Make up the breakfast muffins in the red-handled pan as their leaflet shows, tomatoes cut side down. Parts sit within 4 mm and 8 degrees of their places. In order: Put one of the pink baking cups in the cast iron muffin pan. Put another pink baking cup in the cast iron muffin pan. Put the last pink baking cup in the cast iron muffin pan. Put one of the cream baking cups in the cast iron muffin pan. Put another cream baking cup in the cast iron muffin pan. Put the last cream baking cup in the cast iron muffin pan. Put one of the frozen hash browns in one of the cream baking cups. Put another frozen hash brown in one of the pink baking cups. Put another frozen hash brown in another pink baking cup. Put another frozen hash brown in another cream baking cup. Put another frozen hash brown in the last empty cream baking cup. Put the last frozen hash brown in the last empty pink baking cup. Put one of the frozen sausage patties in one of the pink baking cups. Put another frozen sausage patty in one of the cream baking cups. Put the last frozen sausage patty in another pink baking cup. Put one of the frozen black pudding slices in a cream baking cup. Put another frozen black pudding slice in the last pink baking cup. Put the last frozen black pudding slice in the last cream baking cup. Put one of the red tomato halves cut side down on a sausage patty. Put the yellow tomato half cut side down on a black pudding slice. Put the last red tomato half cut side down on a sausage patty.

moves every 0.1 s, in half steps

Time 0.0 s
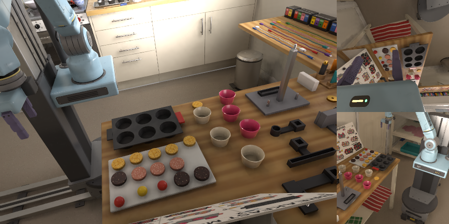C539 R407579358500600499474501597072e404488429

R500500500500500500460
R517502509500500500460
R545508520499500499460
R573510534497500500460
R589512542497502500469
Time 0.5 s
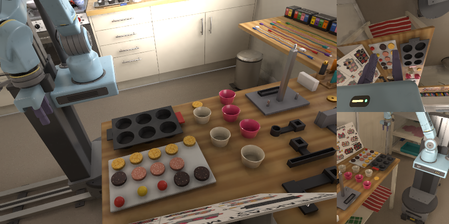C539 R419581363500600498474502597028e407487432

R597512545497502500500
R597512545497502500500
R599510546497502500500
R600510547496502499500
R600512547
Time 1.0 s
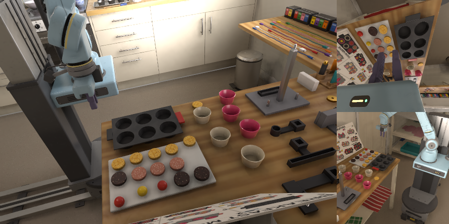C539 R446584376501600495476505597018e418486439

R599510546497502500500
R600512545497502500500
R599510546
R597510545497502497500
R600512545496502499500
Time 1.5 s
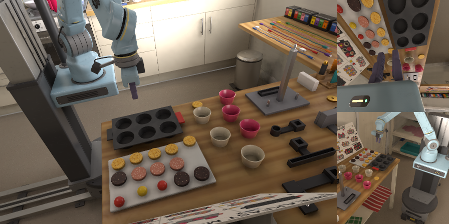C539 R473587388501600492478508597018e430488444

R599514546
R600514547497500500500
R599516546496502499500
R600516545496502499500
R600518545
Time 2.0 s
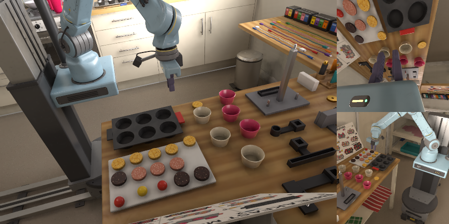C539 R497590399501599489479511597018e446493448

R597520545496502499500
R597524545
R597526545
R596530543499502499500
R593534543496502499500
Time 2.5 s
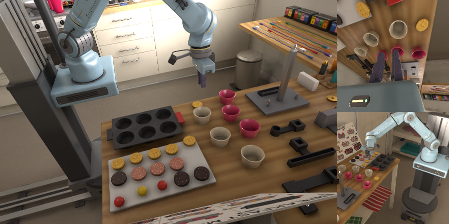C539 R526598412502599487481513597018e462504453

R592542545496502499500
R587550540496502499500
R580564536
R570576532496502499500
R549578522
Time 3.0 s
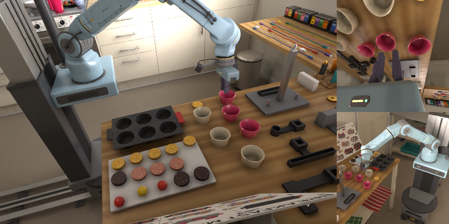C539 R548614422502598483482517597018e479523459

R528572514
R511548503
R503522500499500499500
hold
hold
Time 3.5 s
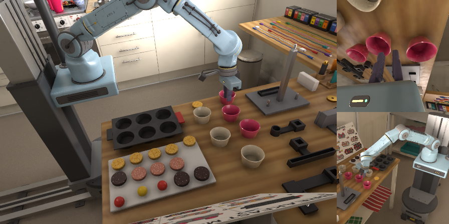C539 R550623423503598482483518597018e484531460

R501502499
R503518494
R506536489
R504540487
R501530490
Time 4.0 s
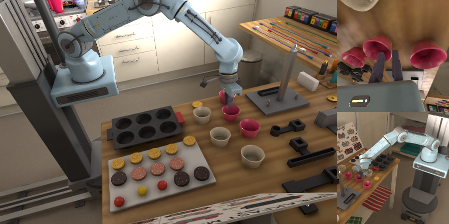C539 R551629421503598482483518597018e485536458

R500518494
R501512496
hold
hold
R500500500500500500482
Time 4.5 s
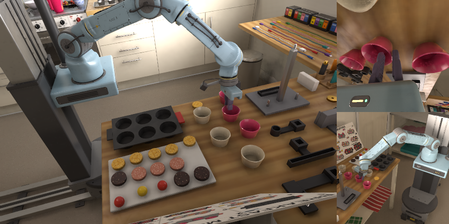C539 R551631420503598482483518597018e486538457

hold
hold
hold
hold
hold
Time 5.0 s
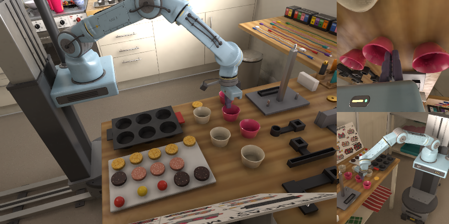C539 R551631420503598482483518597003e486538457

hold
hold
R494474500
R483448500
R456434498
R426442499
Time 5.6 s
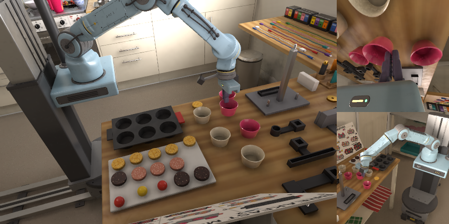C539 R547623420503598482483518597003e482529458

R405452498
R398466499
R397478498
R394482498500500500500
R391486498
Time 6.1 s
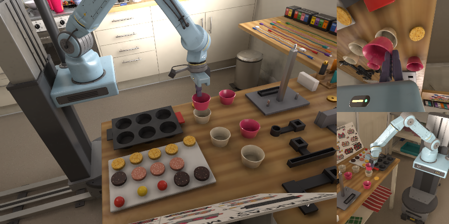C539 R519614420503598482483518597003e467507458

R395490499
R394496498
R394498498
R391500498
R394504498
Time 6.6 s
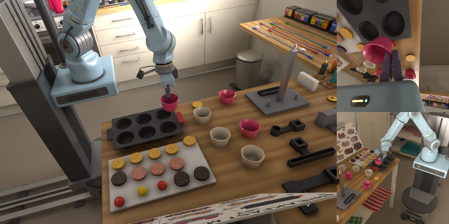C539 R491613419504598482483518597003e453495457

R394510498
R397516498
R419524498
R443528500
R472520500
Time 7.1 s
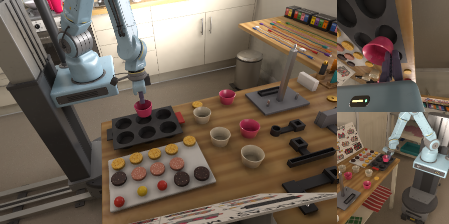C539 R467618419503598482483518597003e447492452

R492506500
hold
hold
R499524501
R499548501
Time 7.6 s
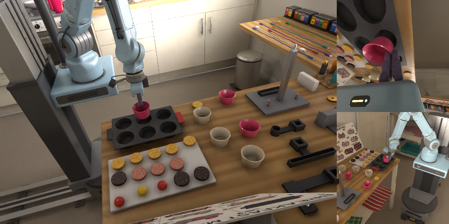C539 R466621419503598482483518597003e448494451

R501552501
R501538501
R499524501
R500514500500500500510
R500506500500500500508
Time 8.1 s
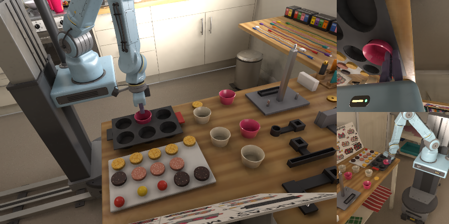C539 R466630419503598482483518597003e456501447

hold
hold
hold
hold
R499478504
R504456510
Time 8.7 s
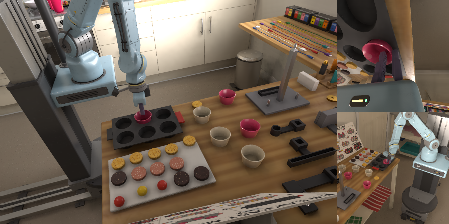C539 R466629419503598482483518597014e455500448

R532450519
R565458523500500500504
R585470529
R593478532
R597486533
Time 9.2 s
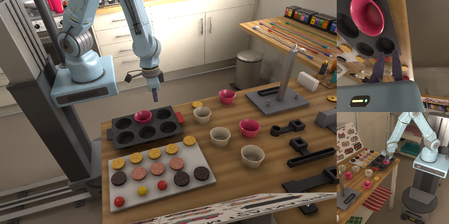C539 R483619426503598482483518597018e455495460

R597490533
R599494532
R599496532
R596498532
R599500532
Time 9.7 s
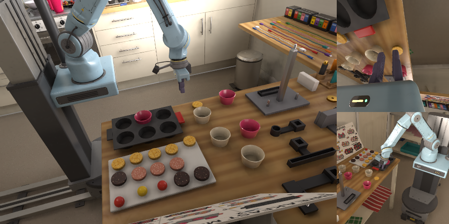C539 R509617435503598482483518597018e464502468

R599504532
R599504532
R597506533
R596510532500500500500
R597516533
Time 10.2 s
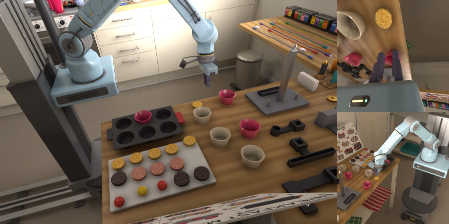C539 R536618444503598482483518597018e476515474

R592520530
R575526525
R548528514
R524520507
hold
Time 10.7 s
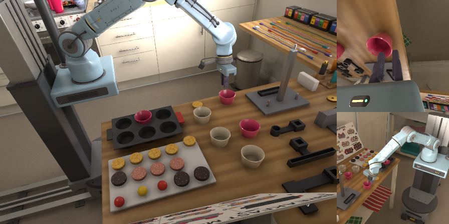C539 R553624449503598482483518597018e486529476

hold
hold
R501516496
R501530493
R501532490
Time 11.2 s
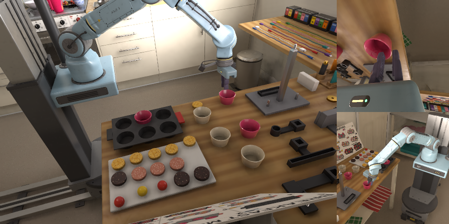C539 R553628449503598482483518597018e487531476

R501522493
R500516494
R500510497
hold
hold
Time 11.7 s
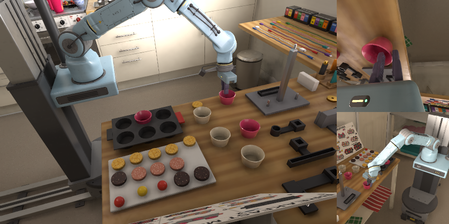C539 R553631448503598482483518597018e488534475

R500500500500500500482
hold
hold
hold
hold
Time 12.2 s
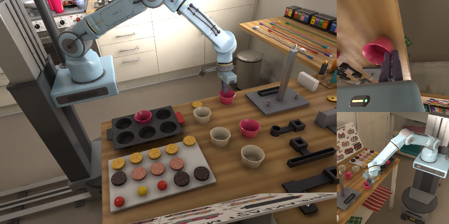C539 R553631447503598482483518597004e488534475

hold
hold
hold
R497474497
R487450490
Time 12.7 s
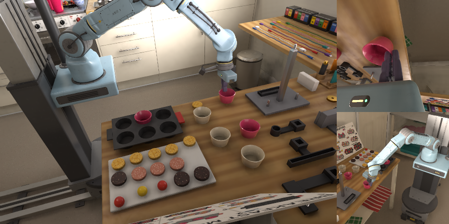C539 R553630447503598482483518597003e487533475

R459438473
R434448456
R420458444
R414470441
R413482443
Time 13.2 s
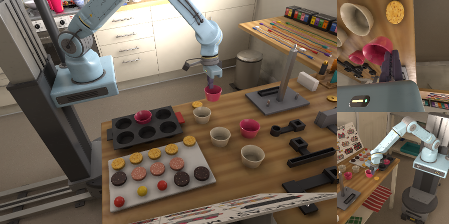C539 R536617436503598482483518597003e476515469

R410486440
R413490440
R410492440
R410496440
R411500439
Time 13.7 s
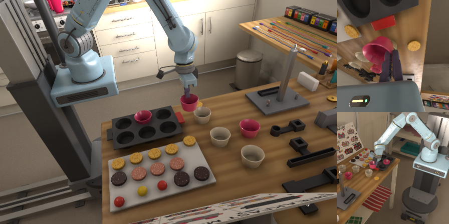C539 R509615418503598482483518597003e464504458

R411506439
R416510443
R430518454
R449522466
R475516483
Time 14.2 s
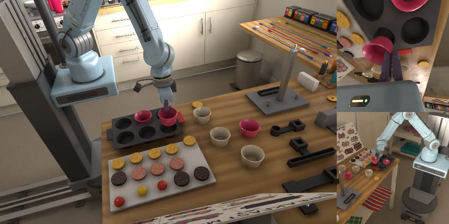C539 R491619405503598482483518597003e456501447

hold
hold
hold
R500524500
R500548500
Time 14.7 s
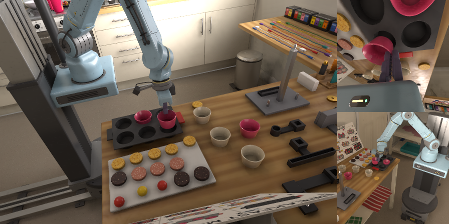C539 R490622405503598482483518597003e456503446

R499552499
R499538499
R500524500
R501514501499500499510
R500506500500500500508
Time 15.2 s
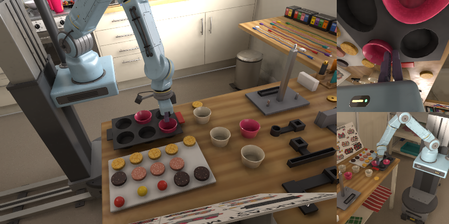C539 R490630405503598482483518597010e461509443

R500502500500500500500
hold
hold
hold
R499478504
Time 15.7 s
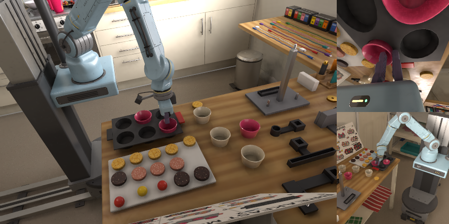C539 R490630405503598482483518597014e461509443

R504456507500498500500
R531446503500494500500
R564452496500490500504
R588462492500486500500
R596474489500486500500
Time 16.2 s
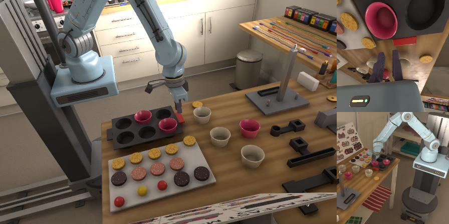C539 R502619405505598482476518595018e460505446

R602486487500486500500e537538500
R605492487500486500500
R603496488500486500500
R603500488501486499500
R605506489501486499500
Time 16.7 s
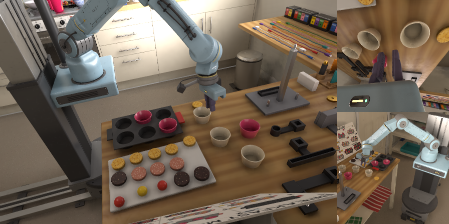C539 R533616401507598484463518591018e470518445

R603508488499486499500
R591514489499488499500
R581516491500488500500
R569522491500490500500
R555532493500492497500
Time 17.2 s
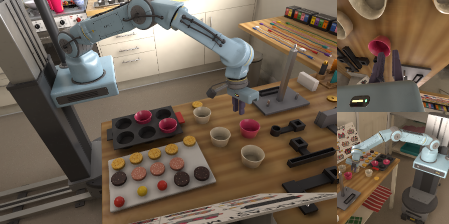C539 R554620399508598484453518587018e481542442

R537530495500494497500
R517516497
R504502499
hold
hold
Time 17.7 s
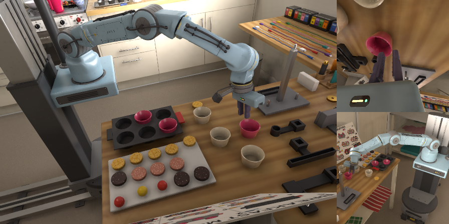C539 R559624398509598484451518585018e484550441

R501516499
R501532496
R503536492
R504524493
R503516494
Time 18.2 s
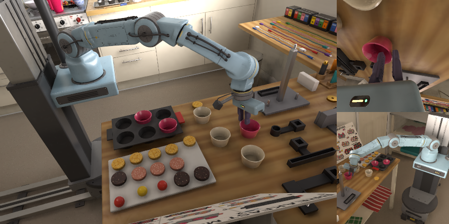C539 R559630397509598485451518585018e485556440

R501508496
R499504499
hold
hold
R501500501500498500482
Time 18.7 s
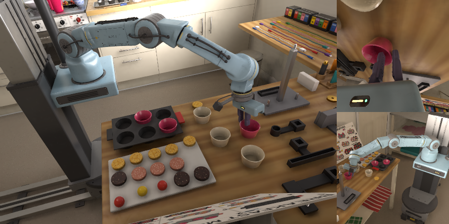C539 R559631397509598484451518585018e485557440

hold
R500500500
hold
hold
hold
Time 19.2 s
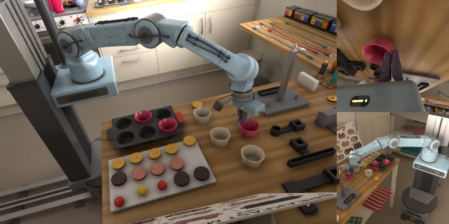C539 R559631397509598484451518585003e485557440

hold
hold
R494476500500502500500
R486452500500504500500
R465444498500506500500
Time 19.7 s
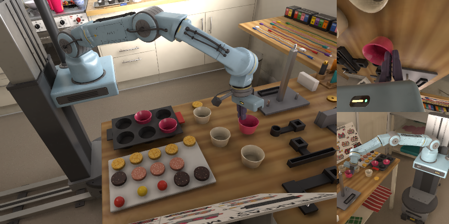C539 R557625397509598484452518586003e484552440

R442456498499506501500
R425462498499506501500
R409466499500508500500
R401474499501510501500
R395480499501510501500
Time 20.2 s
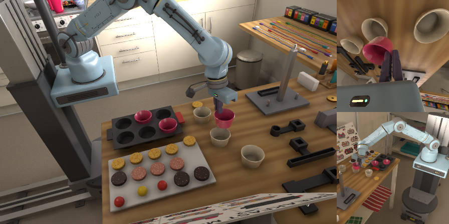C539 R534616396508598484459518589003e473525441

R395484499500508500500
R394486498500508500500
R395490499501510501500
R394492498500510503500
R395494496499510501500
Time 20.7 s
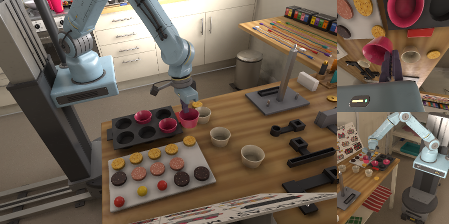C539 R508613396506598483466518592003e458507441

R395496496500510500500
R394498498500508500500
R394500498500508500500
R394502498501510501500
R394504498501510501500
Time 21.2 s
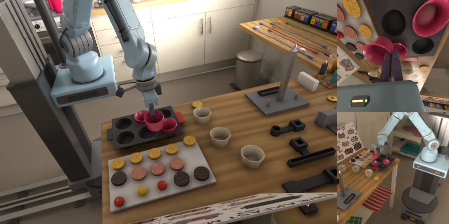C539 R479613395505598483475518595003e445497440

R397508498500510500500
R397512498500508500500
R405518498500508500500
R426524499500508500500
R455522500
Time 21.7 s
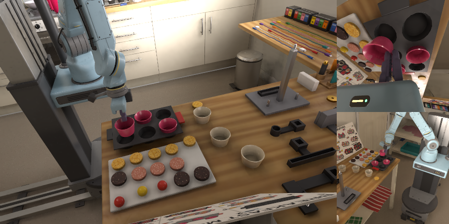C539 R453618395504598482483518597003e434494435

R480512500
hold
hold
hold
R497524500
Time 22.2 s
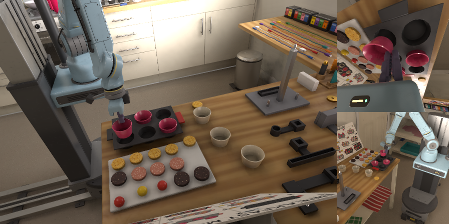C539 R452619395504598482483518597003e434495434

R497548500
R499550501
R499538501
R499526501
R500516500499502501510
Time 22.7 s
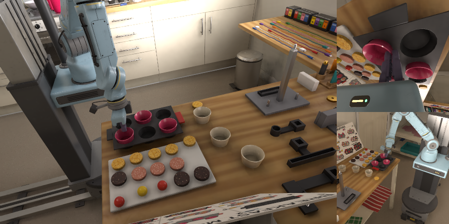C539 R451630395503598482483518597003e439502427

R500504500499502501508
R500500500500500500500
hold
hold
hold
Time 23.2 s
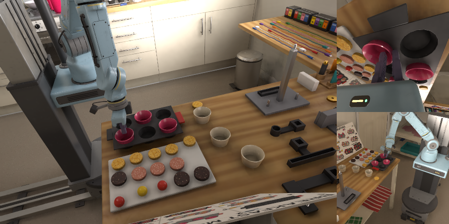C539 R451630395503598482483518597014e440503427

R501478504
R507456507
R540452497500500494500
R574462484500502492504
R594472475501504490500
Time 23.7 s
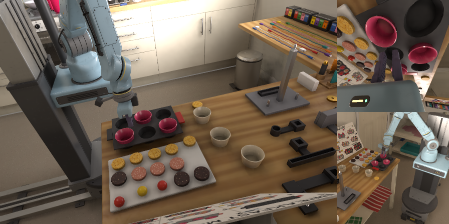C539 R459622394506598482485519597015e438498432

R603480474501504490500
R605488472501502490500
R606490474500502489500
R605492475500504489500
R605494472500504489500
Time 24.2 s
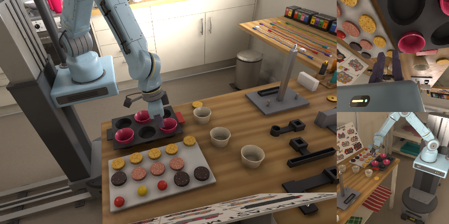C539 R490617386516597483490519598018e445503431

R606498474501502490500
R603498474500502489500
R605500472500502489500
R605500472500504489500
R606502474500504489500
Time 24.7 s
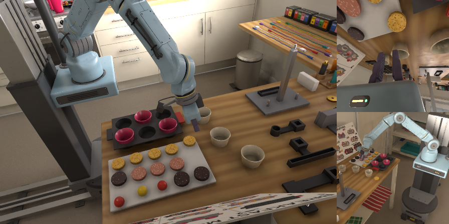C539 R519617379524595483494519598018e456515428

R606502474500502489500
R606506471502502487500
R602508472500504489500
R596510475500504489500
R586512477500502492500
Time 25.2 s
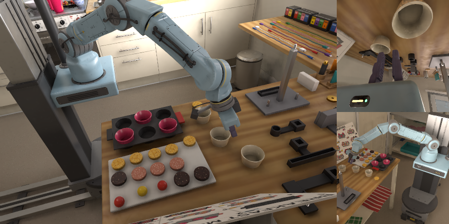C539 R546619372533593483498518598018e468535425

R574518478500502492500
R562526483500502492500
R541522488500502494500
R518512493
hold
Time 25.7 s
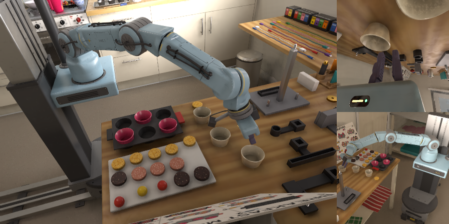C539 R558623369537591483500518598018e475555424

hold
R500500500
R501508499
R500524494
R499534493
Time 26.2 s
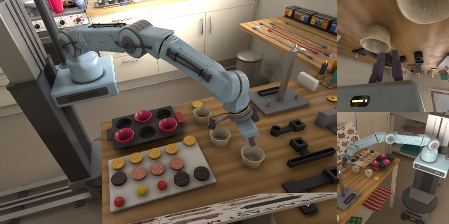C539 R558627368537591483500518598018e475557423

R499530493
R500518494
R499514496
R500506497
hold
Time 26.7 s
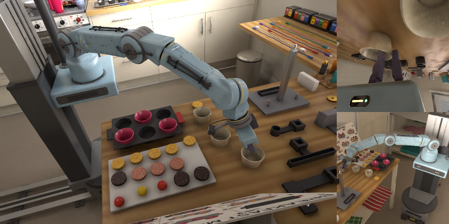C539 R557631367537591483500518598018e475562422

hold
R500502500500500500482
hold
R500500500
hold
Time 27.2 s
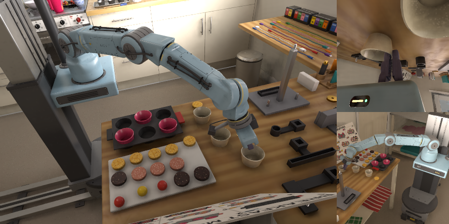C539 R557631367537591483500518598004e475562422

hold
hold
hold
hold
R496474501500502500500
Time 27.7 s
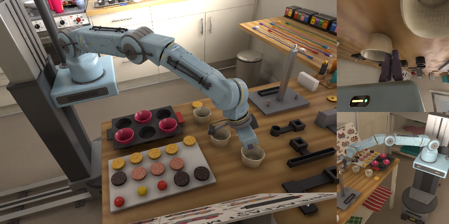C539 R557631367537591483500518598003e475562422

R487448504500504500500
R470442513499506499500
R455458519500508500500
R446464522501510499500
R435468525501510499500
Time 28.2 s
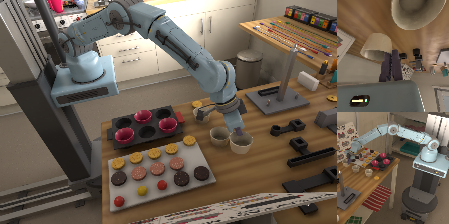C539 R549619371537591481507518598003e470539425

R422474529500512500500
R411478535501512501500
R406482539503514500500
R402486540503514500500
R396490540500514500500
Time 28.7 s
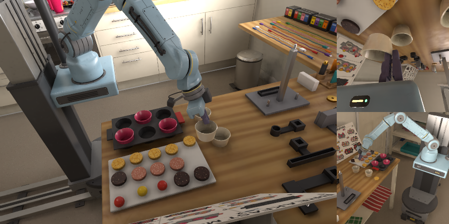C539 R522613381535591477520517596003e457515430

R396494540500514500500
R399498540503514500500
R399502540503514500500
R398504539503514500500
R399508540500514500500
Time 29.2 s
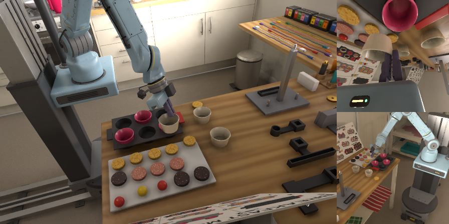C539 R494613392533591474533515593003e444500435

R398514539500514500500
R411522535503514500500
R432530525503512500500
R460526517
R483514508500502500500
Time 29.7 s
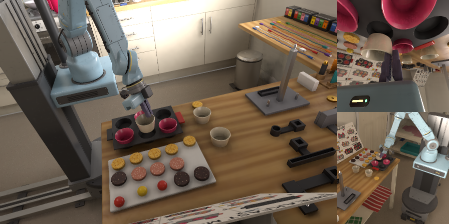C539 R477618399531591471542514590003e437497433

hold
hold
hold
R500524497
R501548496e519536462
R503552497e520540461
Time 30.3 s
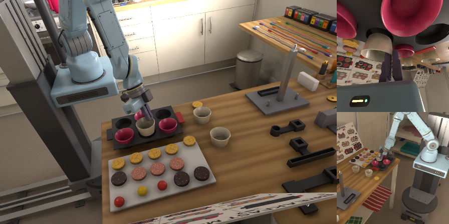C539 R476624399530591471542514589003e439501429

R500538500e516530473
R499526501e511520486
R500516500500500500510e506512492
R503506500500500500508
R501504499
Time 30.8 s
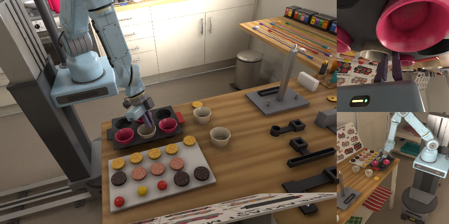C539 R476631399530591471543514589014e442506425

hold
hold
hold
R503478506
R508456509500500503500
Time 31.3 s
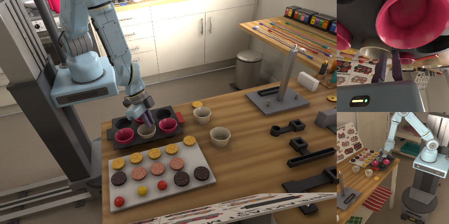C539 R477627399530591471543514589014e441504426

R531448503501500507500
R558452493504502513504
R581464488506504514500
R595472488506504514500
R598484485506502517500
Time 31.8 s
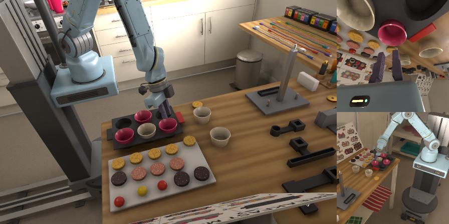C539 R496617397519595475543515589018e454501444

R596490487506502517500
R599496487504502516500
R599500487504504516500
R598506488506504514500
R596510487506502514500
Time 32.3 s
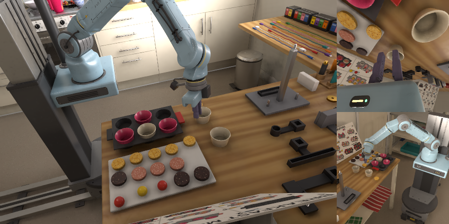C539 R522617394504598479543517589018e473517453

R589514485506502514500
R581516488504502513500
R567522488504502510500
R551532492504502510500
R531530495503502506500
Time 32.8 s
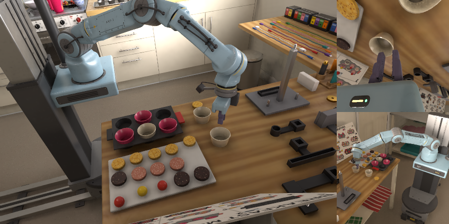C539 R540623391492598483542518589018e484542448

R516514499
R503500500500500500500
hold
hold
R497516497
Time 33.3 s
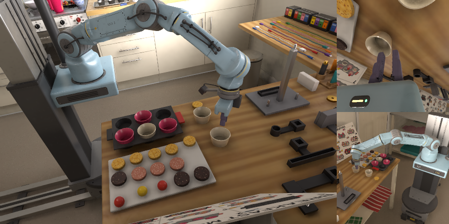C539 R541624391492598483542518589018e485546447

R497532494
R496534493
R496526493
R497516494
R499510496
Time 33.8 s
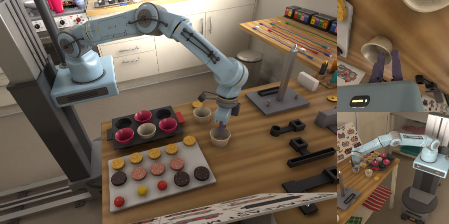C539 R540631389492598483542518589018e486550445

hold
hold
R500500500500500500482
hold
hold
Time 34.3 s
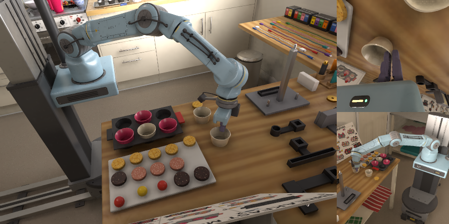C539 R540631389492598483542518589004e486550445

hold
hold
hold
hold
hold
R497476503
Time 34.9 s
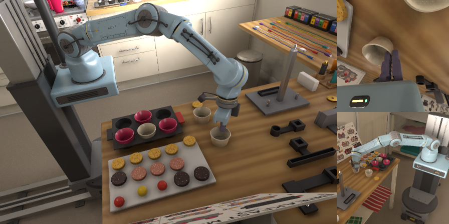C539 R540631389492598483542518589003e486550445

R490452504
R462438510e486424531
R432444516
R412454525
R405466526
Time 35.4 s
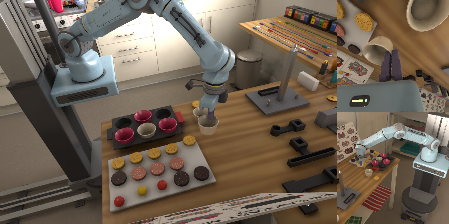C539 R527618392493598483543518589003e480529452

R404476528
R404480528
R402486526
R401490528
R402492526
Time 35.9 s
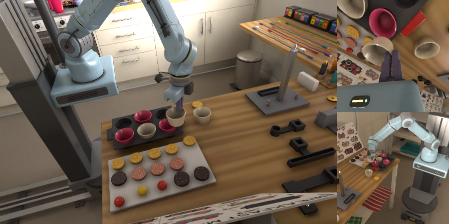C539 R501614400493598484543518589003e468509457

R402494526
R402498526
R402500526
R402502526
R401506528
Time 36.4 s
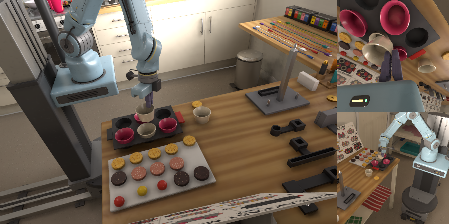C539 R474613407493598484543518589003e456497458

R402512526
R406518525
R425524521
R450526515
R476518507
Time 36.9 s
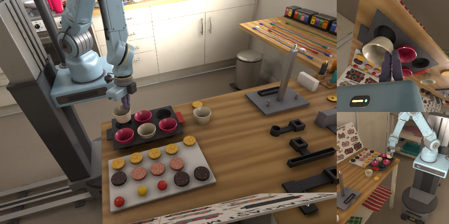C539 R453618412492598484543518589003e448494452

hold
hold
hold
R500524500
R500548500
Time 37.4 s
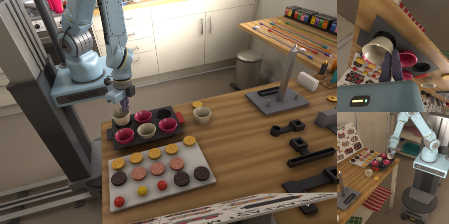C539 R451623413492598484543518589003e450495450

R500550500
R499538501
R499524501
R500514500500500500510
R500506500500500500508
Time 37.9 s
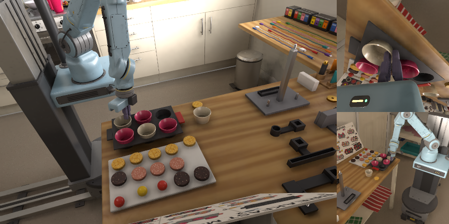C539 R451631413492598484543518589010e454502443

hold
hold
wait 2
R504476504
R515452510
R548450512
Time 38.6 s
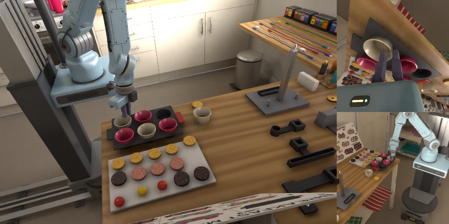C539 R452628414492598484543518589014e453498448

R582464509500500500504
R603476508
R609482511e545520560
R610490509e548528551
R614494511
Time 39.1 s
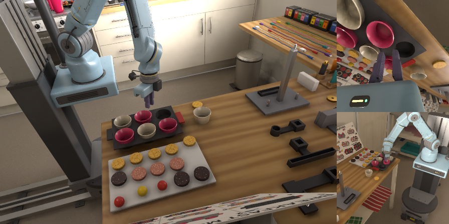C539 R479619417492598484543518589018e462501464

R610498509
R610500509
R609504511
R612506511
R610510509
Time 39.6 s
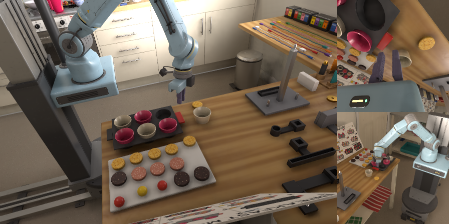C539 R509619420492598484543518589018e474512471

R607514509
R588520509
R562524506
R533516502
hold
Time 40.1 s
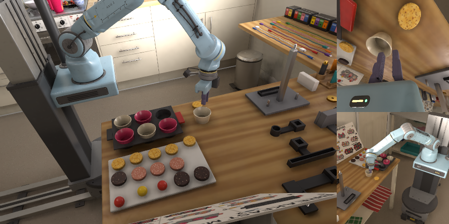C539 R530624421492598484542518589018e483525472

hold
R500500500
R500504500
R499516496
R497530491
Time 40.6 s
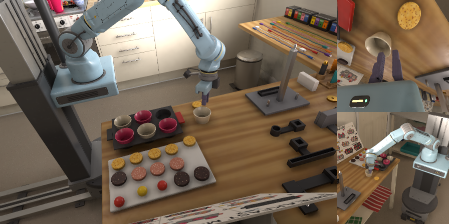C539 R529625421492598484543518589018e483526471

R497532491
R497524494
R497516494
R497510497
R499504499
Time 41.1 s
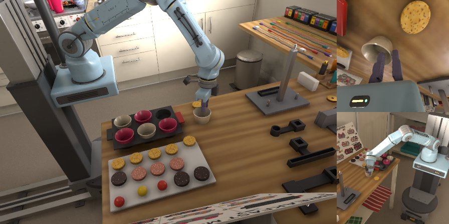C539 R529631420492598484543518589018e485530469

hold
R500500500500500500482
hold
hold
hold
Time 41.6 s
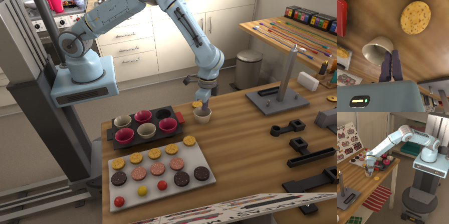C539 R529631420492598484543518589003e485530469

hold
hold
hold
hold
R497474500
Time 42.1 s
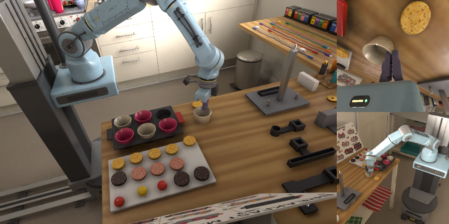C539 R529631420492598484543518589003e485530469

R487448501
R458438505
R428446507
R407458508
R400474509e455436514
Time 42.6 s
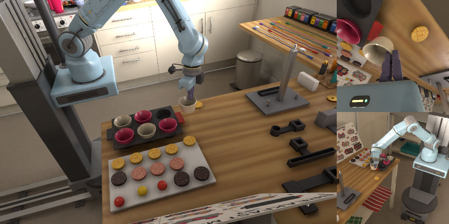C539 R515618421493598484543518589003e475513472

R395488511
R398498511
R417510506
R439518507
R469512505
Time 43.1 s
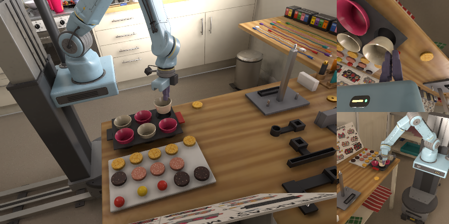C539 R490619423492598484543518589003e467503471

R490504501
hold
hold
R501524499
R503548500
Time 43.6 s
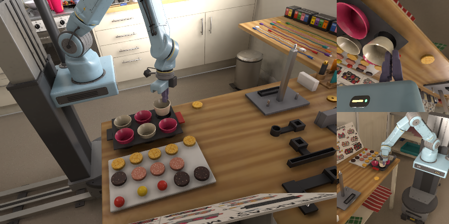C539 R490621423492598484543518589003e467504470

R503550500
R500538500
R499524499
R500514500500500500510
R500506503500500500508
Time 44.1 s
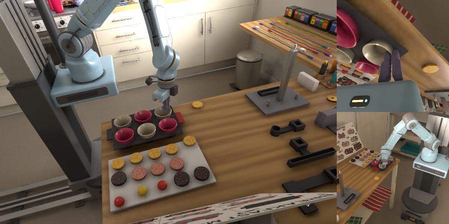C539 R490631423492598484543518589009e472510467

hold
R500500500
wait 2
R503478506
R511460511
R541460524506500497500
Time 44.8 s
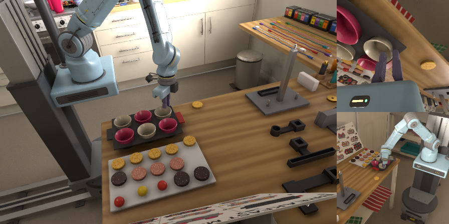C539 R491626425492598484543518589014e470508470

R572474533510500496539
R589488539511500494500
R596500543511500494500
R596510543511500494500
R590518540513500493500
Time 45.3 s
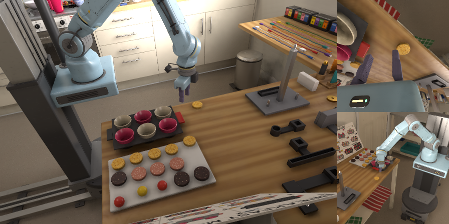C539 R514624435497600494543507590053e474512473

R570528532511500494500
R548534520507500496500
R523522511506500497500
hold
hold
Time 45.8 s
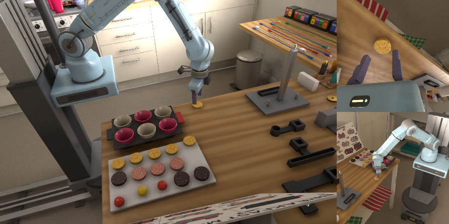C539 R525629440500600501543500590053e479519471

hold
R500516497
R500532497
R500536497
R497526497
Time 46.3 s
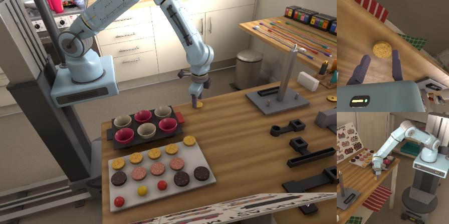C539 R525634440500600501543500590053e481522470

R497516497499500499500
R499510499
hold
hold
R500500500500500500475
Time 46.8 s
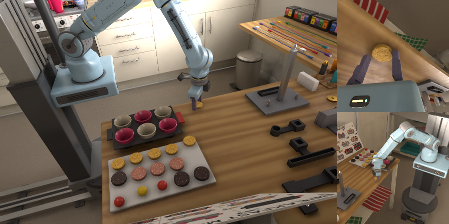C539 R525637439500600500543500590053e482524469

hold
hold
hold
hold
hold
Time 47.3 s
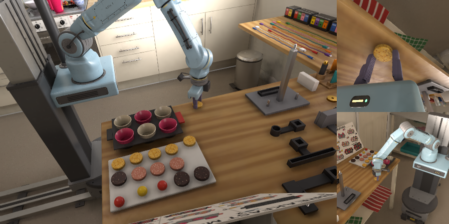C539 R525637439500600500543500590040e482524469

hold
hold
R496474499
R489446494
R462436481
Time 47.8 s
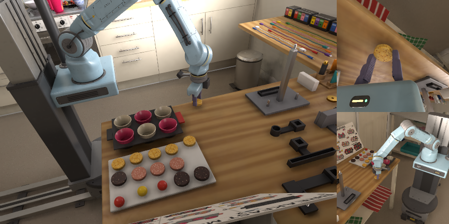C539 R524633439501600500543500590040e479519470

R434442467
R415458457e453446478
R407472454
R406488453
R408498453
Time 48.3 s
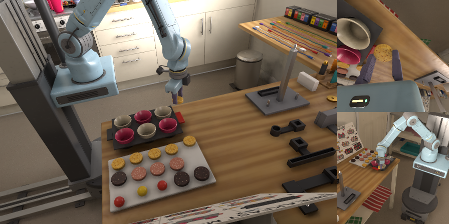C539 R504622429501600500543500590040e467505463

R424510463
R446518474
R470514487
R489504494
hold
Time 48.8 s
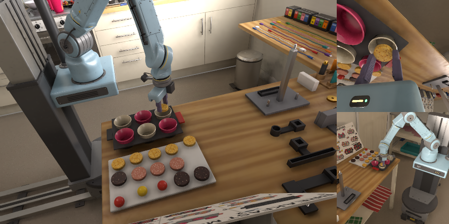C539 R489624421500600500543500590040e462504455

hold
R501512499
R501520499
R501518499
R500510500500500500512
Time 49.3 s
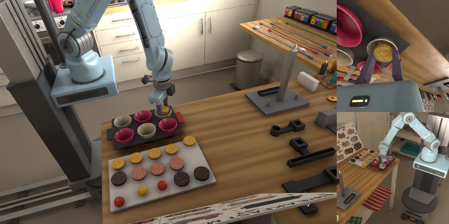C539 R489627421500600500543500590040e463506453

hold
hold
hold
hold
hold
R503476494
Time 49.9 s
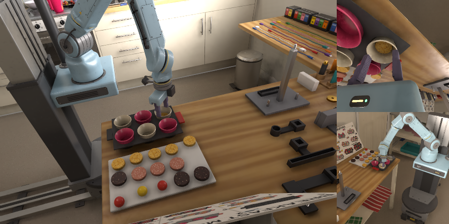C539 R489627421500600500543500590052e464506453

R509454486
R524446465
R541452442
R551468427
R553484423
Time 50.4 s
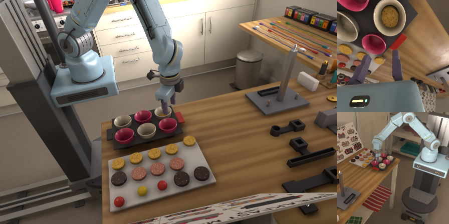C539 R497616410500600500543500590052e462505453

R553500420
R553512420
R551528424
R547542434
R530548456
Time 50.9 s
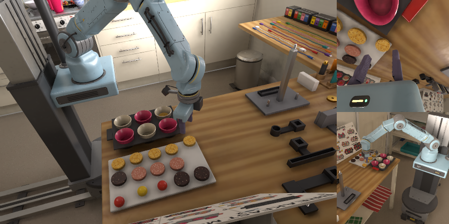C539 R512622388500600500543500590052e470521440

R516546476
R506528492
hold
R500502500
hold
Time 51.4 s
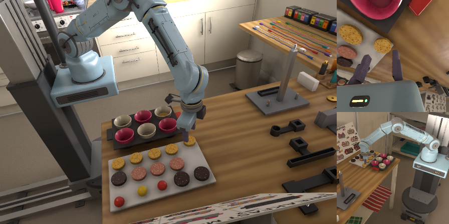C539 R513627386500600500543500590052e472527437

hold
hold
R499516499
R499532499
R497534497
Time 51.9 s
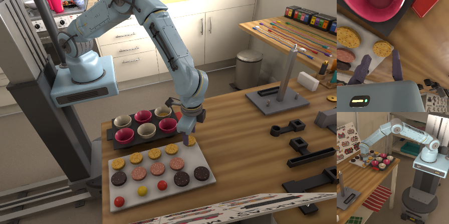C539 R513631386500600500543500590052e473529436

R497526497
R500516497
R500510500
R500504500
hold
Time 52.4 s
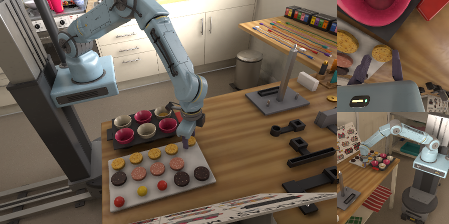C539 R513634386500600500543500590052e473532435

R500500500500500500476
hold
hold
hold
hold
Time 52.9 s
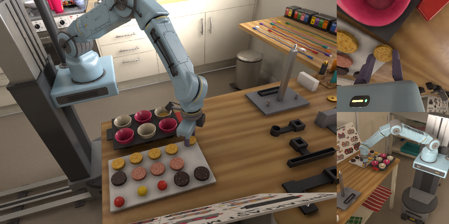C539 R513634386500600500543500590040e473532435

hold
hold
hold
R499476501
R493454507
R472444525
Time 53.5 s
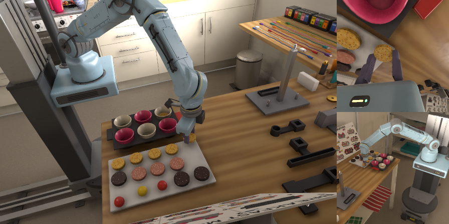C539 R512630386500600500543500590040e472528436

R450450543
R437466556
R435486559
R444504549
R459512535
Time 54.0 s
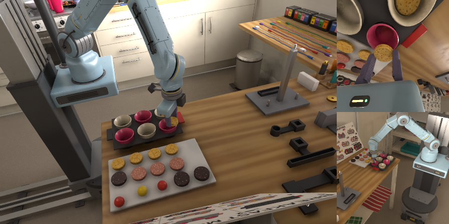C539 R497623400500600500543500590040e464511444

R480512517
hold
R500500500
R500500500
R500502500
R500510500
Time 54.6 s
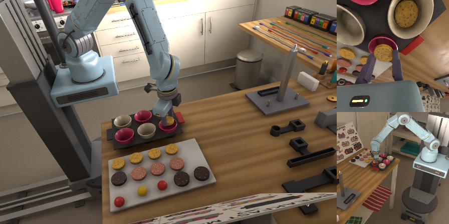C539 R494624402500600500543500590040e464511444

R500518500
R500516500e511512500
R500508500500500500512
hold
R499502499
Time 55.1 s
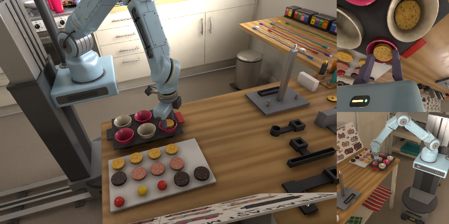C539 R494627402500600500543500590047e465513444

hold
hold
hold
R501476493
R504456479
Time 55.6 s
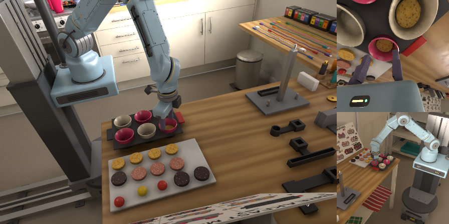C539 R494624401500600500543500590052e465512444

R507456451
R510472422
R511498408
R511520414
R508536439
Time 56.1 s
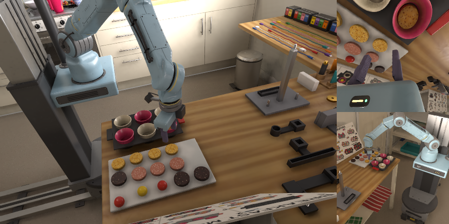C539 R497621382500600500543500590052e464517435

R504540468
R503526489
hold
R500500500
hold
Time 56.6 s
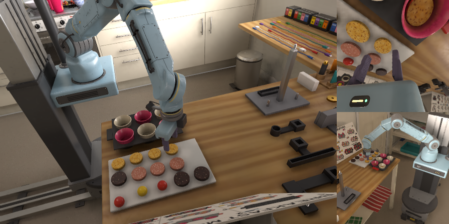C539 R497627378500600500543500590052e465523431

R500504500
R500516500
R500530500
R499534499
R499526496
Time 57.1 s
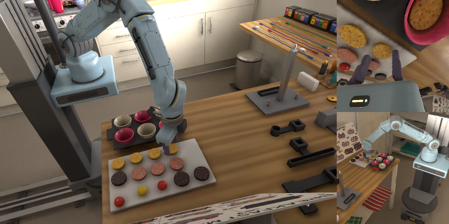C539 R497632378500600500543500590052e466526429

R499516499
R500510500
hold
hold
R500500500500500500476
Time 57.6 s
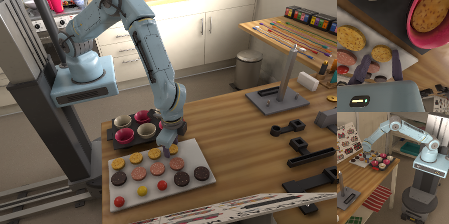C539 R497635377500600500543500590052e466528428

hold
hold
hold
hold
hold
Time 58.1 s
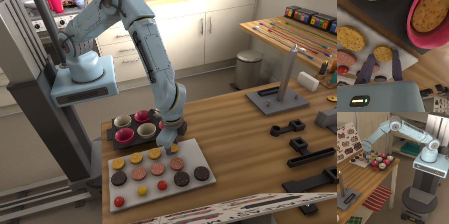C539 R497635377500600500543500590040e466528428

hold
hold
R497476503
R491452511
R476444535
R460454559
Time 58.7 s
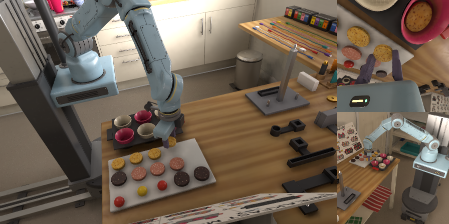C539 R494627381500600500543500590040e464520432

R450466572
R444476580
R443486584
R441492583
R444500580
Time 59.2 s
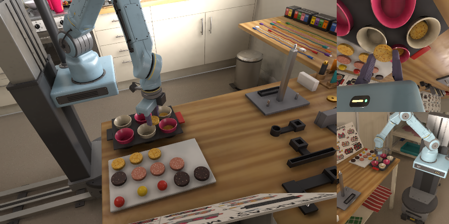C539 R480621402500600500543500590040e456504443

R446508579
R454514565
R467518546
R484512524
hold
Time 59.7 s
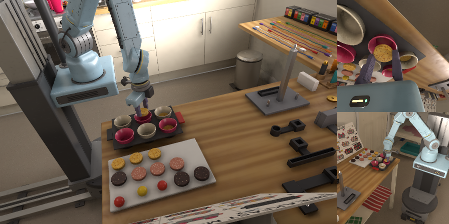C539 R470624417500600500543500590040e452499446

hold
hold
R501512499
R501520499
R501518499
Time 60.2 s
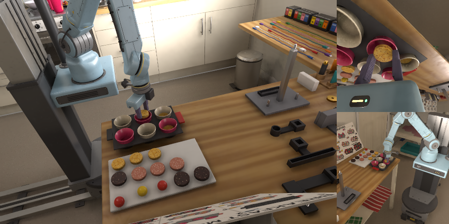C539 R470627417500600500543500590040e453501444

R499510499500500500511
hold
hold
hold
hold
hold
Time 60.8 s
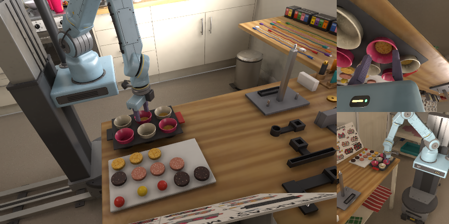C539 R470628416500600500543500590051e453501443

R503476492
R507454479500502500500
R516450453500504500503
R525460428500504500500e503502500
R529476413500504500500e510518482
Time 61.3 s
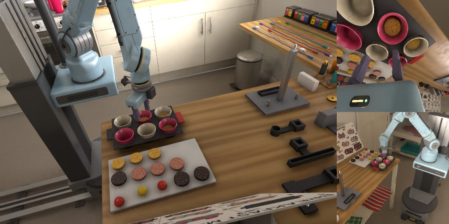C539 R474617404500600500546500589054e452499446

R530488411500504500500
R529500404500506500500
R530510408
R529522413500504500500
R525534420499506499500
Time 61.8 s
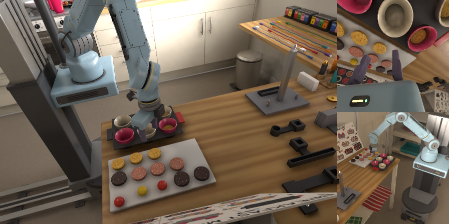C539 R481619382500600501549500587054e456510434

R517544444
R512544469500502500500
R506528486500502500500
hold
hold
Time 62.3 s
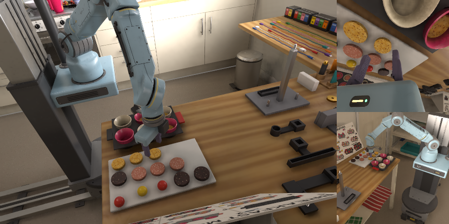C539 R483627373500600500551500586054e459519427

hold
R499518501
R499532501
R499534499
R497526497
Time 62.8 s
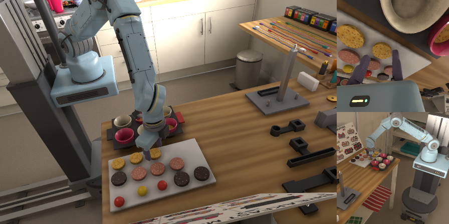C539 R483632374500600500551500586054e460522425

R497516497
R499510499
hold
hold
R500500500500500500474
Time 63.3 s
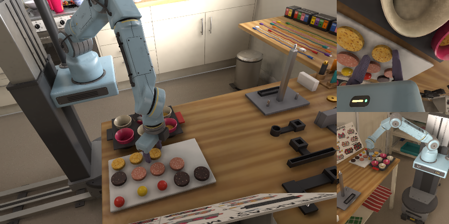C539 R483634373500600500551500586054e460524424

hold
hold
hold
hold
hold
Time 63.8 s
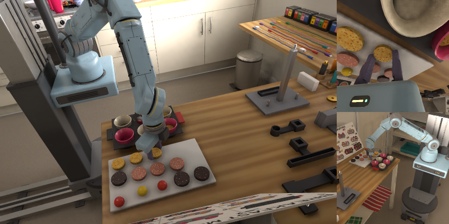C539 R483635373500600500551500586040e460524424

hold
hold
R500476503
R499454510
R488444534
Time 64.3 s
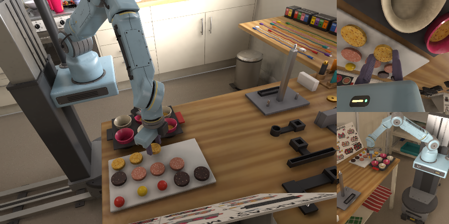C539 R483630374500600500551500586040e459520426

R480450562
R473466583
R471486585
R475504572
R483514551
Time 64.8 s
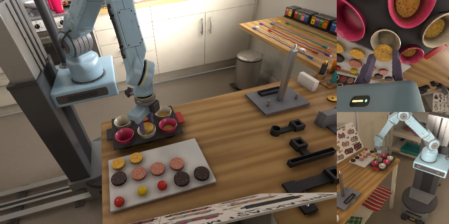C539 R476623395500600500551500586040e455507437

R491512525
R497504508
hold
hold
R500510497
R500518497
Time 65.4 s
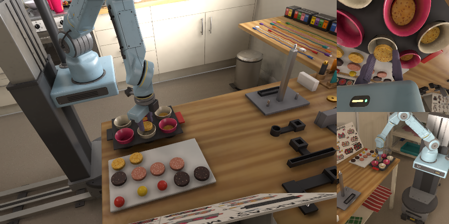C539 R475625397500600500551500586040e455507438

R501518499
R500510500500500500511
hold
hold
hold
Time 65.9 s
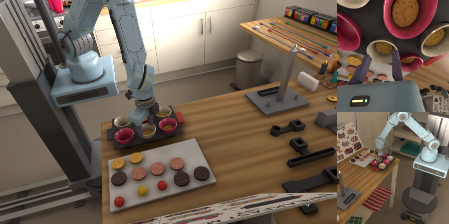C539 R475628396500600500551500586051e456508436

hold
hold
R497470491
R495442477500500500503
R486440446
R478462415
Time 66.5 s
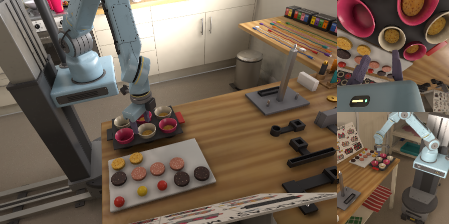C539 R473618388500600500551500586054e452504437

R475496398500500500500e489528449
R475526404
R484552432
R489556463
R496536487
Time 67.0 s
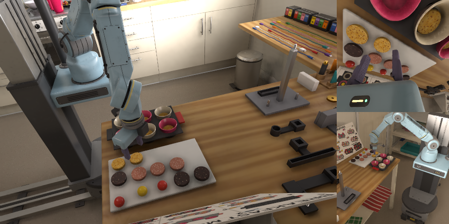C539 R468626370500600500551500586054e451515423

hold
hold
hold
R500518500
R500532500
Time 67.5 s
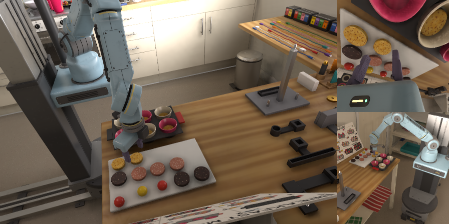C539 R468629370500600500551500586054e452517422

R499534499
R497526497
R497516497
R500510500
hold
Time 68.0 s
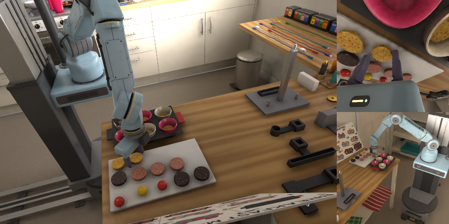C539 R468634369500600500551500586054e452521419

R500502500
R500500500500500500474
hold
hold
hold
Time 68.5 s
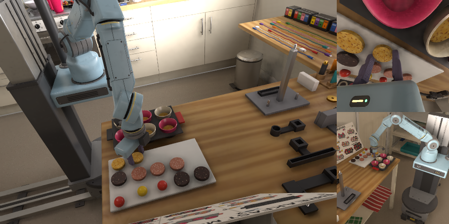C539 R468635370500600500551500586042e452521419

hold
hold
hold
hold
R499478501
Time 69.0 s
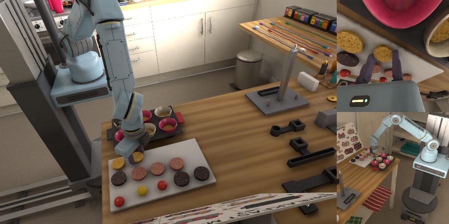C539 R468634370500600500551500586040e452521419

R496456510
R484446535
R476452561
R467464578
R467478583
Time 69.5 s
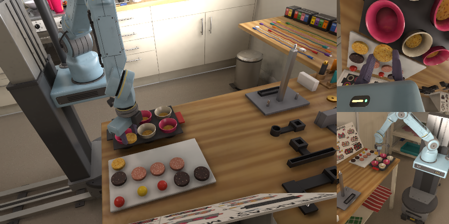C539 R462623384500600500551500586040e448507428

R465486587
R463492587
R464500586
R465506585
R471514568
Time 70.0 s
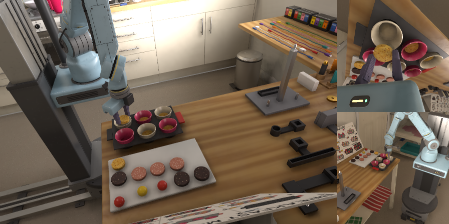C539 R453622407500600500551500586040e442497437

R480518545
R490514524
hold
hold
hold
R500510500
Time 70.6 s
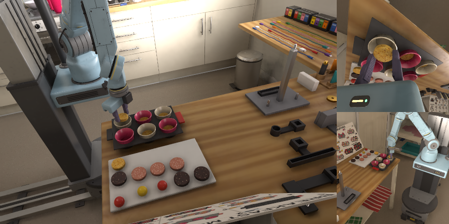C539 R451624411500600500551500586040e441497437

R500518500
R499518499
R499510499500500500511
R500504500
hold
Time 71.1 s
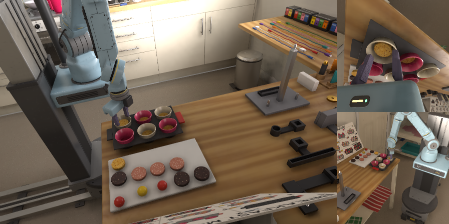C539 R451628411500600500551500586051e442499434

hold
hold
hold
R500474492
R502450479500502500503
R505444451499504499500
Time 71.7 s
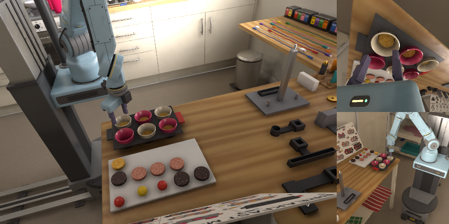C539 R451621408500600500552500585054e441496438

R508454422500504500500
R509470407500504500500
R508486402500504500500e510524468
R508500400500506500500
R509510398500506500500
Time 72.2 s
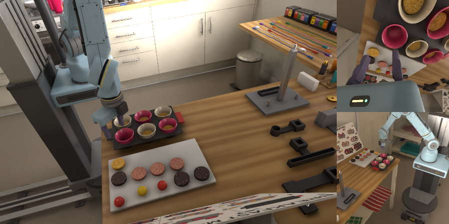C539 R453615384500600500555500583054e441499432

R508526405500504500500
R506540412500504500500
R506550438
R504548468499504499500
R502530487
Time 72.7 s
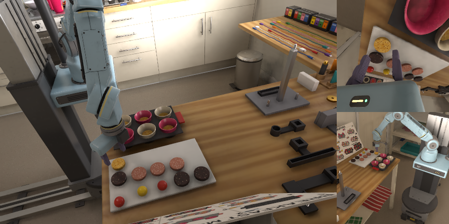C539 R454626365500600500558500581054e444514418

hold
hold
hold
R500518500
R500532500
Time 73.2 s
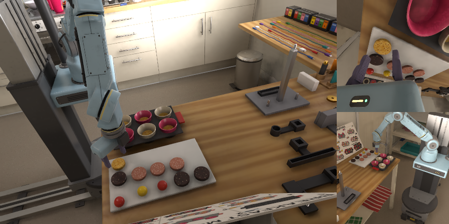C539 R454629365500600500559500581054e444515417

R499534499
R497526497
R497518497
R500510500
hold
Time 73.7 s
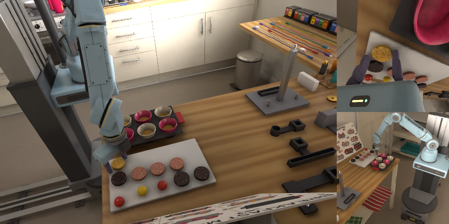C539 R454635365500600500559500581054e445519414

R500500500
R500500500500500500474
hold
R500500500
hold
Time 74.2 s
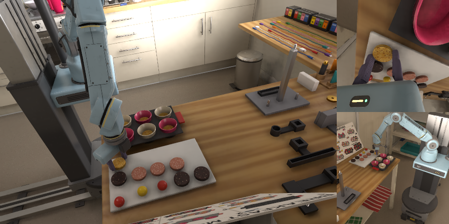C539 R454635365500600500559500581042e445519414

hold
hold
hold
hold
R500476503
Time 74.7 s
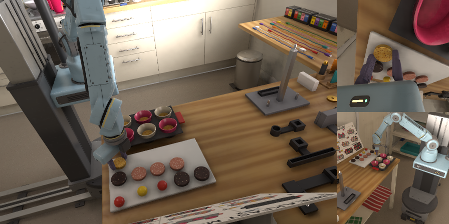C539 R454634365500600500559500581040e445519414

R501450513
R503440542
R505450574
R506470592
R506486598
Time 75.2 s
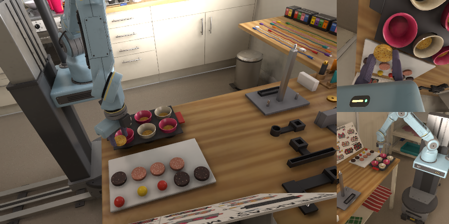C539 R455622381500600499559500581040e444506426

R506504581
R505514557
R503514531
hold
hold
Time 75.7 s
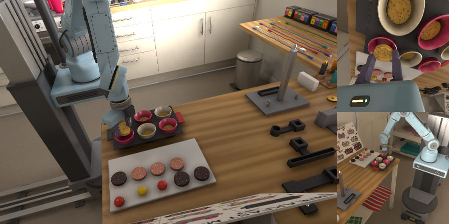C539 R456624392500600500559500581040e445503431

hold
R499510499
R500520497
R500518497
R501510499500498500512
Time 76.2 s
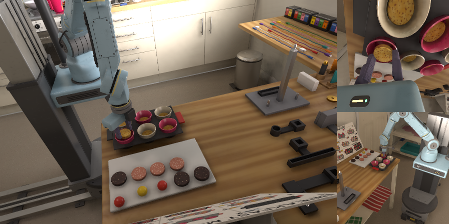C539 R456627391500600500559500581040e446505429

R500504500
hold
hold
hold
hold
R504472490
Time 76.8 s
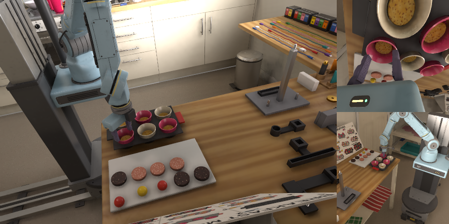C539 R456627391500600500558500581052e446505429

R510444476500500500504
R524440448
R539456420
R546478404e526540475
R546496399e530556459
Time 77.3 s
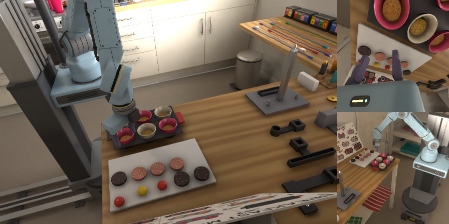C539 R463616375500600500558500581056e447506429

R545520403e526570446
R542538408e522580442
R530552437e517572452
R517556463
R506536486
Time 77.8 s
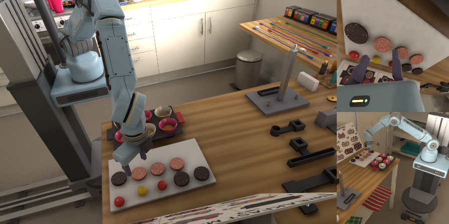C539 R473627355500600500558500582056e453524417

hold
R500500500
hold
R500504500
R499516501
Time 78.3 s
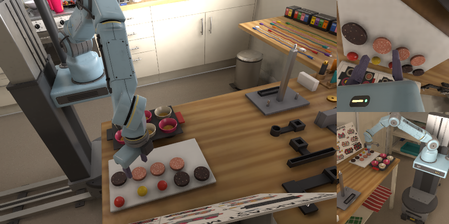C539 R473628355500600500558500582056e453526416

R497530500
R499534499
R499526499
R499518499
R499510499
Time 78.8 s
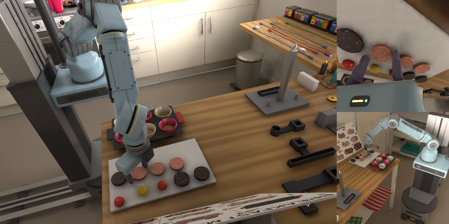C539 R472635355500600500558500582056e454530414

hold
hold
R500500500500500500475
hold
hold
hold
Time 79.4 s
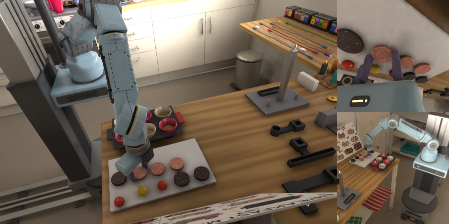C539 R472635355500600500558500582045e454530413

hold
hold
hold
hold
R500476506
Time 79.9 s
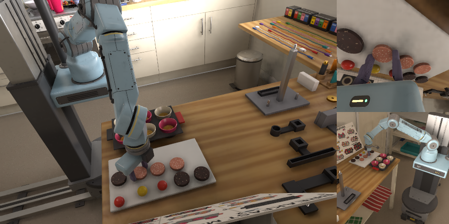C539 R472635355500600500558500582043e454530413

R501452516
R500444545
R498454578
R496466596
R496478599
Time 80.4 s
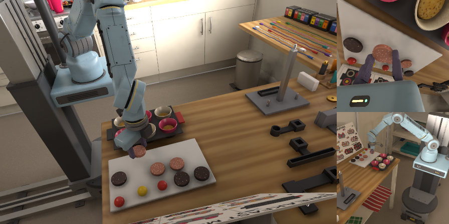C539 R472624367501600500558500581043e453515425

R498486600
R498490603
R496494605
R496500605
R496504602
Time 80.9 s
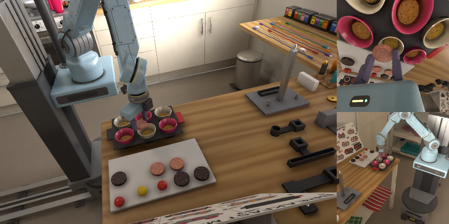C539 R471621397501600500558500581043e453503440

R495510598
R497516579
R498520558
R500514528500500503500
hold
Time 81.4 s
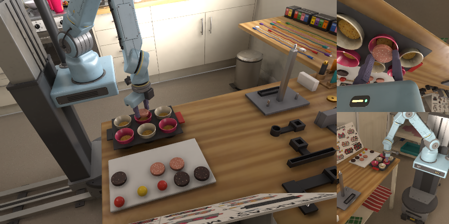C539 R470625416500600500558500581043e454500447

R501500501
R500500500
R500502500
R500510500
R500516500501500499500
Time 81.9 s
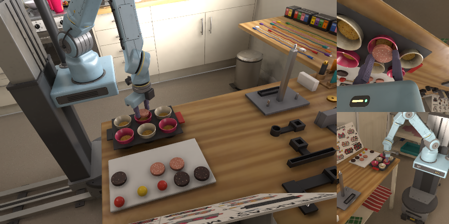C539 R471626416499600500558501581043e455501447

R500514500
R499508499500500500511
hold
hold
R500500500
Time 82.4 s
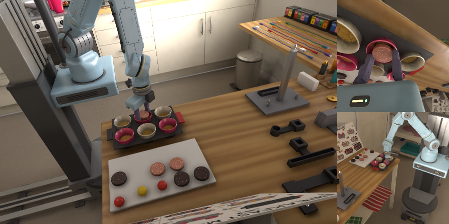C539 R471628416500600500558500581043e456502445

hold
hold
hold
hold
R503472492
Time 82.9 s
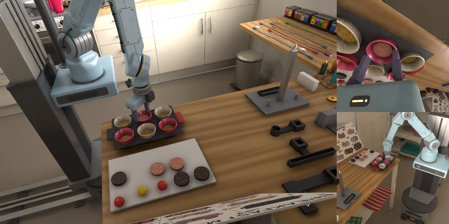C539 R471628416500600500558500581054e456502445

R506446477
R515440449499500499503
R523450421
R529462404
R529476401e513530465
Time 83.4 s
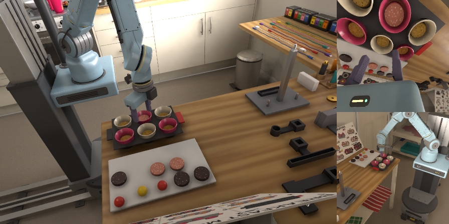C539 R476614398500600500558500581057e452499446

R529490396e520542455
R530500397
R530510397
R530520397
R529534404
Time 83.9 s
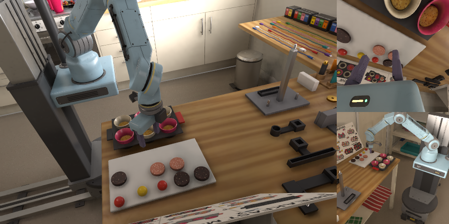C539 R484616370500600500558500582057e457513431

R526548413
R517556441
R509554466
R504532487
R501512496
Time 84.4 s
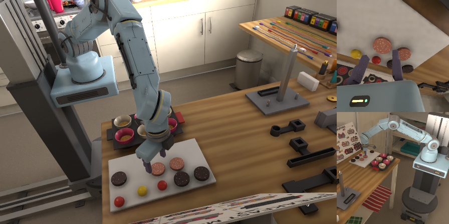C539 R487627358500600500558500582057e460530420

hold
hold
R499516501
R499532501
R499536499
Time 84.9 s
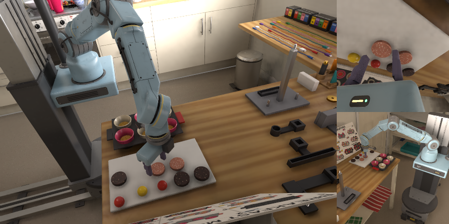C539 R487632358500600500558500582057e461531419

R497526497
R499516499
R500510500
hold
hold
R500500500500500500474
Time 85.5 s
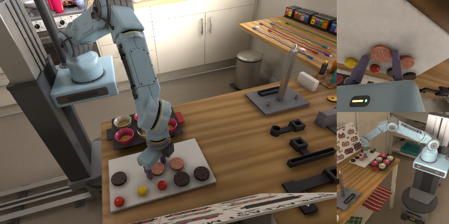C539 R487635358500600500558500582057e461534418

hold
hold
hold
hold
hold
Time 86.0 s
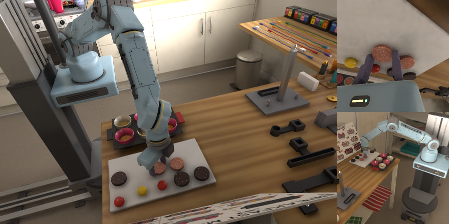C539 R487635358500600500558500582043e461534418

hold
hold
R500476506
R501452516
R504442547
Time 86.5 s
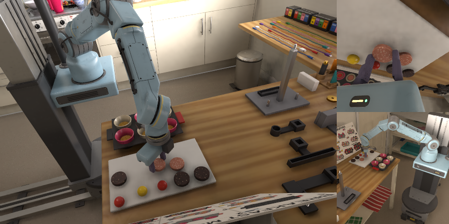C539 R487631359500600500558500581042e461530420

R504454578
R505464599
R504476603
R505486605
R506490606
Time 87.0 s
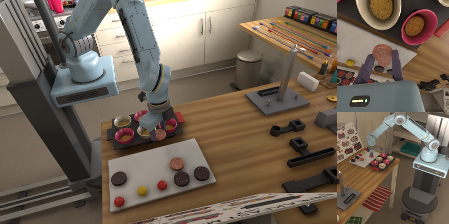C539 R488621385500600499558500581042e461513437

R505494605
R505498605
R506504606e511476565
R505510602501500501500
R504516583
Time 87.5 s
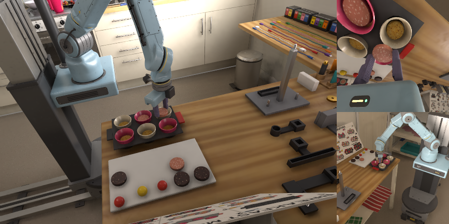C539 R490621413500600500558500581042e463505454

R501522558
R501516530
hold
hold
hold
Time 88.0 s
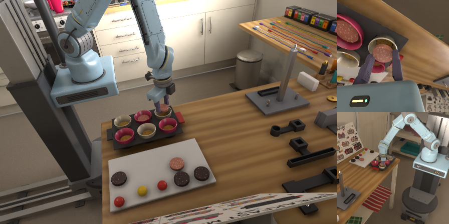C539 R490624421500600500558500581042e464505457

R501510499
R501518499
R501516499
R500508500500500500511
R500504500
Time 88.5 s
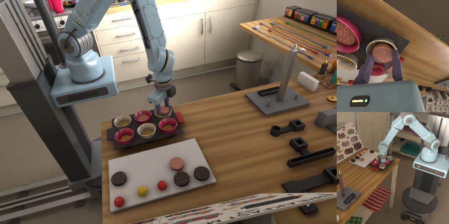C539 R490628421500600500558500581045e466507456

hold
hold
hold
hold
R501472490
R504446476
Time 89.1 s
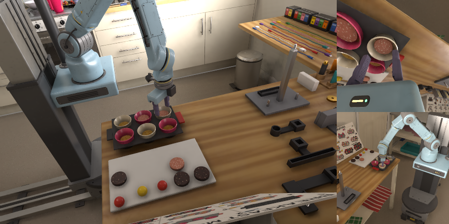C539 R491624419500600500558500581054e465506456

R512438449500500500503
R516450422500500500500
R519464403
R522476397
R523490396
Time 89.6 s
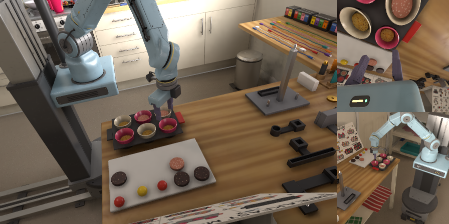C539 R495613400500600500558500581057e462506449

R522500394
R522510394
R523520396
R522534403
R518546412
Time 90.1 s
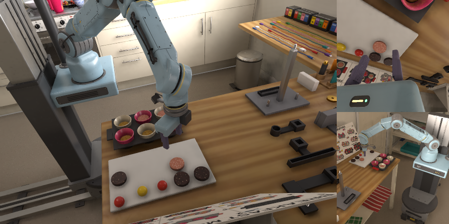C539 R501618369499600500558500582057e465523431

R513554439
R509554466
R504534487
R501512496
hold
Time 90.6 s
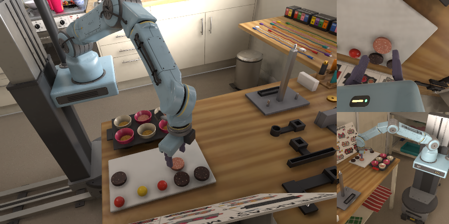C539 R503627362500600500558500582057e467535423

hold
R500518500
R499532501
R497534500
R497526497
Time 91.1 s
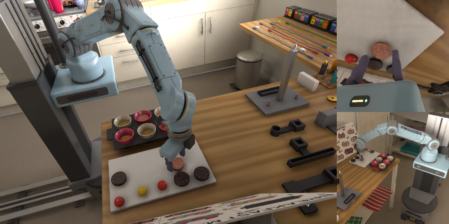C539 R502633362500600500558500582057e467538422

R497518497
R499510499
R500504500
hold
hold
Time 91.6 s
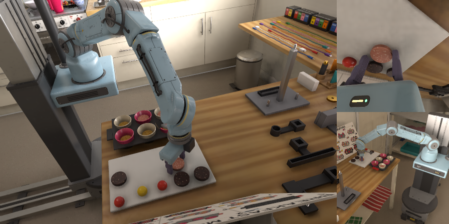C539 R502635362500600500558500581057e467540421

R500498500500500500475
hold
hold
hold
hold
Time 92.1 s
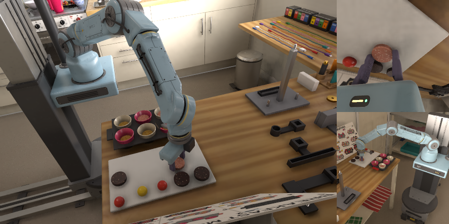C539 R502635362500600500558500581044e467540421

hold
hold
hold
R500474506
R497450517
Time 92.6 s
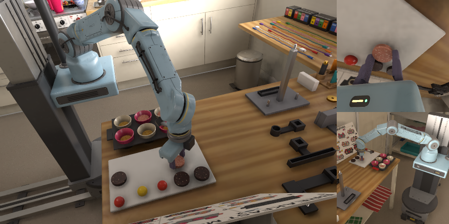C539 R502633362500600500558500581042e467538422

R493442547e498434544
R487454578e501424561
R485468596e498424566
R482480602e497432565
R481492603e497442562
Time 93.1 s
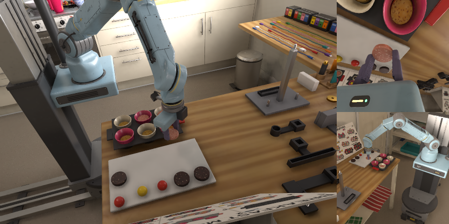C539 R498622385500600500558500581042e466519437

R481502603e497452559
R484512583e501470544
R490518561
R496514532
hold
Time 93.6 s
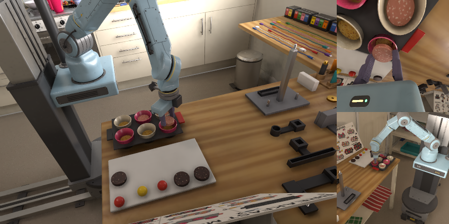C539 R495625402500600500558500581042e467512447

hold
R500500500
R500502500
R500510500
R500516500
R500514500
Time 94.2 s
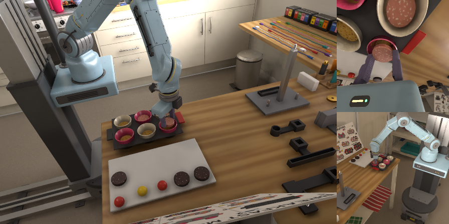C539 R495626402500600500558500581042e467513446

R500508500500500500512
hold
hold
hold
hold
hold
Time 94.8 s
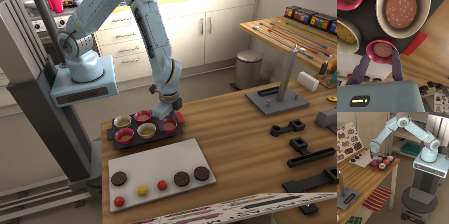C539 R495628402500600500558500581055e468514446

R504476493499500499500
R510452482499498499500
R520446458499496496500
R533456434
R542468420499498499500
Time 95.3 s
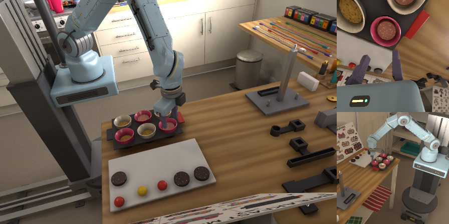C539 R500617393502600499557499582055e465512444

R546480415497496497500
R544492411499496496500
R543500410499496496500
R546510413496496496500
R547518414496496496500
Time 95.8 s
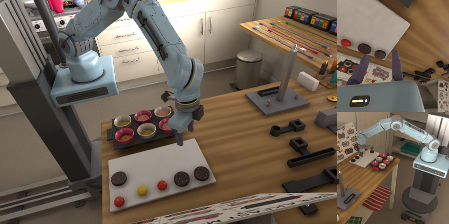C539 R512615369504600497553500585055e468527430

R540528421499496496500
R534538430499498496500
R527546448499498496500
R517548469499498496500
R507534484
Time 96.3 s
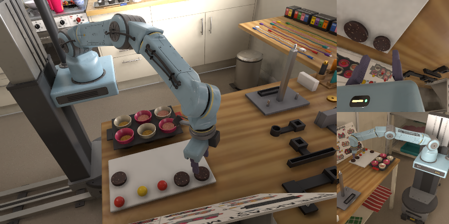C539 R520625354507600496551500586055e469551417

R503516494
hold
hold
R500516500
R500532500
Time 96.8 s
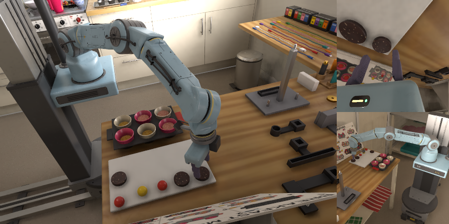C539 R520628353508600496551500586055e469554417

R499536499
R499524499
R499516499
R500510500
R500504500
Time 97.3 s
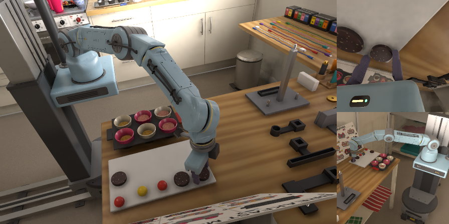C539 R520635352508600496551500586055e469558416

hold
R500500500500500500477
hold
hold
hold
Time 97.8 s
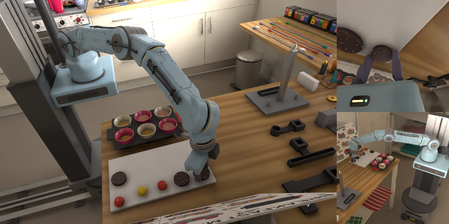C539 R520635353508600496551500586045e469558416

hold
hold
hold
hold
R496472504
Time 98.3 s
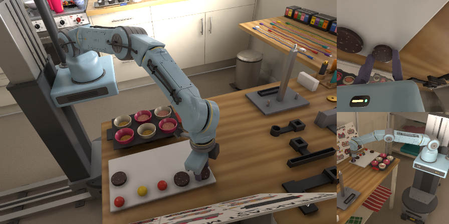C539 R520635353508600496551500586043e469558416

R487446510
R473442524
R457458536
R447464546
R437468556e484404547
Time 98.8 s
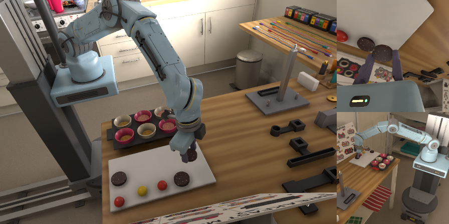C539 R510621361508600496551499586042e466535422

R427474563e478406547
R419478569
R415482570
R415490573
R415492573500498503500
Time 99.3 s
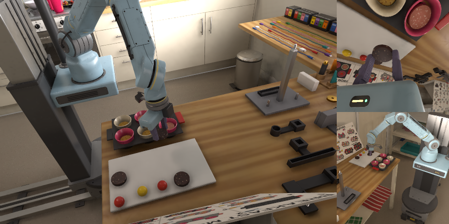C539 R487617380508600496551500586042e457511433

R413496572
R413500574
R413504574500500500500
R412508573
R413514572
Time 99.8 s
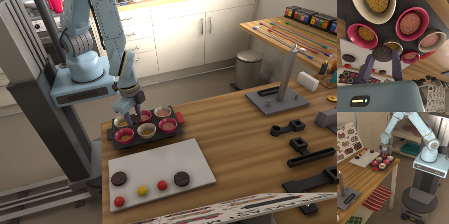C539 R466618398508600495551500586042e444497439

R417520570
R435530556
R454536539
R477524520
R491508508
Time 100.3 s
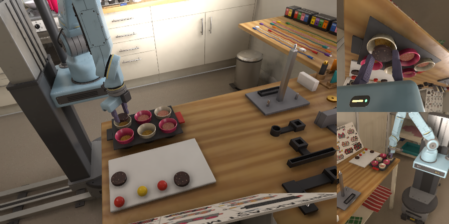C539 R451625411508600495551500586042e435495432

hold
hold
R500510497
R500518497
R501516499
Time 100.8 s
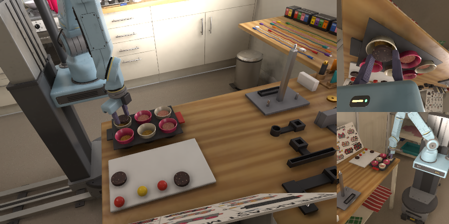C539 R451627411508600496550500586042e435497430

R500508500500500500512
hold
hold
hold
hold
hold
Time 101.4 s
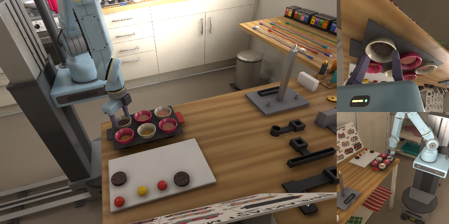C539 R451628411507600495550500586055e435498429

R500472492500502500500
R503446477501502501500
R506440449501502501500
R510450419503504503500
R512464401503504503500
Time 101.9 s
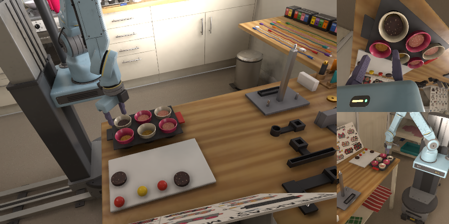C539 R452615398506600497553500585055e436493438

R512476395501504504500
R511490391501504504500
R512500393503504503500
R512510393503504503500e523556446
R512520395
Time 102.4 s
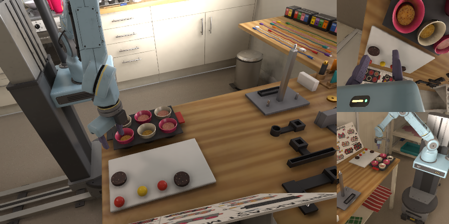C539 R455614369503600499556500583055e441503427

R513534400500502503500
R511548411501504504500
R508556436
R504554465500504500500
R502532487
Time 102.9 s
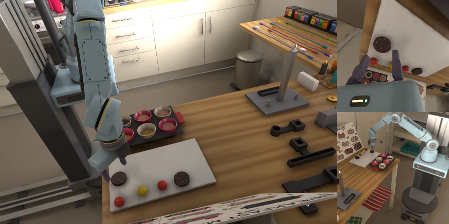C539 R457627352500600500558500582055e445521412

hold
R500500500500500500500
hold
hold
R500516500
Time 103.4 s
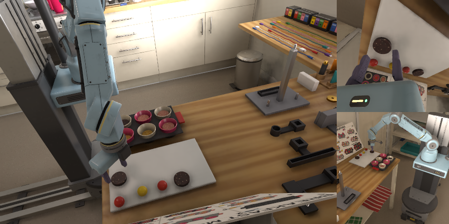C539 R458627351500600500558500582055e445523412

R500532500
R499536499
R497526497
R497516497
R499510499
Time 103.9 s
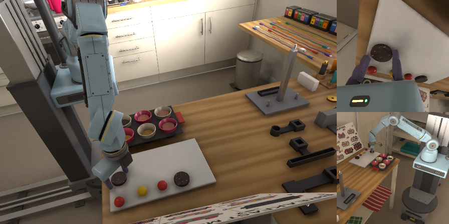C539 R457635351500600500558500582055e446527409

R500504500
hold
hold
R500500500500500500477
hold
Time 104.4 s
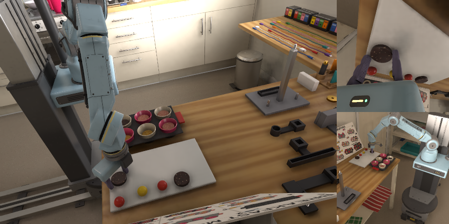C539 R457635351500600500558500582048e446528409

hold
hold
hold
hold
hold
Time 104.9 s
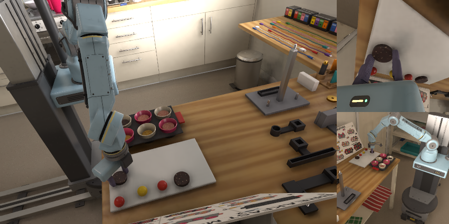C539 R457635351500600500558500582043e446528409

hold
R500474506
R500450517
R500442548
R498452578
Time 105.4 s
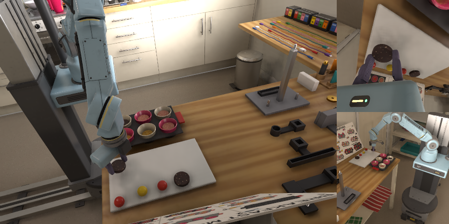C539 R457627356500600500558500582043e445520414

R498466598
R498482603
R498494609
R498502603
R497512582
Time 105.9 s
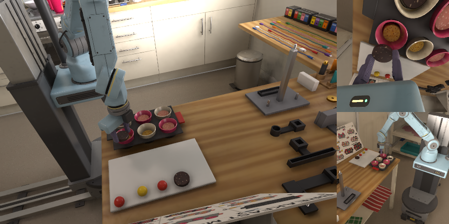C539 R456622383501600500558500582043e445505429

R498518561
R498514533
hold
hold
R500500500
hold
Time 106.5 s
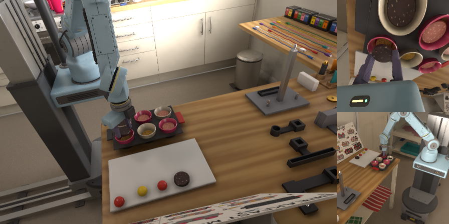C539 R456625391500600500558500582043e445503431

R501508501499500501500
R501516501
R500514500
R499508499500500500511
hold
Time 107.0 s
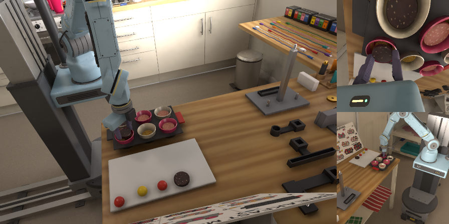C539 R456628391500600500558500582043e446505430

hold
hold
hold
hold
R506474494
R516450487
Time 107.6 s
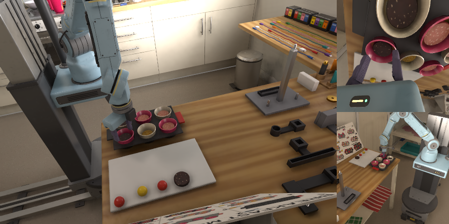C539 R457626391500600500558500582054e446504431

R536442471500500500503
R554450452e523504517
R567462440e531520503
R573476440e531532489
R575486434e533544479
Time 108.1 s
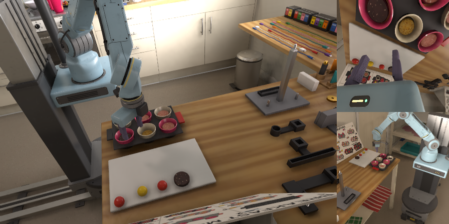C539 R469614380500600500558500582057e452506434

R575494434e533552473
R577500433e533560468
R575506434e531568463
R574514435e530578459
R573524437e527588456
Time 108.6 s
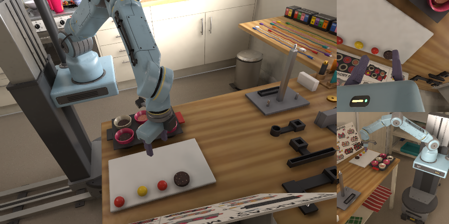C539 R492614361499600500558501582057e460523425

R568536441e526598455
R558544448
R541550462
R526552478
R510534490500502497500
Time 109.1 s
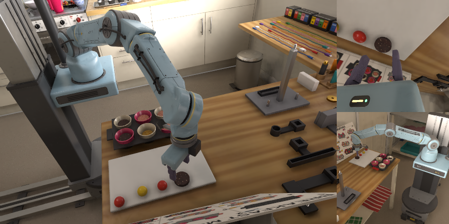C539 R505625349499600500557501582057e465548415

R503512497
hold
hold
R499518499
R499532499
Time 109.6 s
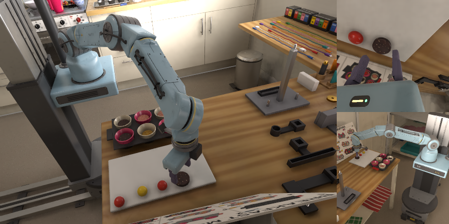C539 R506628349500600500558500581057e465550414

R499536499
R500524497
R497516497
R499510499
R500504500
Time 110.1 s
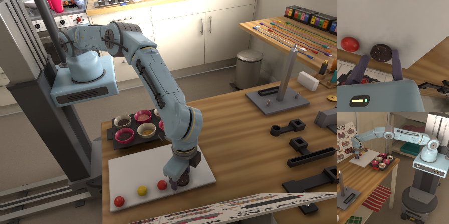C539 R505635348500600500558500581057e465554413

hold
hold
R500500500500500500474
hold
hold
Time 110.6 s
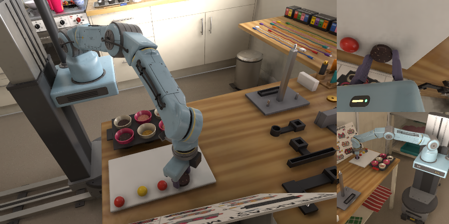C539 R505635348500600500558500581046e465554413

hold
hold
hold
hold
hold
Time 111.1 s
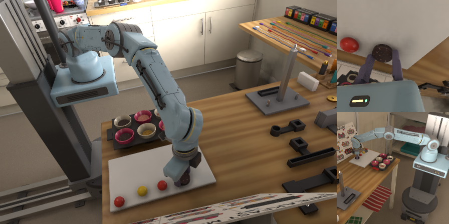C539 R505635348500600500558500581043e465554413

R496472507
R490448515
R479446538
R466464556
R457468570
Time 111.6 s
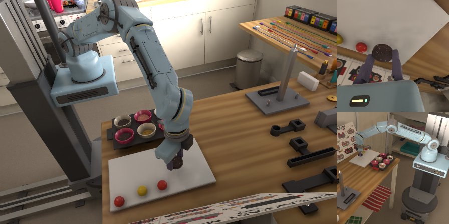C539 R500624358501600500558500581042e465538419

R451474582
R447484589
R443490596501498501500
R441496597
R440502596e484442552
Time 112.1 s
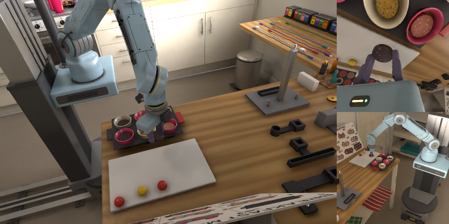C539 R485621382501600500558500582042e460514433

R443508590e486454545
R454516573e489470525
R469520551e493484510
R484514524e497496503
R496504507e499500501
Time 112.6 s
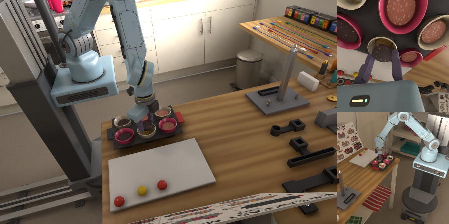C539 R476625396500600500558500582042e457507439

hold
hold
R500510500
R500518500
R500516500
R500508500499500501512
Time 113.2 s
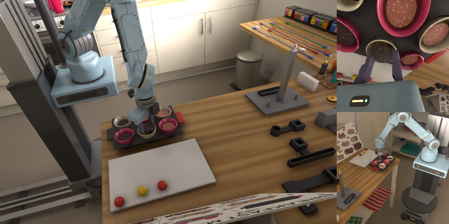C539 R476627397500600501558499582042e458509438

hold
hold
R499500499
hold
hold
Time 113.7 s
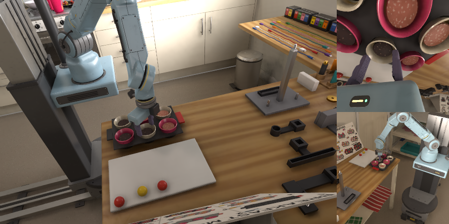C539 R476628396500600500558500582055e458509438

R503476492
R506452480500500500484
R513444453
R520454427
R525468408
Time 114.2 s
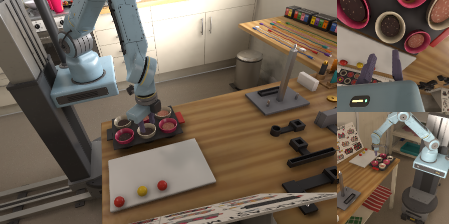C539 R478617387500600500558500582039e456507438

R525480405
R525492403
R526500404
R526508404500500497500
R525518405
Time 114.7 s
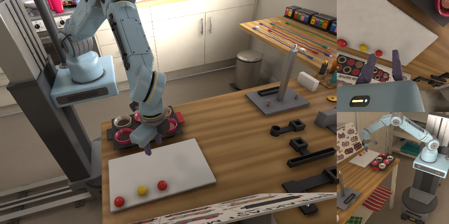C539 R485615361500600500558500582039e458521424

R523530407
R522542417
R516550442
R509548466
R504530487
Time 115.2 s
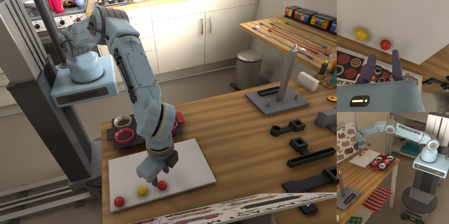C539 R490626342500600500557500582039e458542410

hold
hold
hold
R500518500
R499534499
R497538497
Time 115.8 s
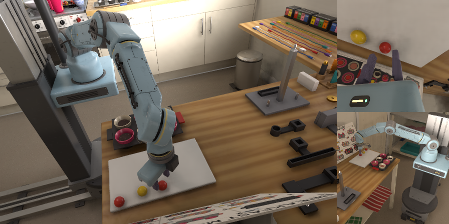C539 R490630342500600500557500582039e458546409

R497526497
R499516499
R500510500
R500504500
hold
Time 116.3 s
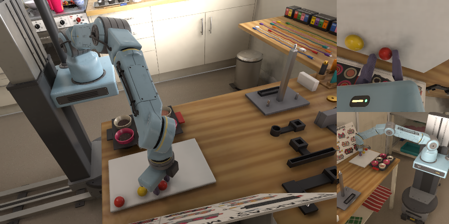C539 R490635342500600500557500582039e458548408

R500500500500500500476
hold
hold
hold
hold
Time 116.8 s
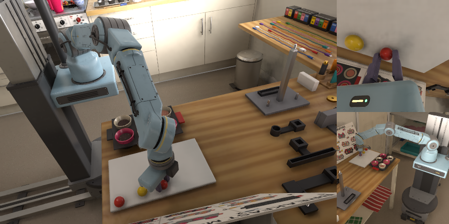C539 R490635342500600500557500582027e458548408

hold
hold
hold
R500478506499500501500
R500454514
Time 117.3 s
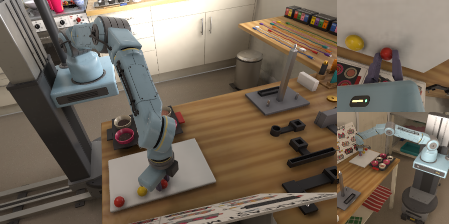C539 R490635342500600500558500582025e458547409

R503446542496500504500
R505456571494500506500
R509466592494500506500
R506476598493500507500
R506486598493500507500
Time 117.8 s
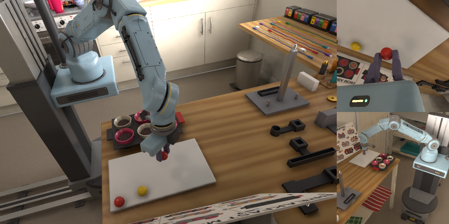C539 R491622361496600494558507581025e463527425

R508490599494500506500e528452582
R508496599494500506500
R508500599491500506500
R506504598491500506500
R508508593494500506500
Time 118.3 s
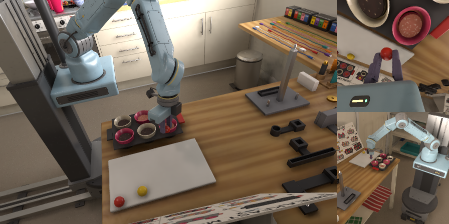C539 R493621385492599488558515580025e470516447

R507516578496500504500
R504520552496500504500
R501516527
hold
hold
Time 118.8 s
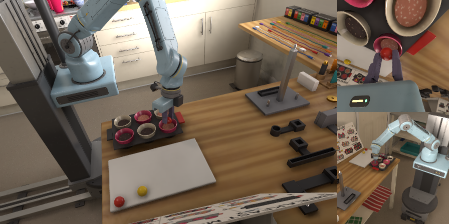C539 R494625400489598484557519580025e473515457

hold
R500510500
R500518500
R500520500
R500516500
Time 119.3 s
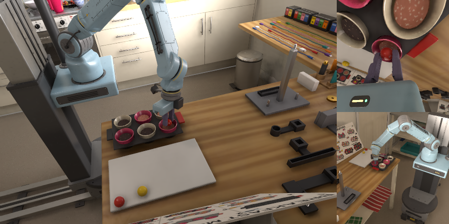C539 R494628400489598484557519580025e474517456

R500510500
R500506500500498500513
hold
hold
hold
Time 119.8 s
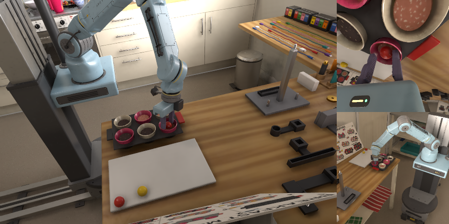C539 R494629400489598484556519580038e475518455

hold
hold
R500478500
R500456494501502499500
R492450466503502497500
R482454436506502497500
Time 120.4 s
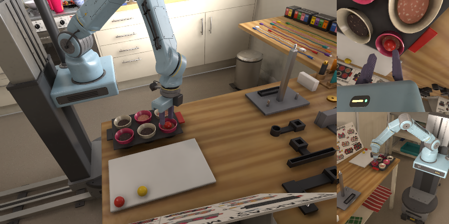C539 R493622397490598485557518580039e471514455

R475468415507504496500
R474478408506504494500
R472488406506504494500
R472492406506502494500
R474498405506502494500
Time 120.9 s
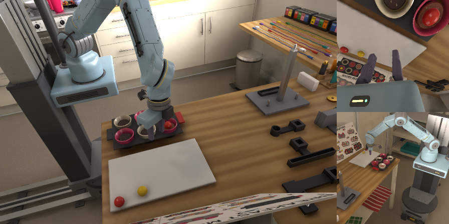C539 R486616373494599491560511579039e463515436

R474506405507504496500
R472510406506504494500
R471514405506504494500
R474522408506504494500
R477532416506504494500
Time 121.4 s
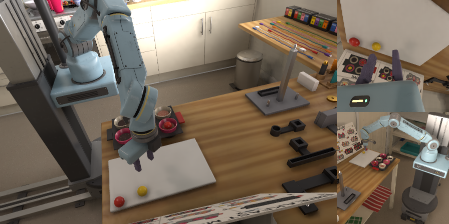C539 R479620348498600498563503578039e455529415

R481538438504502496500
R488538462503502497500
R497526486
hold
hold
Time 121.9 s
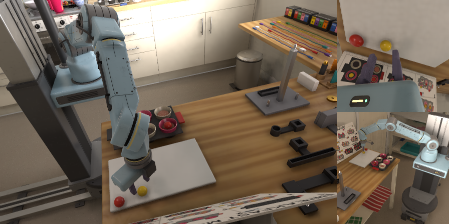C539 R476627338500600500564500577039e452539407

R500498500
R501502499
R500516500
R499532501
R497534500
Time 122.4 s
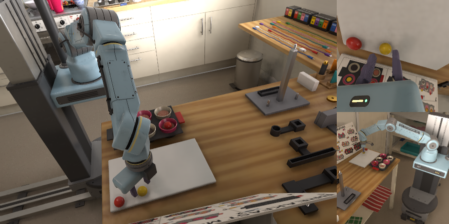C539 R476631338500600500564500577039e452541406

R497528497
R500518497
R500510500
hold
hold
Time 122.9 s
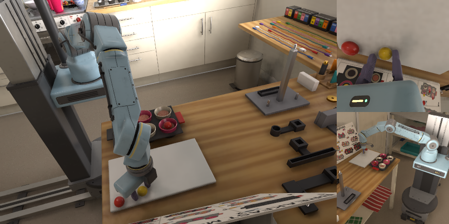C539 R476635338500600500564500577039e452544405

R500500500500500500476
hold
hold
hold
hold
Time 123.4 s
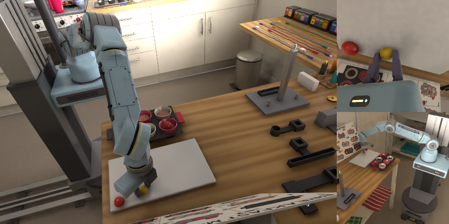C539 R476635338500600500564500577026e452544405

hold
hold
hold
R497474506499502501500e507478516
R493450518497502503500
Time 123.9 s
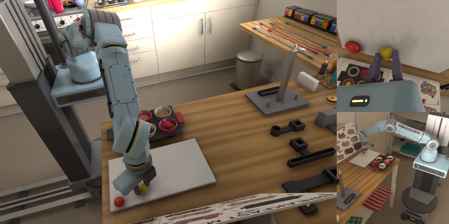C539 R475631339499600499565501576025e453542406

R484444547496502504500
R471456573494502506500
R465468590493504507500
R461478600493504507500
R460488604494504508500
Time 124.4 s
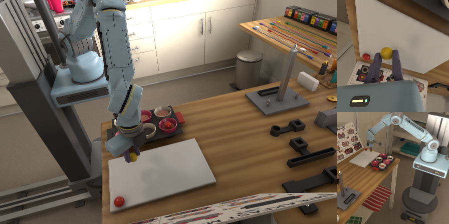C539 R467622360494600493567509574025e455520422

R460492604494504508500
R460498604491506508500
R458504603491506508500
R465514587494504508500
R474522565497502506500
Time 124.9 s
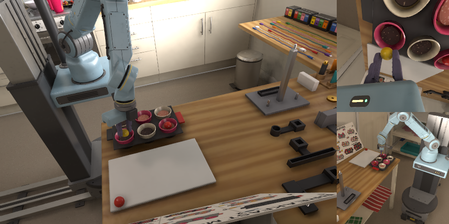C539 R457623386487598487569518570025e457507439

R486518537
R494508514499500501500
hold
hold
R501510499
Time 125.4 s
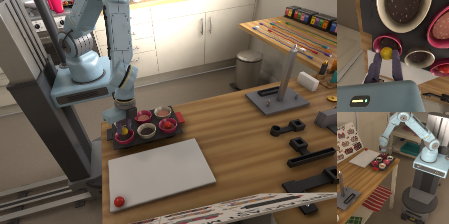C539 R455625389487598486569519570025e458507441

R501520499
R500520500
R499514499
R499510499
R500508500500500500513
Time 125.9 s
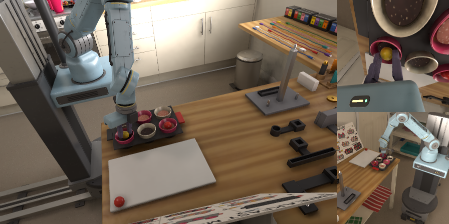C539 R455629389486598486569519569025e459510438

hold
R500500500
hold
hold
hold
R501476499
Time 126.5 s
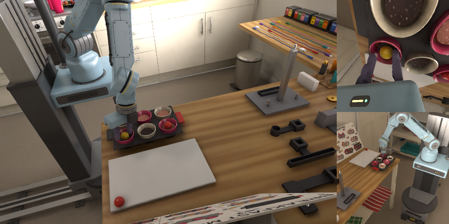C539 R455629389486598486569519570038e459510438

R504456490501502499500
R506452458504504496500e483484497
R508462422506504494500
R508474402506504494500
R508486400507504493500
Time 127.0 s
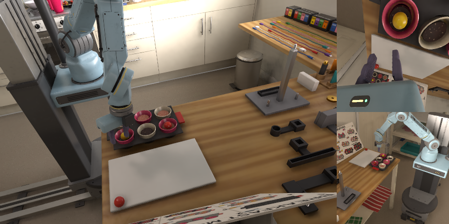C539 R457619372490599491572514568038e455508434

R509494395506504492500
R509500395504504493500
R509504398504504493500
R509510395507504493500
R509518398506504492500
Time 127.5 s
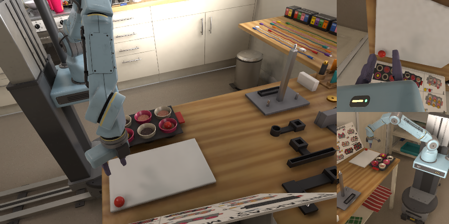C539 R460620344496600497575505566038e449522415

R509526404504504493500
R505534428504504493500
R505538453503502494500
R503524477
hold
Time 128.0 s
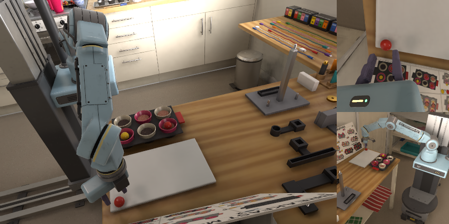C539 R461627330500600500576500565038e445540402

R500500500
hold
R500504500
R500518503
R500532503
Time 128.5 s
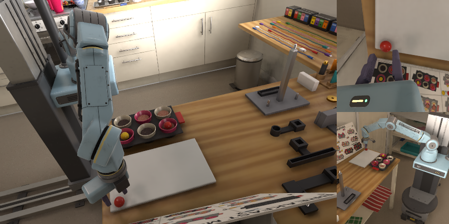C539 R461628330500600500576500565038e445541401

R499536501
R497526497
R497518497
R499510499
hold
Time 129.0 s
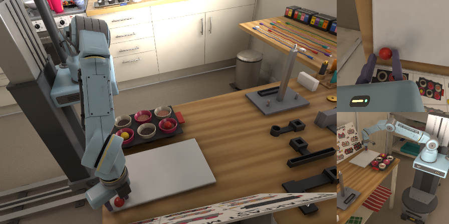C539 R460635330500600500576500565038e445545400

R500500500
R500500500500500500476
hold
hold
hold
hold
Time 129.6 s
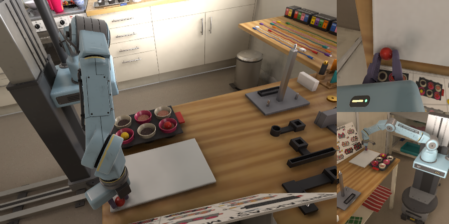C539 R460635330500600500576500565027e445545400

hold
hold
hold
R501476507
R501452518
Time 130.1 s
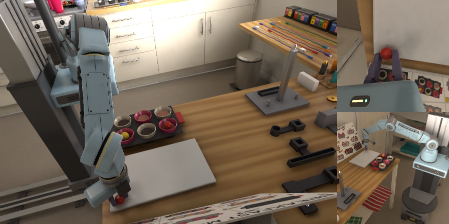C539 R460633330500600500576500565025e445543401

R505444548497500503500
R509458578497500506500e535422564
R515466598496500507500
R512476600496500507500
R511482602497500506500
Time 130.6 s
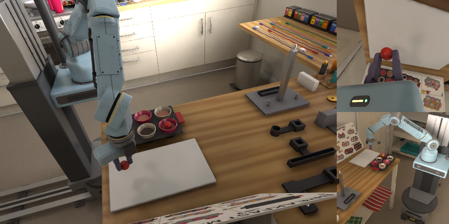C539 R463622353496600496577506564025e452523417

R512486603497500506500
R513490605497500506500
R511494605496500507500
R511498602496500507500
R513500605497500506500
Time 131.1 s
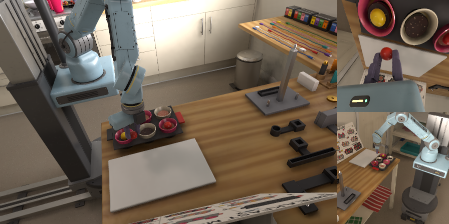C539 R466620378492599492576511564025e458510437

R512500603497500506500
R511504602497500506500
R512508600497500506500
R512512598497500506500
R508518582497500506500
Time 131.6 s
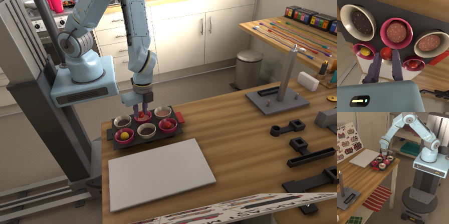C539 R469621406487599489576517563025e464505457

R505524557
R503518528499500501500
R501506510
hold
hold
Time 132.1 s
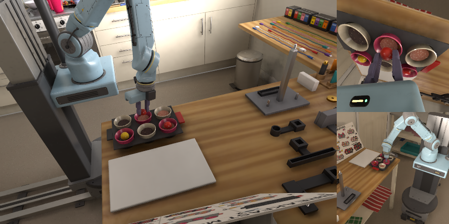C539 R470625414485598488575519563025e467506462

R501510499
R500520500
R500520500
R500516500
R500512500
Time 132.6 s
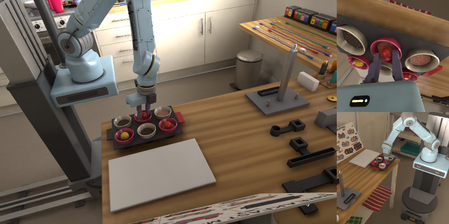C539 R470629414485598488575519563025e468508460

R500506500500498500513
hold
R500500500500500500500
hold
hold
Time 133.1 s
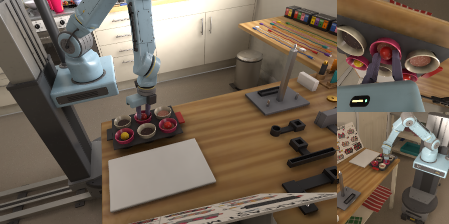C539 R470630414485598488575519563033e468509459

hold
hold
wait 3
R501476501
R503450503
R510426513
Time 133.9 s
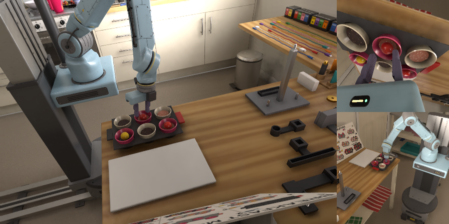C539 R470624414486598488575519563039e466505462

R518416521500500500534
R527414536e470458575
R534420548e471464576
R543430558
R545440563
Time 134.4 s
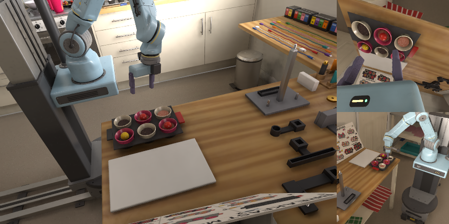C539 R478602424486598488575519563072e458494481

R542462557
R534482545
R520496526
hold
hold
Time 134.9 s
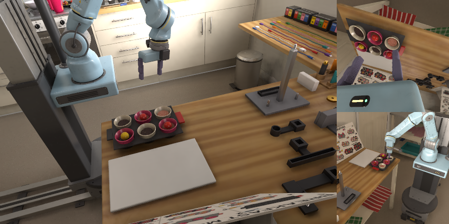C539 R485597434486598488575519563072e455493489

hold
R500500500
hold
hold
hold
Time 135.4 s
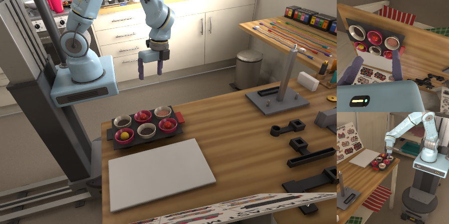C539 R485597434486598488575519563072e455493488

hold
hold
hold
hold
hold
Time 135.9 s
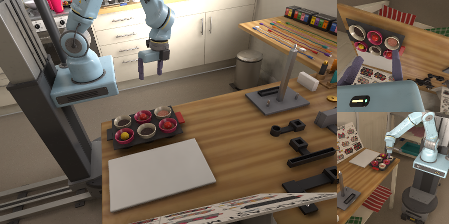C539 R485597434486598488575519563072e455493488

done
